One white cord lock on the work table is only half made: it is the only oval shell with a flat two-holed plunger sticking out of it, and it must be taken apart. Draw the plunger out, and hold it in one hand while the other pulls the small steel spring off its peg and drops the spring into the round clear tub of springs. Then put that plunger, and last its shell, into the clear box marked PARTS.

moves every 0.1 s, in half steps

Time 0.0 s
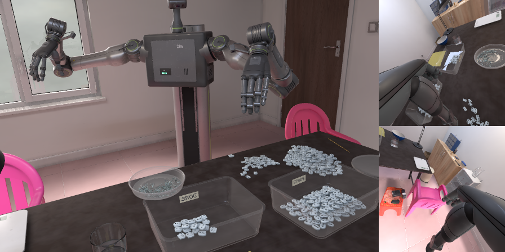C519 R337547599500600500466500406114t518487647i525624648m505625649r485625645l467623622e316545685 L549566490500600500534500594114t518513647i525376648m505376649r485375645l467377622e600565566

R501498502 L501498502
Lm500502500
Li498500500m500523498r500513501l500503501
Li495500500m500552482r500549492l502526508
Li494500499m502563454r502569465l507563495
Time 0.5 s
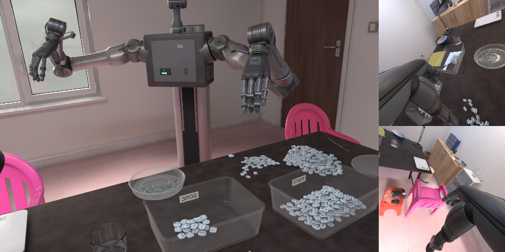C519 R337547599500600500466500406114t518487647i525624648m505625649r485625645l467623622e316545685 L549566490500600500534500594104t518513647i523376648m504405644r485397645l467386626e600565566

Lm503544450r503556438l509570461
Lm502517466r503525446l506543446
Lr501504472l501511459
Li499500500m500501493l500500485
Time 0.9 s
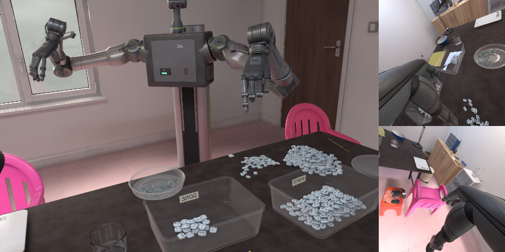C519 R337547599500600500466500406114t518487647i525624648m505625649r485625645l467623622e316545685 L549566490500600500534500594083t518513647i519376647m507448594r488452580l475455577e600565566

Lm500500495l501500496
Ll501500498
hold
Ri499500500m500497500
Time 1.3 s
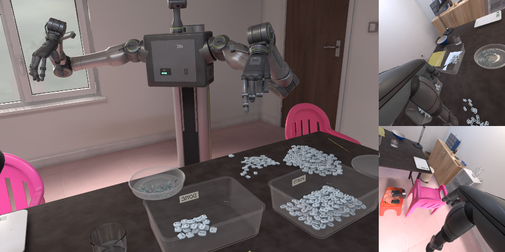C519 R337547599500600500466500406114t518487647i525624648m505625649r485625645l467623622e316545685 L549566490500600500534500594083t518513647i518376647m507448589r488452579l475455573e600565566

Ri497500500m500477497r500485501l500496502 Ll500499499
Ri495500500m501444479r500454492l503468508
Ri494500500m502436451r502429461l507435492 Ll500499499
Rm502458447r503444441l508432457
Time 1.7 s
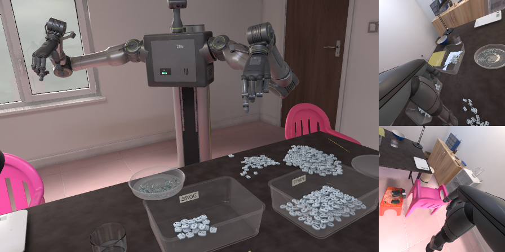C519 R337547599500600500466500406085t518487647i519623648m506558612r486559619l472567623e316545685 L549566490500600500534500594083t518513647i518376647m507448589r488452579l475454572e600565566

Rm502486465r502475452l505461446
Rr501496478l500493463
Rm500499496
Rr500500497l501499496
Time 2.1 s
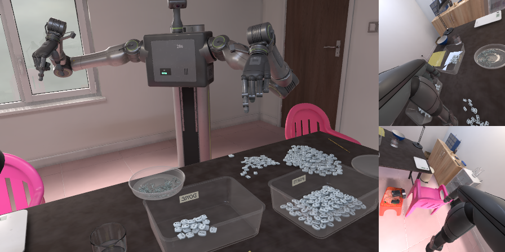C519 R337547599500600500466500406083t518487647i518624648m507552589r488547584l474547574e316545685 L549566490500600500534500594083t518513647i518376647m507448589r488452579l474454572e600565566

Rm500500499r500501494l501500496
Rr500500497l501500498
Rr500500498l500501499
Rr500500499
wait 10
Rt500501500i500496501 L499506507500504500500t500499500i500504501
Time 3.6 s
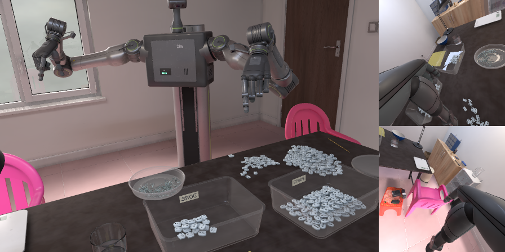C519 R337547599500600500466500406083t518487647i518624648m507552588r488548579l474547571e316545685 L549566490500600500534500594083t518513647i518376648m507448589r488452579l474454572e600565566

Rt500504501i500491501 L498518514501510497500t500496501i500510502
Rt500507501i500488501 L495540525503518496500t500493501i500512501
Rt500509501i500489501 L493560535502528495500t500491501i500512501
Rt500510500i500490500 L489582548504538494500t500490500i500510500
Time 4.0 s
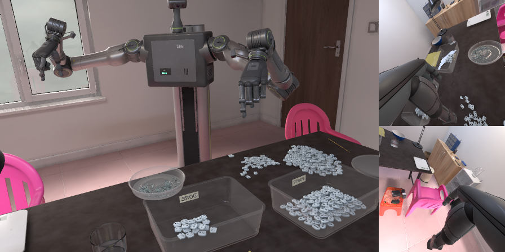C519 R337547599500600500466500406066t518496648i518609649m507552588r488548579l474547571e316545685 L548573494502600501544498590066t518504648i518391649m507448589r488452579l474454572e602567568

Rt500510500i500490500 L487600558504546494500t500490500i500510499
Rt500510500i500489500 L487610567504550494500t500490500i500510493
Rt500510500i500489500 L487614572504550495500t500490499i500510488
Rt500511500i500489500 L487614576504550498500t500490494i501509484
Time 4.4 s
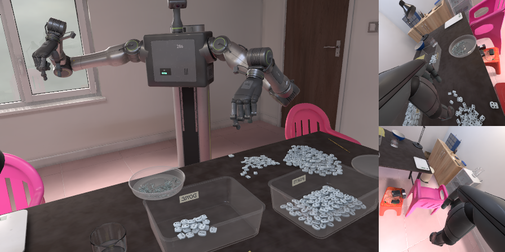C519 R337547599500600500466500406046t518509648i518595649m507552588r488548579l474547571e316545685 L546590504507600502566494575045t518490648i518406639m507448589r488452579l474454572e606577576

Rt500510500i500490500 L487614579504550500500t500489487i502509487
Rt500510500i500490500 L487612581504548503500t501490483i502509493
Rt500510500i500490500 L488610582503546505500t501491486i501504498
Rt500510500i500489500 L492608585501542506500i500503500
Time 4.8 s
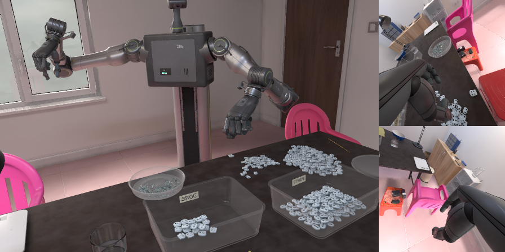C519 R337547599500600500466500406027t518522648i518582649m508552588r488548579l474547571e316545685 L544608516506600501583494555027t520477629i520416629m507448589r488452579l474454572e609587586

Rt500510500i500489500 L492604585500540509500t500497497
Rt500511500i500495500 L494594580500536509500t500498499
Rt500511500i500496500 L494580571500530509500t500498500
Rt500503499i501494499r500500499l501500499 L496560554500522509500t500499500
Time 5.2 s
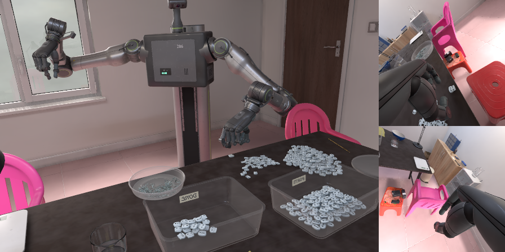C519 R337547599500600500466500406010t518535648i518574649m508552588r488548579l474547571e316545685 L542623529502600500592498538023t520473628i520417630m507448589r488452579l474454572e612596598

Rt501513496i503483495m500500497r500500497l501500497 L497540538499514507500t500498500i500503499m500500499r500500499l500500499
Rt500502500i500501500m499500500r500500499l501500500 L500522522t500499500i500501500
Rt500502500i500501500m500500501 Lt500499500i500501500
Rt500508498i500494498m500500498r500501498l500500499 L501502506t501499500i500499500
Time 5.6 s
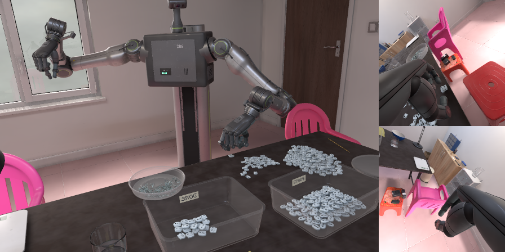C519 R337547599500600500466500406002t518540647i520568648m507552588r488548578l475547571e316546685 L542627532500600500594500534021t520472628i520418629m507448588r488452578l474454571e613599603

Rt500499501i499504501m500500501r500500501l500500501 Li500499500m500500501r500500501
Rm500500501l500500501
hold
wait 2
R501498506
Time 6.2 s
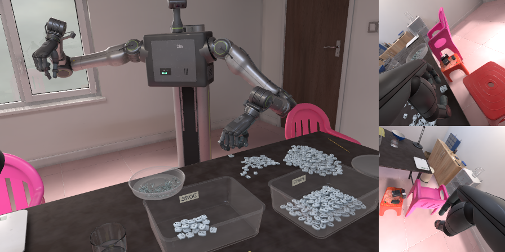C519 R337547599500600500466500406005t518539648i519572649m507552588r488548579l475547571e316546685 L542627532500600500594500534021t520471628i520417629m507448589r488452579l474454571e613599603

R501496506 L501496502
hold
hold
hold
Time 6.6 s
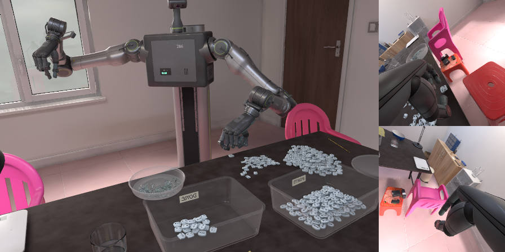C519 R337547600500600500466500406005t518539648i519572649m507552588r488548579l475547571e316545685 L542627532500600500594500534021t520471628i520417629m507448589r488452579l474454571e614599603

hold
L501500502
L499502503
L496504505
L494506505
L492508506
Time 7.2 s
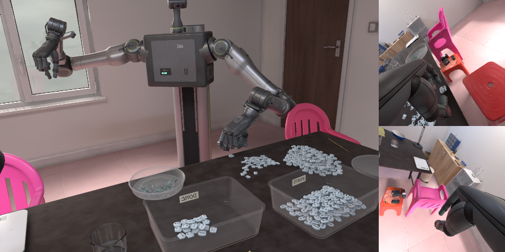C519 R337547600500600500466500406005t518539648i519572649m507552588r488548579l475547571e316545685 L541628533500600500594500534021t520471628i520417629m507448589r488452579l474454571e613599603

L491508505
L491510505
L491510505
L491510505
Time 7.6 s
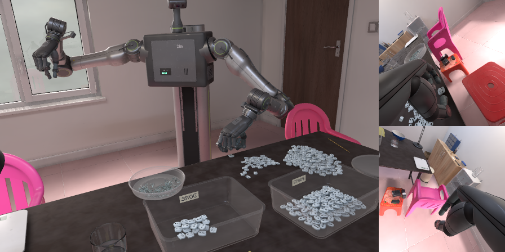C519 R337547600500600500466500406005t518539648i519572649m507552588r488548579l475547571e316545685 L540630533500600500594500534021t520471628i520417629m507448589r488452579l474454571e611601604

L491510505502502499500
L492508502
L495508498
L495508496
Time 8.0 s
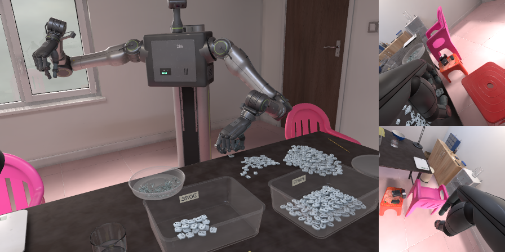C519 R337547600500600500466500406005t518539648i519572649m507552588r488548579l475547571e316545685 L538631533500600501594500533021t520471628i520417629m507448589r488452579l474454571e609603604

L497510495
L497510495
L497510495
L497510495
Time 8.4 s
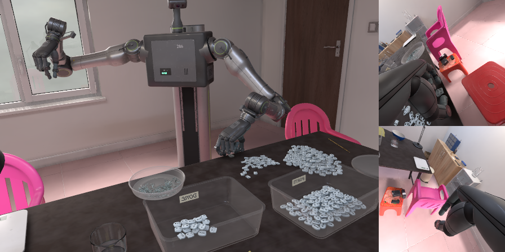C519 R337547600500600500466500406005t518539648i519572649m507552588r488548579l475547571e316545685 L538633532500600501594500533021t520471628i520417629m507448589r488452579l474454571e607605603

L495508496
L495508496
L495508496
L497510495
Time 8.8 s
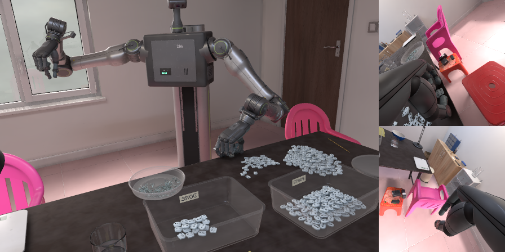C519 R337547600500600500466500406005t518539648i519572649m507552588r488548579l475547571e316545685 L537634531500600501594500533020t520471628i520419628m507448589r488452579l474454571e606606603

L501498502
L504498503t499500501i499498502
L505498504i499497502
Li499497502
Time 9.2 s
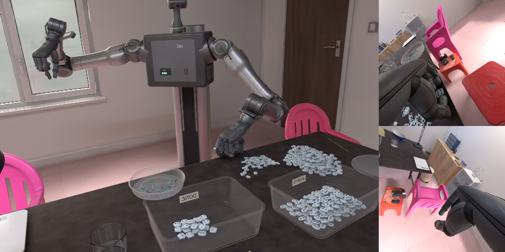C519 R337547600500600500466500406005t518539648i519572649m507552588r488548579l475547571e316545685 L537634531500600501594500533020t520471628i520418629m507448589r488452579l474454571e606606603

hold
hold
Lt501497500i500501501
Lt501494500i501505501
L505502504i501505500
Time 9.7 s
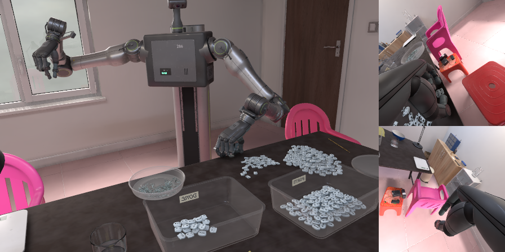C519 R337547600500600500466500406005t518539648i519572649m507552588r488548579l475547571e316545685 L537634531500600501594500533017t520469628i520419630m507448589r488452579l474454571e606606603

L505502504i500505500
Li500505500
hold
Lt500498499i501505500
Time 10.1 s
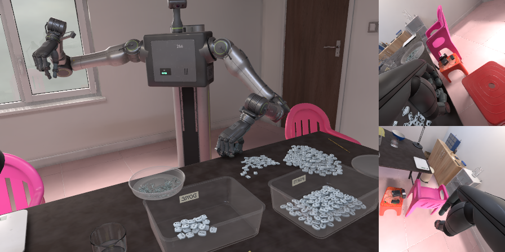C519 R337547600500600500466500406005t518539648i519572649m507552588r488548579l475547571e316545685 L537634532500600501594500533010t521465628i521425629m507448589r488452579l474454571e606605603

Lt500497500i500505501
Lt500497500
Lt500497500i500504501
Lt500497500i501505500
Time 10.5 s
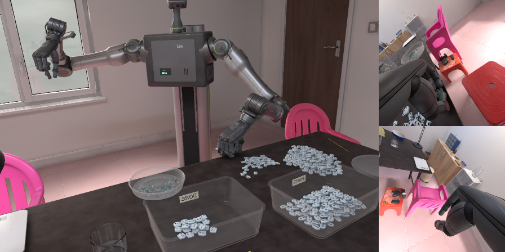C519 R337547600500600500466500406005t518539648i519572649m507552588r488548579l475547571e316545685 L537634532500600501594500533005t521462628i522430630m507448589r488452579l474454571e606605603

Lt500500499i500502500
Lt500499499i500502499m500500499r500500499
Lt500497498i500503498m500500496r500500496l501499497
hold
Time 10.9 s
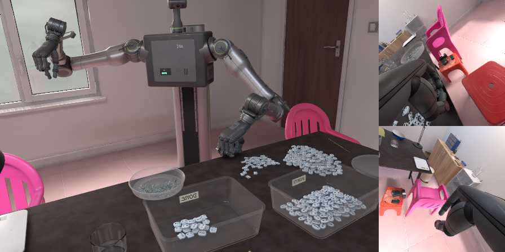C519 R337547600500600500466500406005t518539648i519572649m507552588r488548579l475547571e316545685 L537634532500600501594500533005t521462628i522431629m507448587r488452577l474453570e606605603

Lt501495498i501504499m500500496r500500496l501499497
Lm500500496r500500497l501499497
Lt500495498m500500496r500500497
L501502502m500500496r500499497l500500497
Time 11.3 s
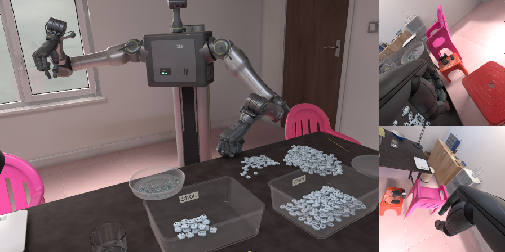C519 R337547600500600500466500406005t518539648i519572649m507552588r488548579l475547571e316545685 L537634532500600501594500533005t521462628i522431630m507448582r488452573l475452566e606605603

hold
Lm500500497r500499497l500499498
hold
hold
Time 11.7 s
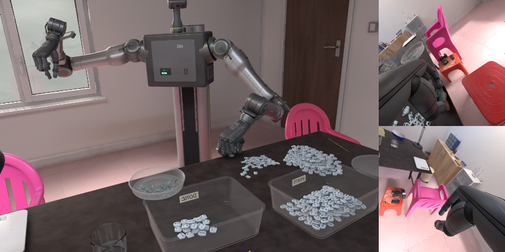C519 R337547600500600500466500406005t518539648i519572649m507552588r488548579l475547571e316545685 L537634532500600501594500533005t521462628i522431630m508448578r488451569l475451563e606605603

Lm500499499r499498499l500500499
hold
L501498502
L503500501505500502500
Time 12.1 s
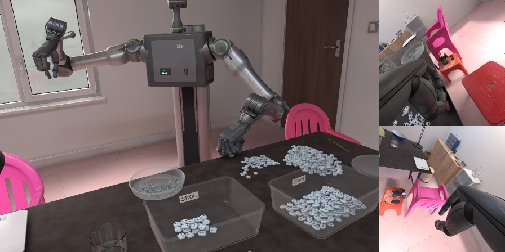C519 R337547600500600500466500406005t518539648i519572649m507552588r488548579l475547571e316545685 L537634532500600501594500533005t521462628i522431630m508447577r488449569l474451562e606605603

L502500499511500503500
L503498496519500506500
L504498494524500508500
L504496494528500510500
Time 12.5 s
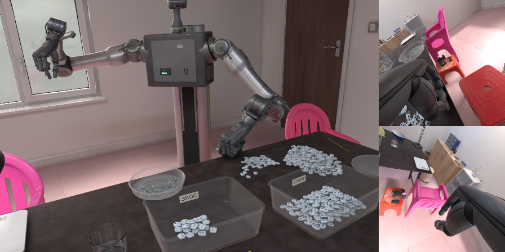C519 R337547600500600500466500406005t518539648i519572649m507552589r488548579l475547571e316545685 L537634532497599511594500533005t521462628i522431630m507447577r488449569l474451562e605604601

L505496493531500511500
L504494494533498512500
L504494494533498512500
L504494494533500512500
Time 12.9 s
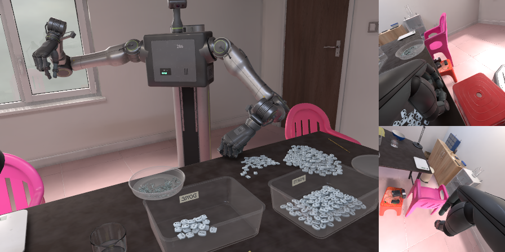C519 R337547600500600500466500406005t518539648i519572649m507552588r488548579l475547571e316545685 L538633531490595528594500534005t521462628i522431630m508447577r488449569l474451562e603602596

L504494494533500512500
L504494494533500512500
L504496494532500510500
L504496494531500511500
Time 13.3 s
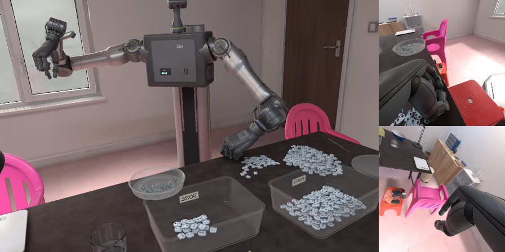C519 R337547600500600500466500406005t518539648i519572649m507552588r488548579l475547571e316545685 L538632531484588545594500533005t521462628i522431630m508447577r488449569l474451562e599601590

L502496495531500511500
L502496499525500510500
L500496504522500507500
L498494510
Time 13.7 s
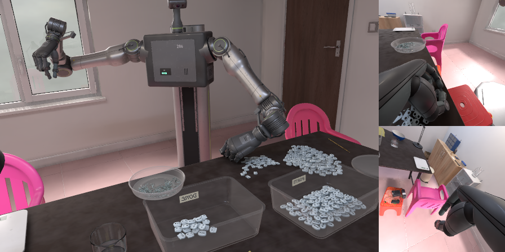C519 R337547600500600500466500406005t518539648i519572649m507552588r488548579l475547571e316545686 L538632531480580557594500533005t521462628i522431630m508447577r488449569l474451562e595600586

L497494515
L494492519
L495492521t501496499
L494492519
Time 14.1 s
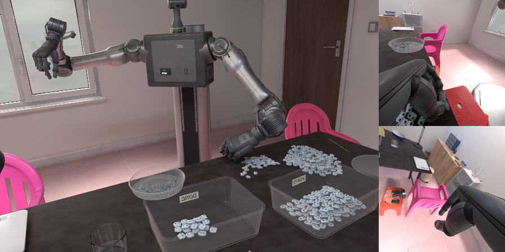C519 R337547600500600500466500406005t518539648i519572649m507552588r488548579l475547571e316545686 L537631534480579558594500533005t521462628i522431630m508447577r488449569l474451562e596600587

L494492519
L497494515
L497496513
hold
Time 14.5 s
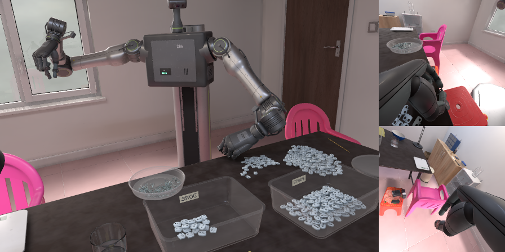C519 R337547600500600500466500406005t518539648i519572649m507552588r488548579l475547571e316545686 L536630536480579558594500533004t522461628i522431630m507447577r488449569l474451562e597601589

hold
hold
L501496502
L501492502
L502484499
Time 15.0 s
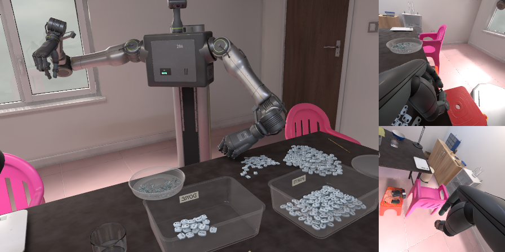C519 R337547600500600500466500406005t518539648i519572649m507552588r488548579l475547571e316545686 L536629536480579558594500533004t522461628i522431630m507447577r488449569l474451562e597601589

L501474497
L498466487504496498500
L493462477507490496500
L483466459514480493500
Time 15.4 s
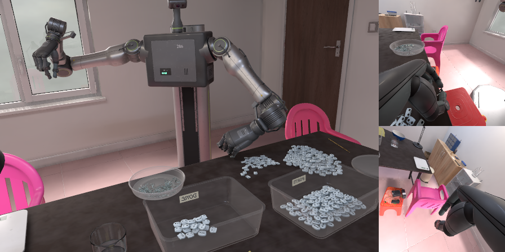C519 R337547600500600500466500406005t518539648i519572649m507552588r488548579l475547571e316545686 L536625534479578559593498536004t522461628i522431630m508447577r488449569l474451562e597599587

L475474443520472492500i501505497
L466482430526464489500
L462486421529458487500
L462488421528458485500
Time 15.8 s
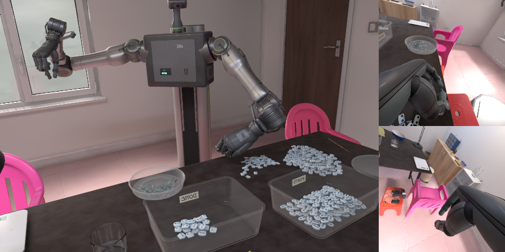C519 R337547600500600500466500406005t518539648i519572649m507552588r488548579l475547571e316545686 L530621523471570565584486552004t522461628i522432630m508447577r488449569l474451562e591596580

L463490429527460486500
L472494445520468487500
L480494461513476491500
L489496479
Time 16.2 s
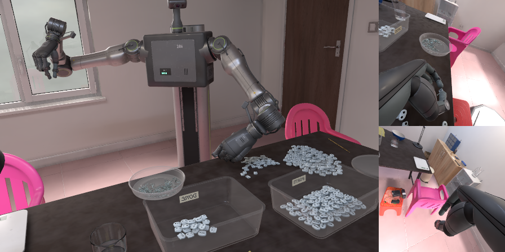C519 R337547600500600500466500406005t518539648i519572649m507552589r488548579l475547571e316545686 L525620514464564568573474563004t522461628i522432630m508447577r488449569l474451562e584593574

L495498491504494498500
hold
L500498500
hold
hold
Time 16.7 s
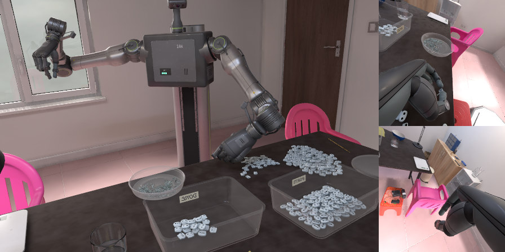C519 R337547600500600500466500406005t518539648i519572649m507552588r488548579l475547571e316545686 L525620513464564568572473564004t522461628i522432630m508447577r488449569l474451562e583593573

Lt500496498i501506497
Lt500492497i501509495
Lt501489495i502512493r500500499
Lt500488495m500500499l500499499
Li502513493m500500498r500499498
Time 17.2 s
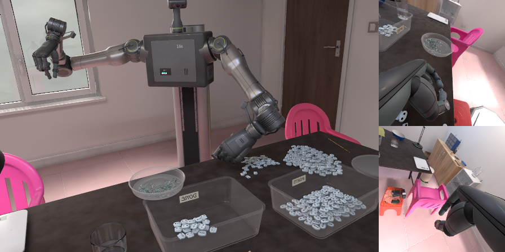C519 R337547600500600500466500406005t518539648i519572649m507552588r488548579l475547571e316545686 L525620513464564568572473564004t522461628i522432630m508447577r488450568l474451562e583593573

hold
hold
R508504494499494498500t499497500i499504500 L494496496502494499500
R516512483499486498500 L486494489507490496500
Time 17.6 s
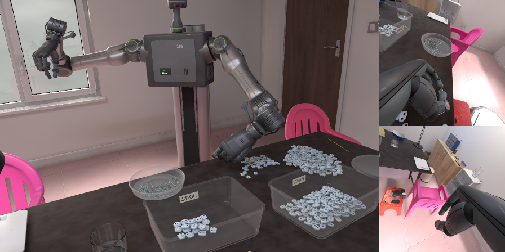C519 R337547599500600500466500406007t518538648i519573649m507552589r488548579l475547571e316545686 L524620513463564568572473564004t522461628i522432631m508447575r488449567l474450561e583593573

R533524459495474496500t500498500 L468490476513480495500
R549538437495460494500 L452486464520470492500
R569552411489446492500 L434482451529458490500
R585560394486436489500 L422480444534450487500
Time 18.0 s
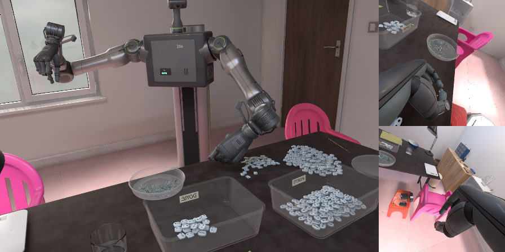C519 R343552591503600498484499401010t518536648i518575649m507552589r488548579l475547571e319554676 L518618508456558568561464570004t522461628i522432631m508447575r488449567l474450561e578592570

R597564383481432489500 L414480438538446487500
R605562376478430491500 L412482437541442488500
R610560374471432492500 L411484440541442488500
R615558374468436494500 L414486441541440488500
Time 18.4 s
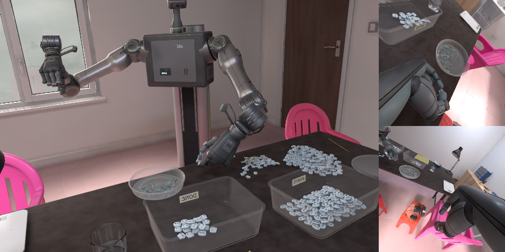C519 R359563571511599491522488403010t518536648i518575649m507552589r488548579l475547571e331572658 L503615497439547564535444575004t522461628i522432631m508447575r488449567l474450561e567589564

R618554374464440496500 L413486444539440489500
R620552375463444499500 L414486445539440489500
R621550377462450500500 L414486445537442490500
R622550379460454500500 L413486448538442492500
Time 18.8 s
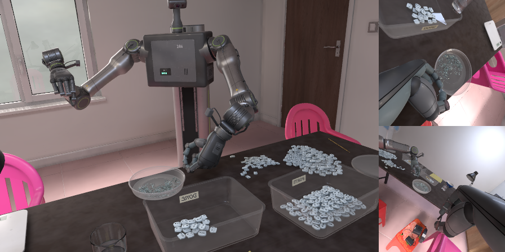C519 R378571550518596477551471419010t518536648i518575649m507552589r488548579l475547571e349586641 L488613487423538551508426567004t522461628i522432631m508447575r488449567l474450561e556586560

R622548383461460502500 L411482449537440492500
R622546388460462505500 L411482454536440491500
R625546393459466508500 L418480459532444493500
R628546394460470509500 L427480463528452493500
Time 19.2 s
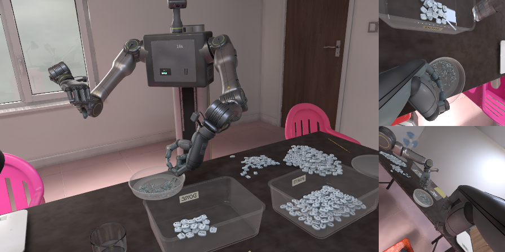C519 R397579531523590462567457439010t518536648i518575649m507552589r488548579l475547571e368594629 L474611478411533532486414550004t522461628i522432631m508447575r488449567l474450561e544581557

R631550397459472512500 L442482474521462496500
R636550397458476515500 L459484481514472497500
R640552401458476519500 L476490492
R644554404457478522500
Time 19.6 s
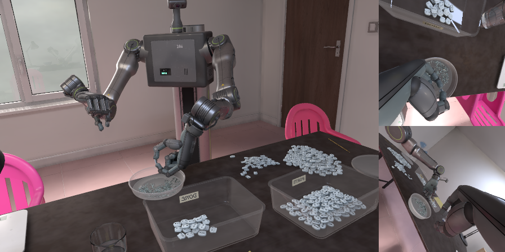C519 R418587513524582447578452460010t518536648i518575649m507552589r488548579l475547571e389597620 L466609474407532519476410538004t522461628i522432631m508447575r488449567l474450561e537578556

R645558410457480526500
R646560416459482530500
R648560424459482534500 Lt499488495i503513491m500499500
R644562430458482537500
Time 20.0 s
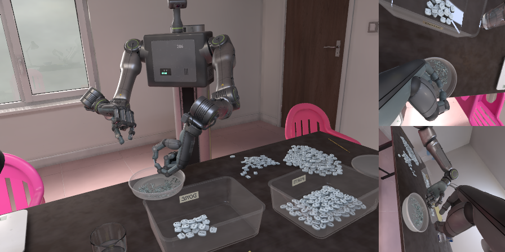C519 R441596498519571433588458480010t518536648i518575649m507552589r488548579l475547571e409597614 L465608473407532518476410537004t522461628i522432631m508447575r488449567l474450561e537578556

R636560437461484538500
R621556442465486536500 L499496503
R594546452472488533500
R567534459479492524500
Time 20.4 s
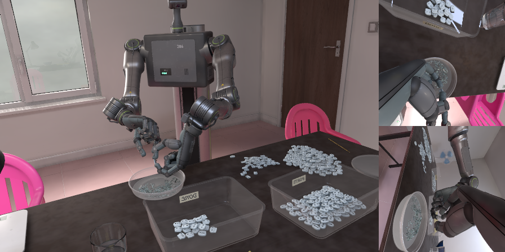C519 R462604487512560421596474495010t518536648i518575649m507552589r488548579l475547571e424593610 L465608473407532518476410537005t521461629i522432630m508446575r488449567l474450561e537578556

R535522471486496516500
R514510479
hold
hold
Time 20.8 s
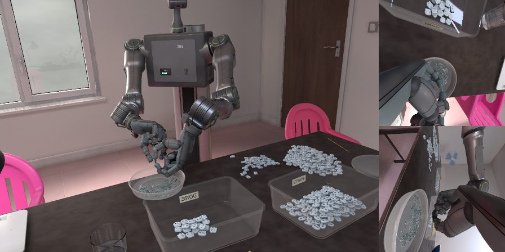C519 R466607483510556418598480498010t518536648i518575649m507552589r488548579l475547571e428589607 L465608473407532518476410537005t521462629i522432630m508446575r488449567l474450561e537578556

hold
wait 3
R497498504 L498496505
R496496505
hold
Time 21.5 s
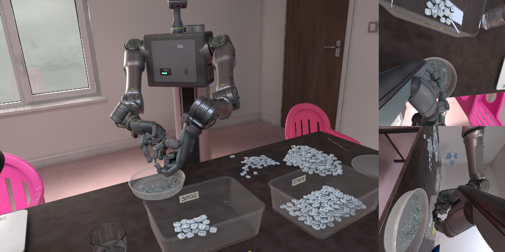C519 R466607482509556418598480498010t518536648i518575649m507552589r488548579l475547571e427589607 L465608473407532518476410537005t521462629i522432630m508446575r488449567l474450561e537578556

hold
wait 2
R501496502t500502500
R502496499502504499500t500506499i500496499m500500499r500500499l500500499
R504496494501508497500t500502500i500499500m500499500r500501500l501500500
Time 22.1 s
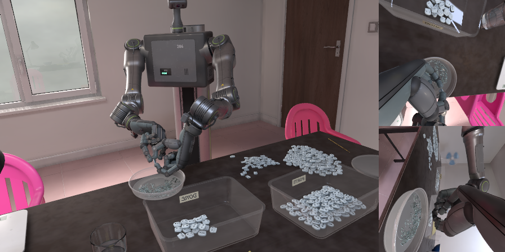C519 R466607482509556418598480497005t518540648i518573649m507552588r488548578l474547571e427589607 L465608474407532518476410537005t521462629i522432630m508446575r488449567l474450561e537578556

R506496490503512496500t500503499i500499500
R508496489503512496500t501507498i501494499m500500498r500500498l500500498
R507494487503514496500t500499500i500501500m500501500r500499500l499500500
R506494490501512497500i500502501m500500501r500500501l500500501
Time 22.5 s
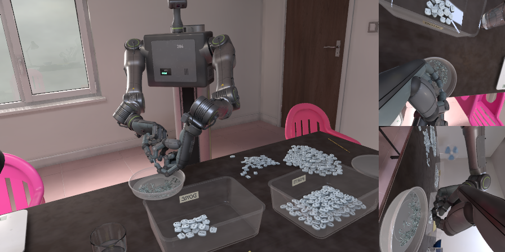C519 R467607479504558418597478490002t518542647i519572648m508552588r488547578l474547570e429588607 L465608474407532518476410537005t521462629i522432630m508446575r488449567l474450561e537578556

R504494494501510497500t499495501m500500501r500500501
Rl501500500
hold
hold
hold
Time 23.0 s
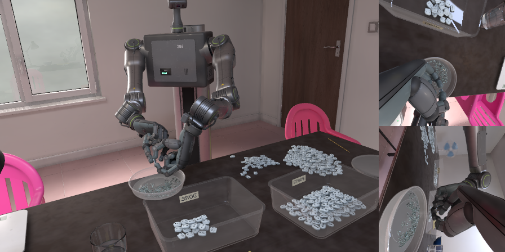C519 R467607479502558418596477487006t518539648i519574649m508552588r488547578l475546571e430588607 L465608473407532519476410537005t521462629i522432630m508446575r488449567l474450561e537578556

R499498503498500501500
R499498503494498501500r500501501
R500500504490498503500
R498500505486496503500
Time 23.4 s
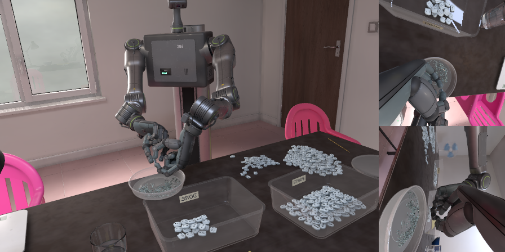C519 R467607479502555416597478488006t518538648i519574649m508552588r488548579l475546571e430589607 L465608473407532519476410537005t521462629i522432630m508446575r488449567l474450561e537578556

R498500505487498505500
R498500505488498504500
R500498504492498502500
hold
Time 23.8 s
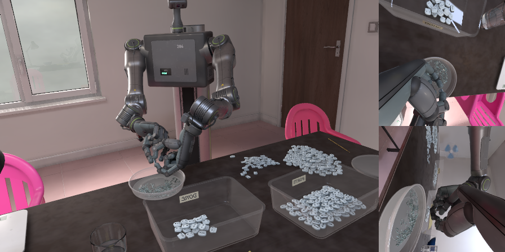C519 R467607479503550413597479491006t518538648i519574649m508552588r488548579l475546571e431591609 L465608474407532518476410537005t521462629i522432630m508446575r488449567l474450561e537578556

Rr500500499
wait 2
Rt500501500i500498500
Rt500504500i500494500
hold
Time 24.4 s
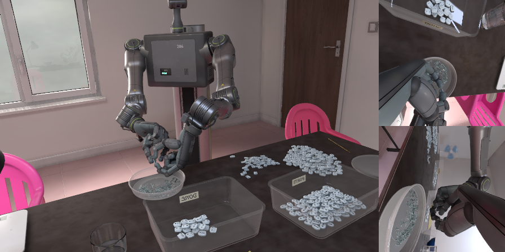C519 R467607479503549413597479491004t518540648i519571650m508552588r488548578l475546571e431591609 L465608474407532518476410537005t521462629i522432630m508446575r488449567l474450561e537578556

Rt500504500i501494500
Rt500503500i501494500
Rt500503500i501494500
Rt500504500i500495499
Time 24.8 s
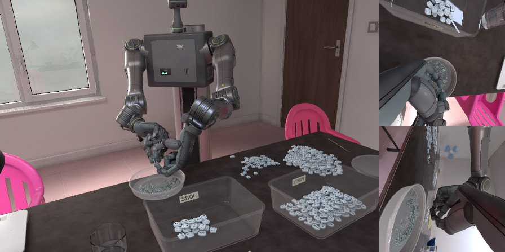C519 R467607479503549413597479491000t518544648i520565650m508552588r488548578l475546571e431591609 L465608474407532518476410537005t521462629i522432630m508446575r488449567l474450561e537578556

Rt500504500i500498499
Rt500502500
Rt500503499i501494499
Rt501506498i502489497m500500496r500500497l500500497
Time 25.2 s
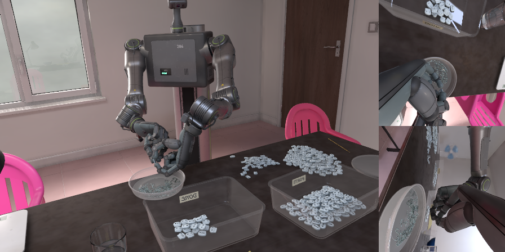C519 R467607479503549413597479491000t518546648i519563650m508552588r488548578l475546571e431591609 L465608474407532518476410537005t521462629i522432630m508446575r488449567l474450561e537578556

Rt501508497i502488496l501500497
Rt501510497m500500496r500500496l501501497
Ri501491497m500500496r500500497l501501497
Rm500500496r500500497
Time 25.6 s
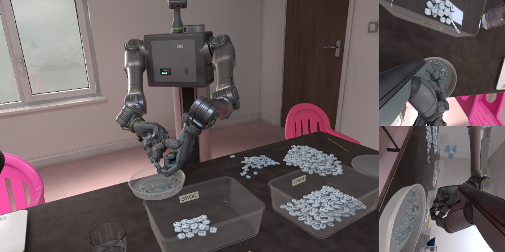C519 R467607479503549413597479491000t518546648i520561649m508552583r489548574l475547567e431591609 L465608474407532518476410537005t521462629i522432630m508446575r488449567l474450561e537578556

Rm500500496r500500497l500500497
R500498504m500500496r500500497l500500497
R500498509m500500496r500501497 Lt501487494i502513492
R501500511m500500497r499501497l500501497
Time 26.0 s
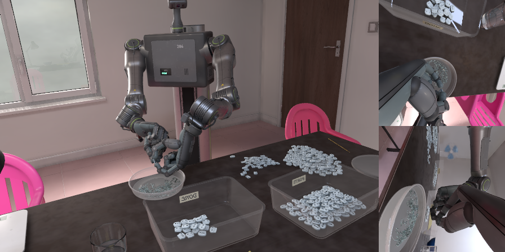C519 R467607479503549413597479491000t518546648i520562650m508552577r489548570l475548563e431591609 L465608473407532518476410537005t521462629i522432630m508446575r488449567l474450561e537578556

R501500515m500501497r499501497
R502500517
R502498517t502509497m500501499r500502498l500501499
R502500517
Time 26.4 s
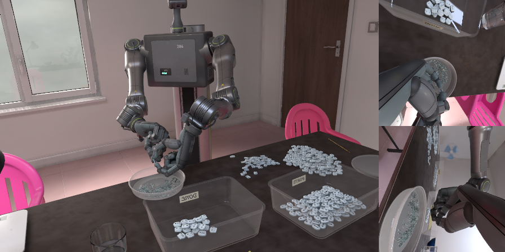C519 R467608481503549413597479491000t518546648i520562650m508553575r488549567l474549561e431593611 L465608474407532518476410537005t521462629i522432630m508446575r488449567l474450561e537578556

hold
hold
R501496506
hold
hold
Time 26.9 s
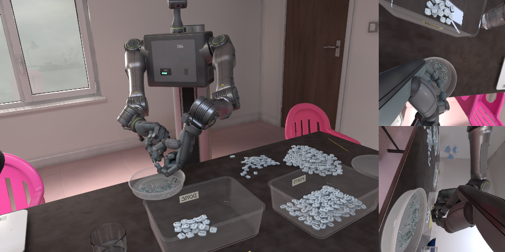C519 R468608482503549413597479491000t518546648i520562650m508553575r488551567l474549560e432595612 L465608474407532518476410537005t521462629i522432630m508446575r488449567l474450561e537578556

hold
R499502503
R496508502503500501500
R496520500506502499500
R493528499511502499500
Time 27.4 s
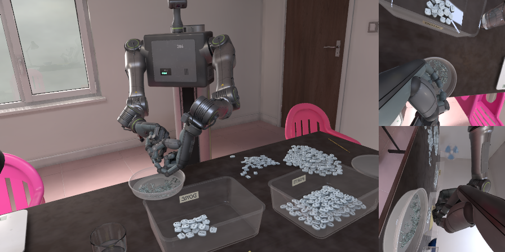C519 R467609482503550414597479491000t518546648i520562650m508553575r488551567l474549560e432594611 L465608474407532518476410537005t521462629i522432630m508446575r488449567l474450561e537578556

R493540499513502498500
R493546499515502499500
R493548499515504499500
R491544500514504497500
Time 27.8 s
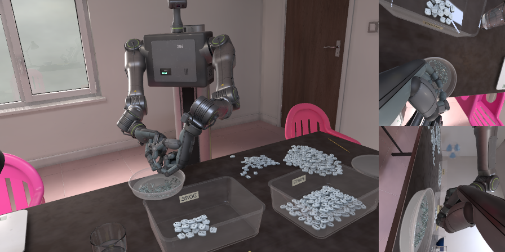C519 R467617481502557418597479488000t518546648i520562650m508553575r488551567l474549560e431592610 L465608473407532518476410537005t521462629i522432630m508446575r488449567l474450561e537578556

R494532501511502499500
R494522501
R496510502504500500500
R497504504
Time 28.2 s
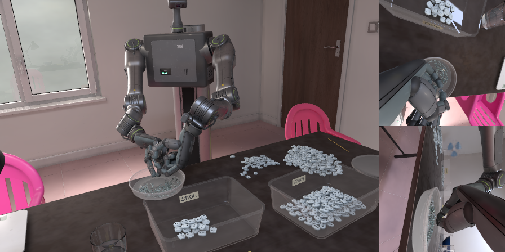C519 R466622481502561421597479486000t518546648i520562650m508553575r488551567l474549560e430590608 L465608474407532518476410537005t521462629i522432630m508446575r488449567l474450561e537578556

hold
hold
hold
Rt501507498i501493498
Rt500502499i500498499
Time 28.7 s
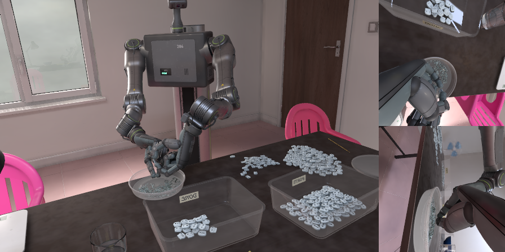C519 R466622481502561421597479486000t518546648i520562650m508553575r488551567l474549560e430590608 L465608474407532518476410537005t521462629i522432630m508446575r488449567l474450561e537578556

Rt500499500i500501500
hold
Rt501501500
Rt500501499i499504500
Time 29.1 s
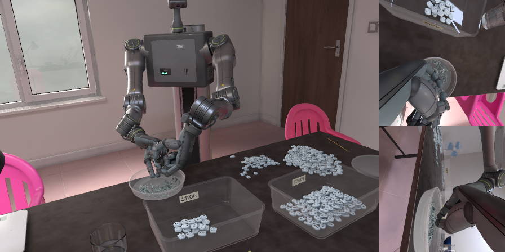C519 R466622481502561421597479486000t518543648i520560649m508553575r488551567l474549560e430590608 L465608474407532518476410537005t521462629i522432630m508446575r488449567l474450561e537578556

Rt501499499i499508501
Rt500495499i498516501m500499504r500499502l500498502
Rt500491499i498520498m500499507r500499505l500499504
Rt500494500i499510498m500499505r500497506l501497505
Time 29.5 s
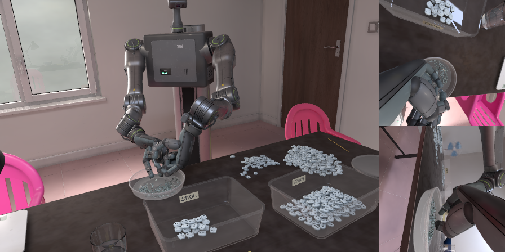C519 R466622481502561421597479486007t518538647i518573650m508552579r488549569l474548563e430590608 L465608474407532518476410537005t521462629i522432630m508446575r488449567l474450561e537578556

Rt500498501i500502500m500499508r500499507l501499506
Rt500502501i500497501r500499505
Rm500500506r500501504l500501503
Ri500498500r500500503l500500502
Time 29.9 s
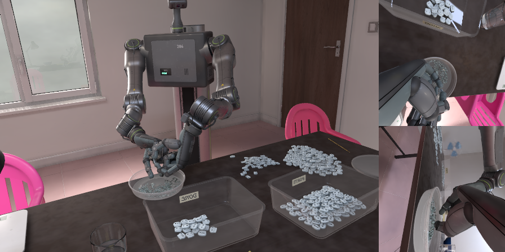C519 R466622481502561421597479486008t518537648i518575649m508551587r488548577l474547569e430590608 L465608474407532518476410537005t521462629i522432630m508446575r488449567l474450561e537578556

Rl500500502
hold
Rl501500501
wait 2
L500490500
L503484496
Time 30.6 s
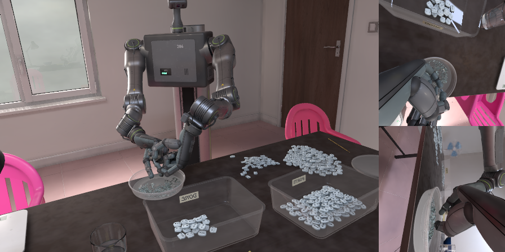C519 R466622481502561421597479486008t518537648i518574650m508551588r488548578l475547571e430590608 L465608473407532518476410537005t521462629i522432630m508446575r488449567l474450561e537578556

L512470489499500498500
L527462482496498497500
R498492505 L551456472492498493500
R497486508 L577458465488498490500
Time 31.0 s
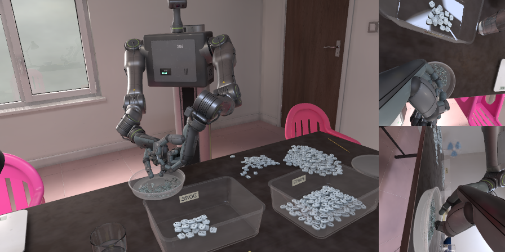C519 R466622481502561421597479486008t518537648i518574650m508551588r488548578l475547571e430590608 L470603470408535517474412539005t521462629i522432630m508446575r488449567l474450561e538574554

R495476512 L605464460483498484500
R489466514 L628474457479496481500
R481454521 L644482456475494477500
R471446526499502503500 L651490456474494475500
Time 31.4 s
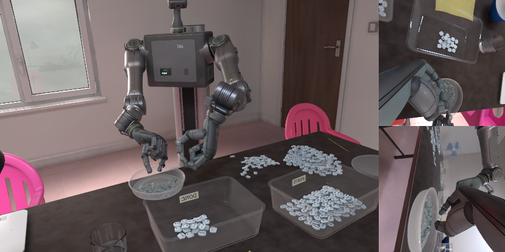C519 R464617483502561421597479486008t518537648i518574650m508551588r488548578l475547571e430592609 L490600462412545511464420548005t521462629i522432630m508446575r488449567l474450561e548571552

R459442534 L652494458475492473500
R451440541498502505500 L651500461475492473500
R445442546498504505500 L651502461475490473500
R441442548499506507500 L650504464475492473500
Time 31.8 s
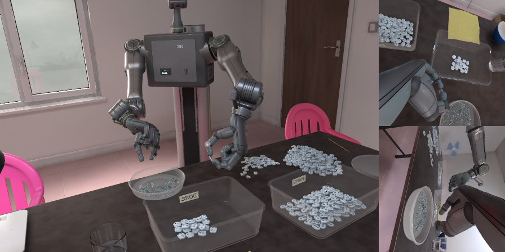C519 R456608489499561420597481484008t518537648i518574650m508551588r488548578l475547571e427597613 L515601454419559500451433556005t521462629i522432630m508446575r488449567l474450561e560571553

R445448546 L651508465476490470500
R452454543500506504500 L652508467476490470500
R463464533500504504500 L653508469475490468500
R474474524500504504500 L651508470475490468500
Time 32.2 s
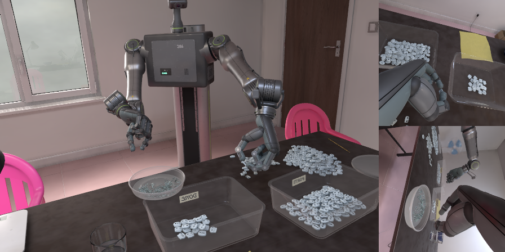C519 R449601495495560421597484482008t518537648i518574650m508551588r488548578l475547571e425601617 L539603448430570488439450562005t521462629i522432630m508446575r488449567l474450561e571571555

L653508473475490465500
L652508476475490465500
L653506478475492465500
L649508480475494465500
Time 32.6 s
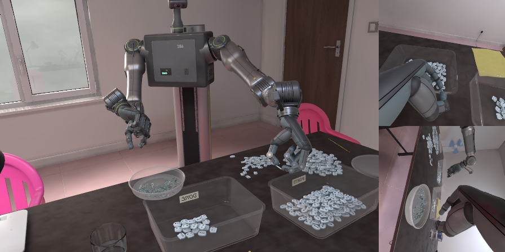C519 R448600496494561421597485481008t518537648i518574650m508551588r488548578l475547571e425602617 L565605443445579475429470564005t521462629i522432630m508446575r488449567l474450561e580571559

L638516481476494467500
L619532482479494472500
L589550481485496479500
L561568482490496485500
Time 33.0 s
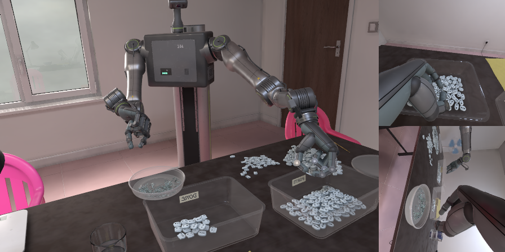C519 R448600496494561421597485481008t518537648i518574650m508551588r488548578l475547571e425602617 L584611439457584466425488564005t521462629i522432630m508446575r488449567l474450561e586572561

L533578485
R497498504 L514580488
L504570494
L499554498
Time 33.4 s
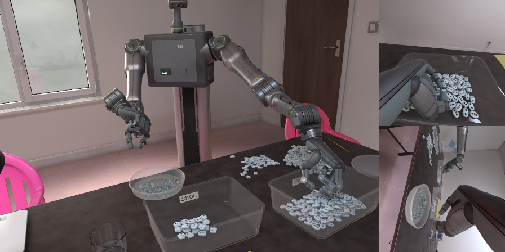C519 R448600496494561421597485481008t518537648i518574650m508551588r488548578l475547571e424602617 L588623436459584464424490564005t521462629i522432630m508446575r488449567l474450561e582572559

L496536502
L496520505
L498508505
hold
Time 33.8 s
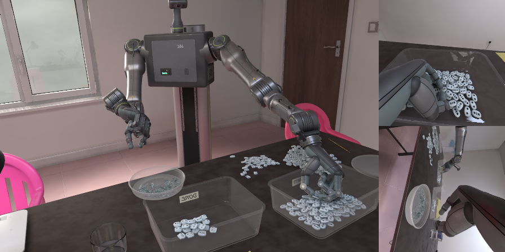C519 R448600496494561421597485481008t518537648i518574650m508551588r488548578l475547571e424602617 L587627436460584464424491564005t521462629i522432630m508446575r488449567l474450561e579571558

hold
Lt499487493i502512493
hold
hold
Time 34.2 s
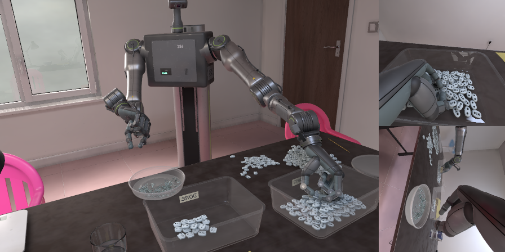C519 R448600496494561421597485481008t518537648i518574650m508551588r488548578l475547571e424602617 L587627436460584464424491564005t521461628i522432630m508446575r488449567l474450561e579571558

L496498506
hold
R501498502
hold
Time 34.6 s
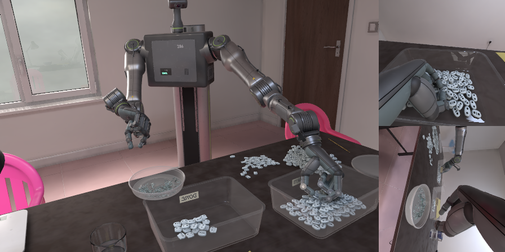C519 R448600496494561421597485481008t518537648i518574650m508551588r488548578l475547571e424602617 L587627436460584464424491564004t521461628i521431631m508446575r488449567l474450561e579571558

hold
hold
Lt499489495i503514491
hold
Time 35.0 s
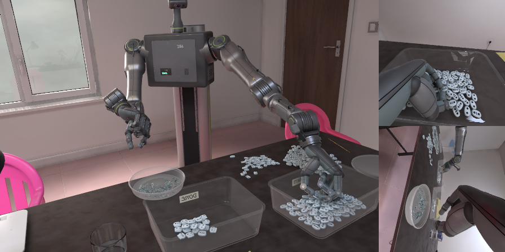C519 R448600496494560421597485481008t518537648i518574650m508551588r488548578l475547571e425602617 L587627436460584464424491564004t521461627i521431631m508446575r488449567l474450561e579571558

hold
hold
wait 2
Lt499491497i502511493
Lt500497499i501505498
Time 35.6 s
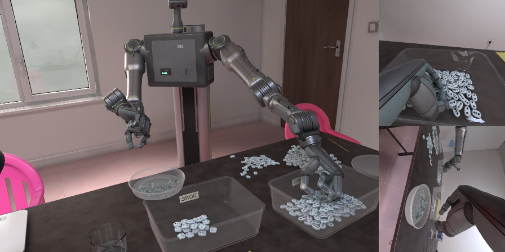C519 R448600496494560421597485481008t518537648i518574650m508551588r488548578l475547571e425602617 L587627436460584464424491564004t521461627i521431631m508446575r488449567l474450561e579571558

Lt500501500i500499500
hold
Lt500501500
R499496503 Lt500502500i500498500
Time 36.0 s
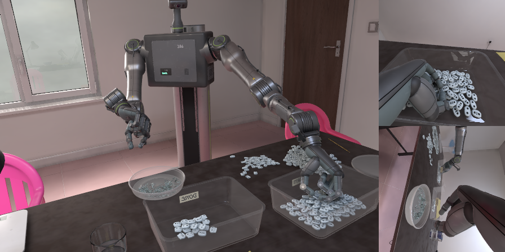C519 R448600496494561421597485481008t518537648i518574650m508551588r488548578l475547571e425602617 L587628436460584464424491564005t521462628i522431631m508446575r488449567l474450561e579572558

Lt500504500i499496500
Lt500508501i499491500m500501503r500501502l500501502
Lt499511500i498486499m500501507r500500504l501502506
Lt498513502i499488499m500500507r500501505l500501504
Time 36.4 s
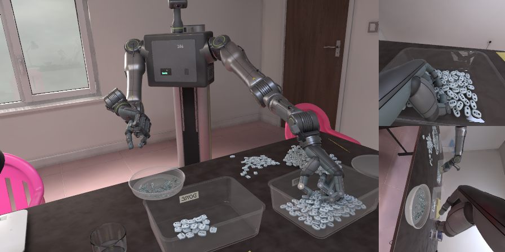C519 R448600496494561421597485481008t518537648i518574650m508551588r488548578l475547571e425602617 L587628436460584464424491564017t521470628i520422630m508447578r488449569l474452563e579571558

Lt498511500i500495499m500500507l501503504
Lt498507499m500501506r500504505l501501504
Lt499503499m500501505r500502506l501501503
Lt500500499i500501500r500502504l501500502
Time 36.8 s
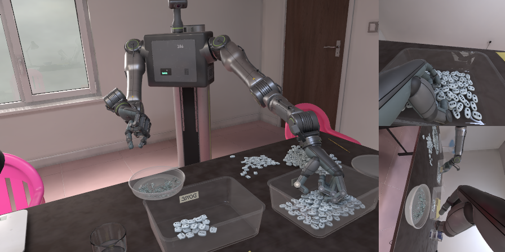C519 R448600496494561421597485481008t518537648i518574650m508551588r488548578l475547571e425602617 L587628436460584464424491564030t519480628i520416629m508448587r488453576l474453569e579572558

Lt501498499r500500502l501500502
Lt501496500r500500501
Lt500495500l500500501
Lt500495501
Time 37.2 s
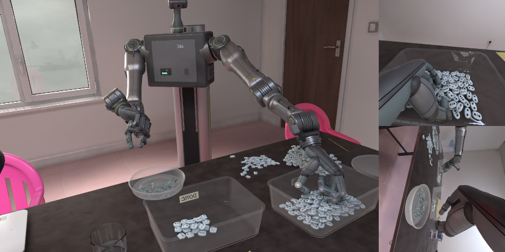C519 R448600496494561421597485481008t518537648i518574650m508551588r488548578l475547571e425602617 L587628436460584464424491564025t520476627i520417629m508448588r488453578l475454571e579572558

Lt500496500
hold
hold
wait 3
L497494508
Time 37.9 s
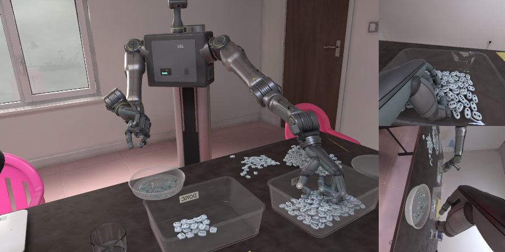C519 R448600496494561421597485481008t518537648i518574650m508551588r488548578l475547571e425602617 L587628436460584464424491564022t520472627i520417629m508448588r488453578l474454571e579572558

L497492508
hold
hold
hold
L499486507
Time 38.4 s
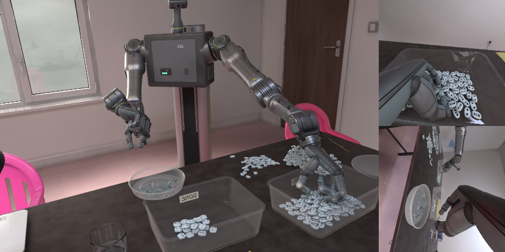C519 R448600496494561421597485481008t518537648i518574650m508551588r488548578l475547571e425602617 L587627436460584464424491564022t520472627i520417629m508448588r488453578l474454571e580572559

L497474508
L497454511
L495432516
L493412522500504500500
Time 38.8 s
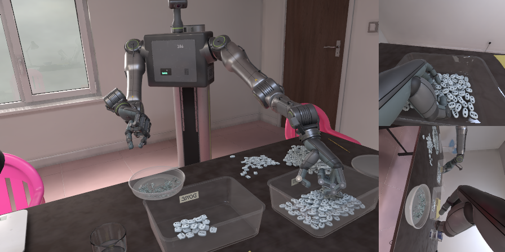C519 R448600496494561421597485481008t518537648i518574650m508551588r488548578l475547571e425602617 L587620437460584464423491564022t520472627i520417629m508448588r488453578l474454571e583573561

L490404528502508499500
L484408540504520498500
L477420552507530496500
L468442566510544493500
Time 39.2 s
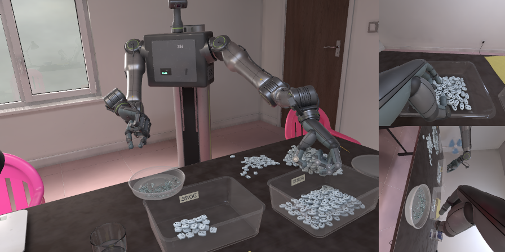C519 R448600496494561421597485481008t518537648i518574650m508551588r488548578l475547571e425602617 L585607443458586470430491571022t520472627i520417629m508448588r488453578l474454571e590573564

L461460576511556490500
L453478587510566488500
L446490593509572486500
L444500596508574485500
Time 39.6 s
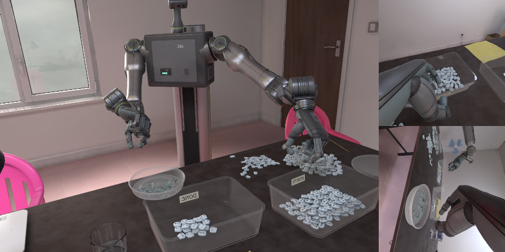C519 R448600496494561421597485481008t518537648i518574650m508551588r488548578l475547571e424602617 L577604457458590488457491590022t520472627i520417629m508448588r488453578l474454571e599574570

L440506598506574486500
L441512600505574484500
L442518602503574483500
L442522602500574482500
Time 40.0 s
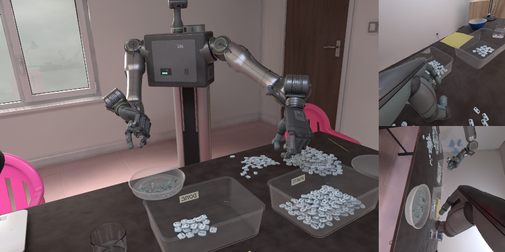C519 R448600496494561421597485481008t518537648i518574650m508551588r488548578l475547571e424602617 L569607473466594506493492599022t520472627i520417629m508448588r488453578l474454571e605577576

L441528604498574483500
L441532604496574484500
L440536607494574485500
L440540607493574486500
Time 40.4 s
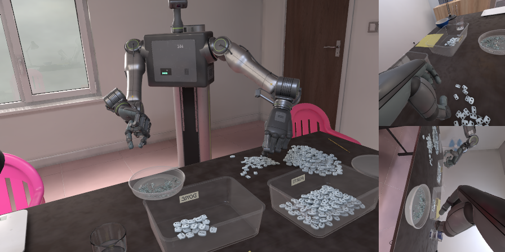C519 R448600496494561421597485481008t518537648i518574650m508551588r488548578l475547571e424602617 L560612489479597514532493595022t520472627i520417629m508448588r488453578l474454571e609582582

L442544611491574487500
L442544611487574489500
L443546612486574489500
L441546613484574490500
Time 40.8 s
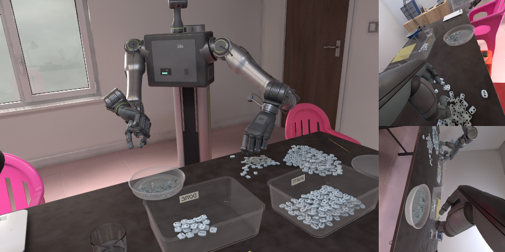C519 R448600496494561421597485481008t518537648i518574650m508551588r488548578l475547571e424602617 L552619506492599512565496575022t520472627i520417629m508448588r488453578l474454571e611589589

L441548613482572491500
L446544604481566494500
L453538592482558496500
L464528570486544498500
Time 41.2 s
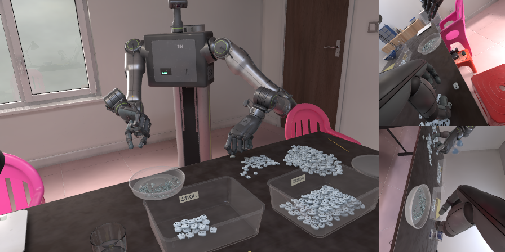C519 R448600496494561421597485481008t518537648i518574650m508551588r488548578l475547571e424602617 L545626522500600503587499549022t520472627i520417629m508448588r488453578l474454571e611597597

L475518551491532500500
L484510531496518500500
hold
hold
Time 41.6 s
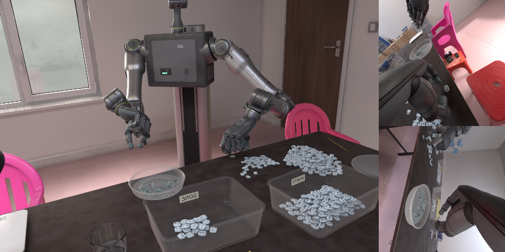C519 R448600496494561421597485481008t518537648i518574650m508551588r488548578l475547571e424602617 L542628526500600500592500539022t520472627i520417629m508448588r488453578l474454571e610600600

hold
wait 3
L500500500
hold
L499500498
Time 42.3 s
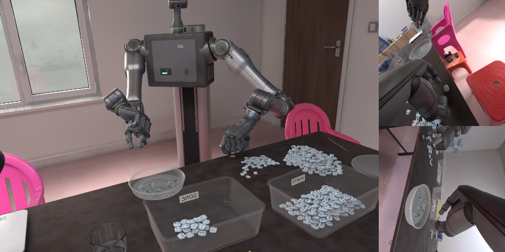C519 R448600496494561421597485481008t518537648i518574650m508551588r488548578l475547571e425602617 L542629526500600501592500539022t520472627i520417629m508448588r488453578l474454571e610600600

hold
L498498501
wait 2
L496502505
L490506507
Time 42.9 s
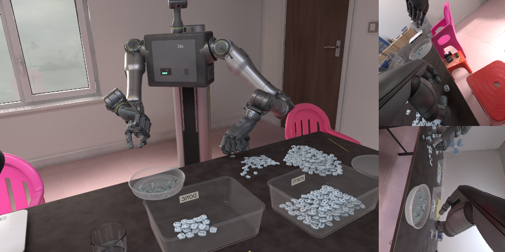C519 R448600496494561421597485481008t518537648i518574650m508551588r488548578l475547571e425602617 L542629526500600500592500539022t520472627i520417629m508448588r488453578l474454571e610600600

L485512510
L482516509498502501500
L484516508
L490516507
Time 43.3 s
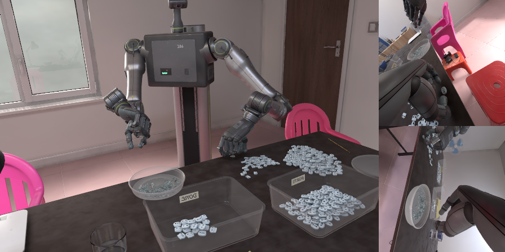C519 R448600496494561421597485481008t518537648i518574650m508551588r488548578l475547571e425602617 L540631527500600500592500539022t520472627i520417629m508448588r488453578l474454571e608603601

L496512505
L497510504499500498500
hold
hold
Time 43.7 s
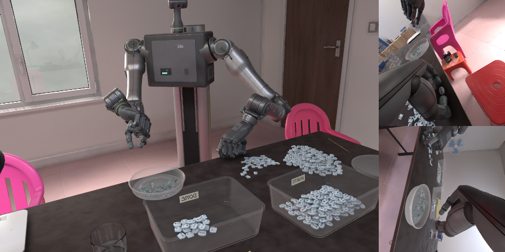C519 R448600496494561421597485481008t518537648i518574650m508551588r488548578l475547571e425602617 L539634527500600500592500538022t520472627i520417629m508448588r488453578l474454571e607604602

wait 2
Lt501498501i500503501
Lt501496501i500504501
Li500505500
Lt500497500i500505500
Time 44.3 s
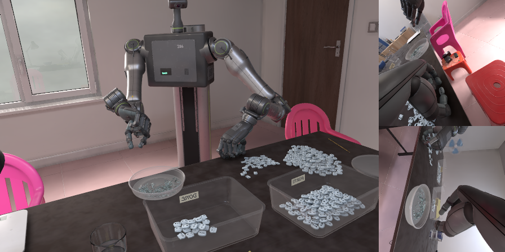C519 R448600496494560421597485481008t518537648i518574650m508551588r488548578l475547571e425602617 L539634527500600500592500538016t520469628i520421630m508448588r488453578l474454571e606605602

Lt500497500i501505500
Li500505500
Lt500497499i500505500
Lt500497499i500505500
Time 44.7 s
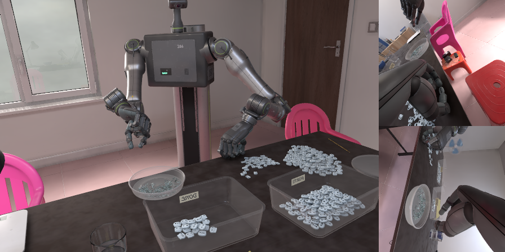C519 R448600496494561421597485481008t518537648i518574650m508551588r488548578l475547571e425602617 L539634527500600500592500538010t520465628i521427629m508448588r488453578l474454571e606605602

Lt500497500i500505500
Lt500501500i500501500
Lt500499499i500501499m500500499r500499499l501500499
L501500502m500500496r500499497l501499497
Lt501497499i501502499r500500496
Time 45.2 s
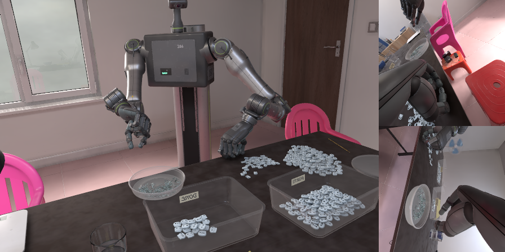C519 R448600496494561421597485481008t518537648i518574650m508551588r488548578l475547571e425602617 L539634527500600500592500538008t520464627i521429629m508448586r488452577l475453569e606605602

L499500503m500500496r500500496l500500497
Lt500499500i500503499m500500497r500499497l500500498
hold
Ll500499499
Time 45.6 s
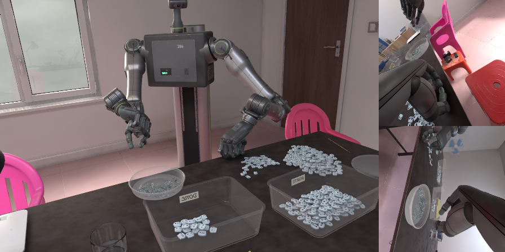C519 R448600496494560421597485481008t518537648i518574650m508551588r488548578l475547571e425602617 L539634527500600500592500538007t521464628i521429629m508448582r488451573l475453566e606605602

L498502501
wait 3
L499498503
L501496502
L500486500
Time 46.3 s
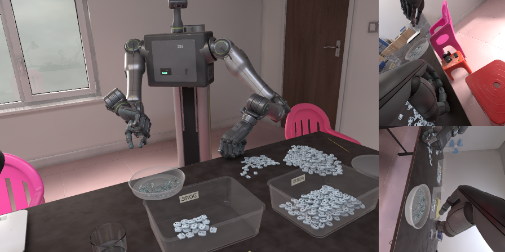C519 R448600496494561421597485481008t518537648i518574650m508551588r488548578l475547571e425602617 L539634527500600500592500538007t521464628i521429629m508448582r488451573l474452566e606605602

L502476495500498500500
L505460479500494500500
L510450459498488501500
L520442429497476499500
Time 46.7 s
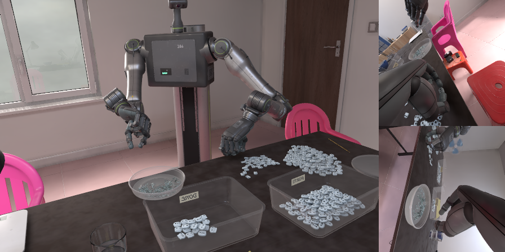C519 R448600496494560421597485481008t518537648i518574650m508551588r488548578l475547571e424602617 L540629525500600500591500541007t521464628i521429630m508448581r488451573l474452566e607602599

L528440400496466500500
L535440376496456500500
L541442362495450503500
L547442355493446504500
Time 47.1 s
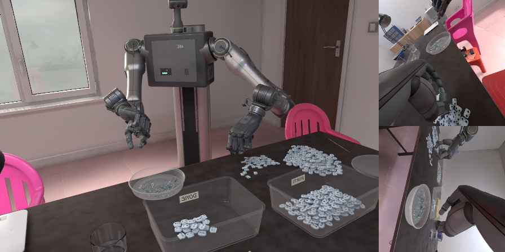C519 R448600496494561421597485481008t518537648i518574650m508551588r488548578l475547571e425602617 L545620507500600499581501559007t521464628i521429630m508448581r488451573l474452566e606594590

L552446352493442504500
L555448353492438506500
L560452354493436508500
L566456356491434509500
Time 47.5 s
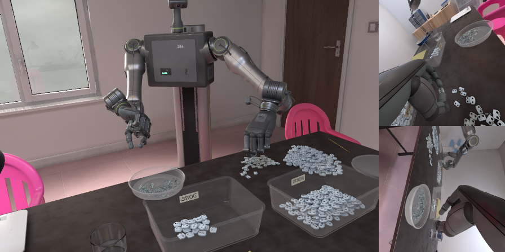C519 R448600496494561421597485481008t518537648i518574650m508551588r488548578l475547571e425602617 L553613483497600496558505581007t521464628i521429630m508448581r488451573l474452566e601587579

L571462358492432511500
L575468361490430512500
L576474364489430513500
L579482369486430512500
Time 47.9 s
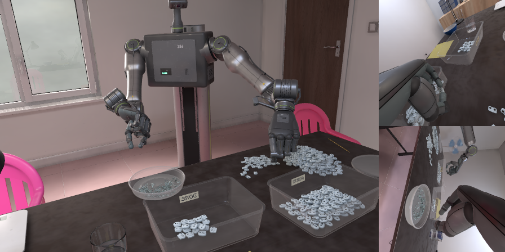C519 R448600496494561421597485481008t518537648i518574650m508551588r488548578l475547571e425602617 L565607460492599491524510597007t521464628i521429630m508448581r488451573l474452566e594579569

L579488378485432510500
L572504391484438508500
L564520406485448506500
L548544428487462502500
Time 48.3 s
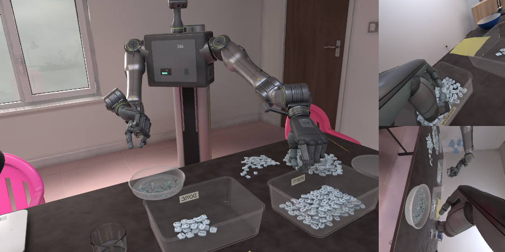C519 R448600496493560421597485481008t518537648i518574650m508551588r488548578l475547571e425602617 L576607443491598483493516598007t521464628i521429630m508448581r488451573l474452566e585572561

L533562447489474501500
L519574468
L511576481
L504568491
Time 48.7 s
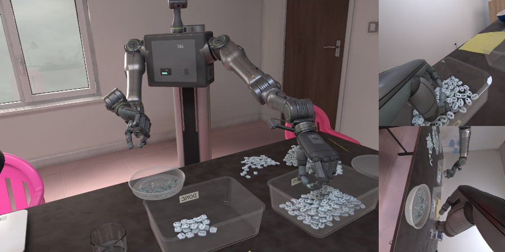C519 R448600496494561421597485481008t518537648i518574650m508551588r488548578l475547571e425602617 L582618433492597477479520596007t521464628i521429630m508448581r488451573l474452566e577568556

L501552497
L497536504
L497520508
L497508508
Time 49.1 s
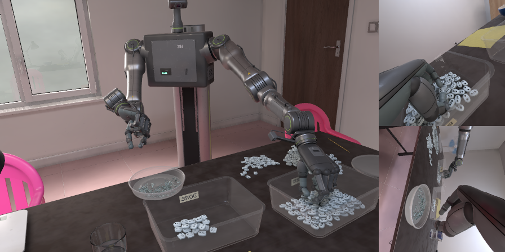C519 R448600496494561421597485481008t518537648i518574650m508551588r488548578l475547571e425602617 L582626431492597477478521595007t521464628i521429630m508448581r488451573l474452566e571564553

hold
hold
hold
hold
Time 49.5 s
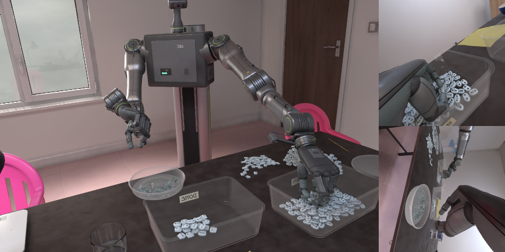C519 R448600496494561421597485481008t518537648i518574650m508551588r488548578l475547571e425602617 L582627431493597477478521595007t521464628i521429630m508448581r488451573l474452566e570562552

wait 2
Li500502499
Li500501500
Lt500501500i500499500
hold
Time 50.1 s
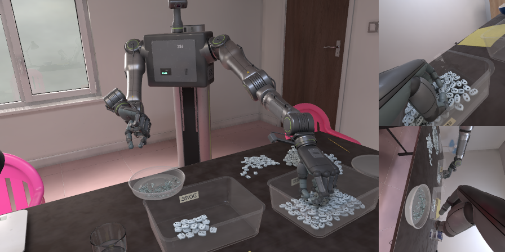C519 R448600496494561421597485481008t518537648i518574650m508551588r488548578l475547571e425602617 L582627431493597477478521595008t521464628i521429630m508448581r488451573l474452566e570562552

Lt500502500i500499500
Lt500504500i499494500m500500503r500500502l500500502
Lt500505500i499492500r500501503
Lt499503500r500502504l500500502
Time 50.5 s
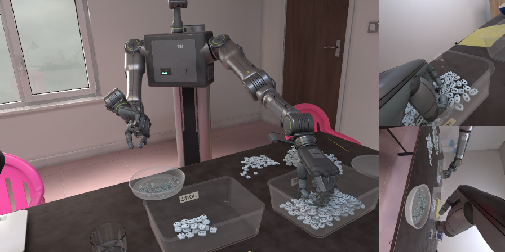C519 R448600496494561421597485481008t518537648i518574650m508551588r488548578l475547571e425602617 L582627431493597477478521595015t521468628i521423630m508448584r488451574l474452567e570562552

Lt499500500m500500504r500501503l500500502
Lt500499500r500500502
Lr500499502
Ll501501501
Lm500500501r500500501
hold
Ll500501501
hold
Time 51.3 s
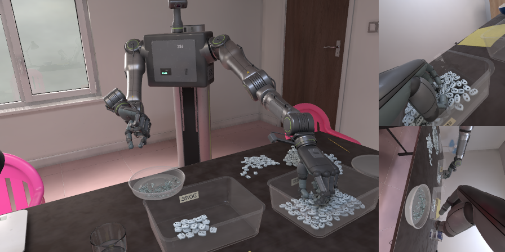C519 R448600496494561421597485481008t518537648i518574650m508551588r488548578l475547571e425602617 L582627431493597477478521595016t520468628i520420630m508448588r488452579l474454571e570562552

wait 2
L497486511
L496476513
L495454516
L495436521
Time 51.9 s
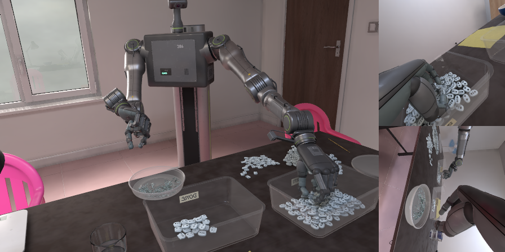C519 R448600496494561421597485481008t518537648i518574650m508551588r488548578l475547571e425602617 L582624432493597477478521595016t520468628i520420630m508448588r488452579l474454571e573566554

L493412526
L490396532
L486388539
L484386547
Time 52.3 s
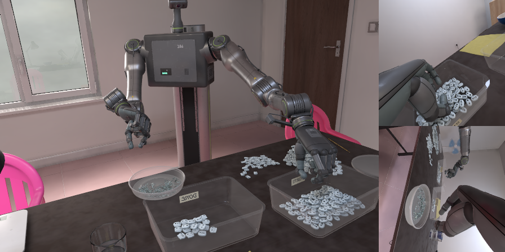C519 R448600496494561421597485481008t518537648i518574650m508551588r488548578l475547571e425602617 L580610435493597476478522595016t520468628i520420630m508448588r488452579l474454571e582571559

L482394552
L481404555
L484424547
L487444536
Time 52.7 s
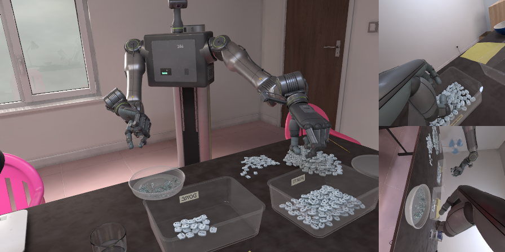C519 R448600496494561421597485481008t518537648i518574650m508551588r488548578l475547571e425602617 L578595443493597476478522595016t520468628i520420630m508448588r488452579l474454571e589572563

L491466522
hold
hold
hold
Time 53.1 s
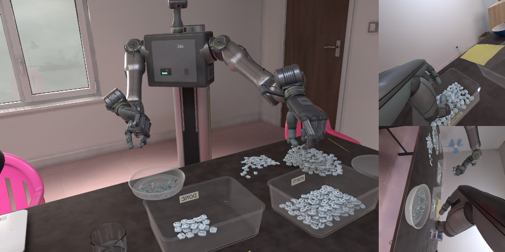C519 R448600496494561421597485481008t518537648i518574650m508551588r488548578l475547571e425602617 L577591446493597476478522595016t520468628i520420630m508448588r488452579l474454571e591572564

hold
hold
R499498503
L499494503
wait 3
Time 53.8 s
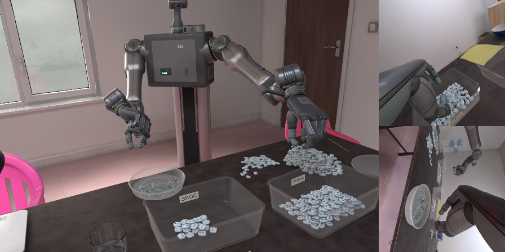C519 R448600496494561421597485481008t518537648i518574650m508551588r488548578l475547571e425602617 L577591446493597477478521595016t520468628i520420630m508448588r488452579l474454571e591572564

hold
hold
hold
hold
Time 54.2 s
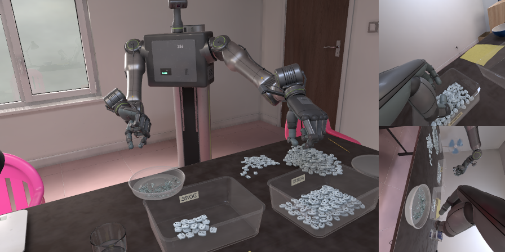C519 R448600496494561421597485481008t518537648i518574650m508551588r488548578l475547571e425602617 L577591446493597477478521595016t520468628i520420630m508448588r488452579l474454571e591571564

hold
hold
hold
hold
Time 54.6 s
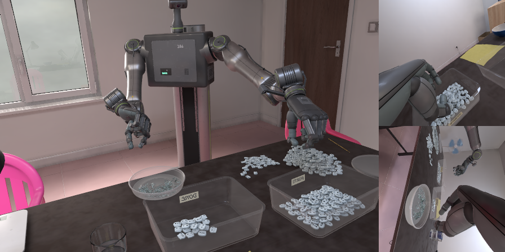C519 R448600496494561421597485481008t518537648i518574650m508551588r488548578l475547571e425602617 L577591446493597477478521595016t520468628i520420630m508448588r488452579l474454571e591571564

done
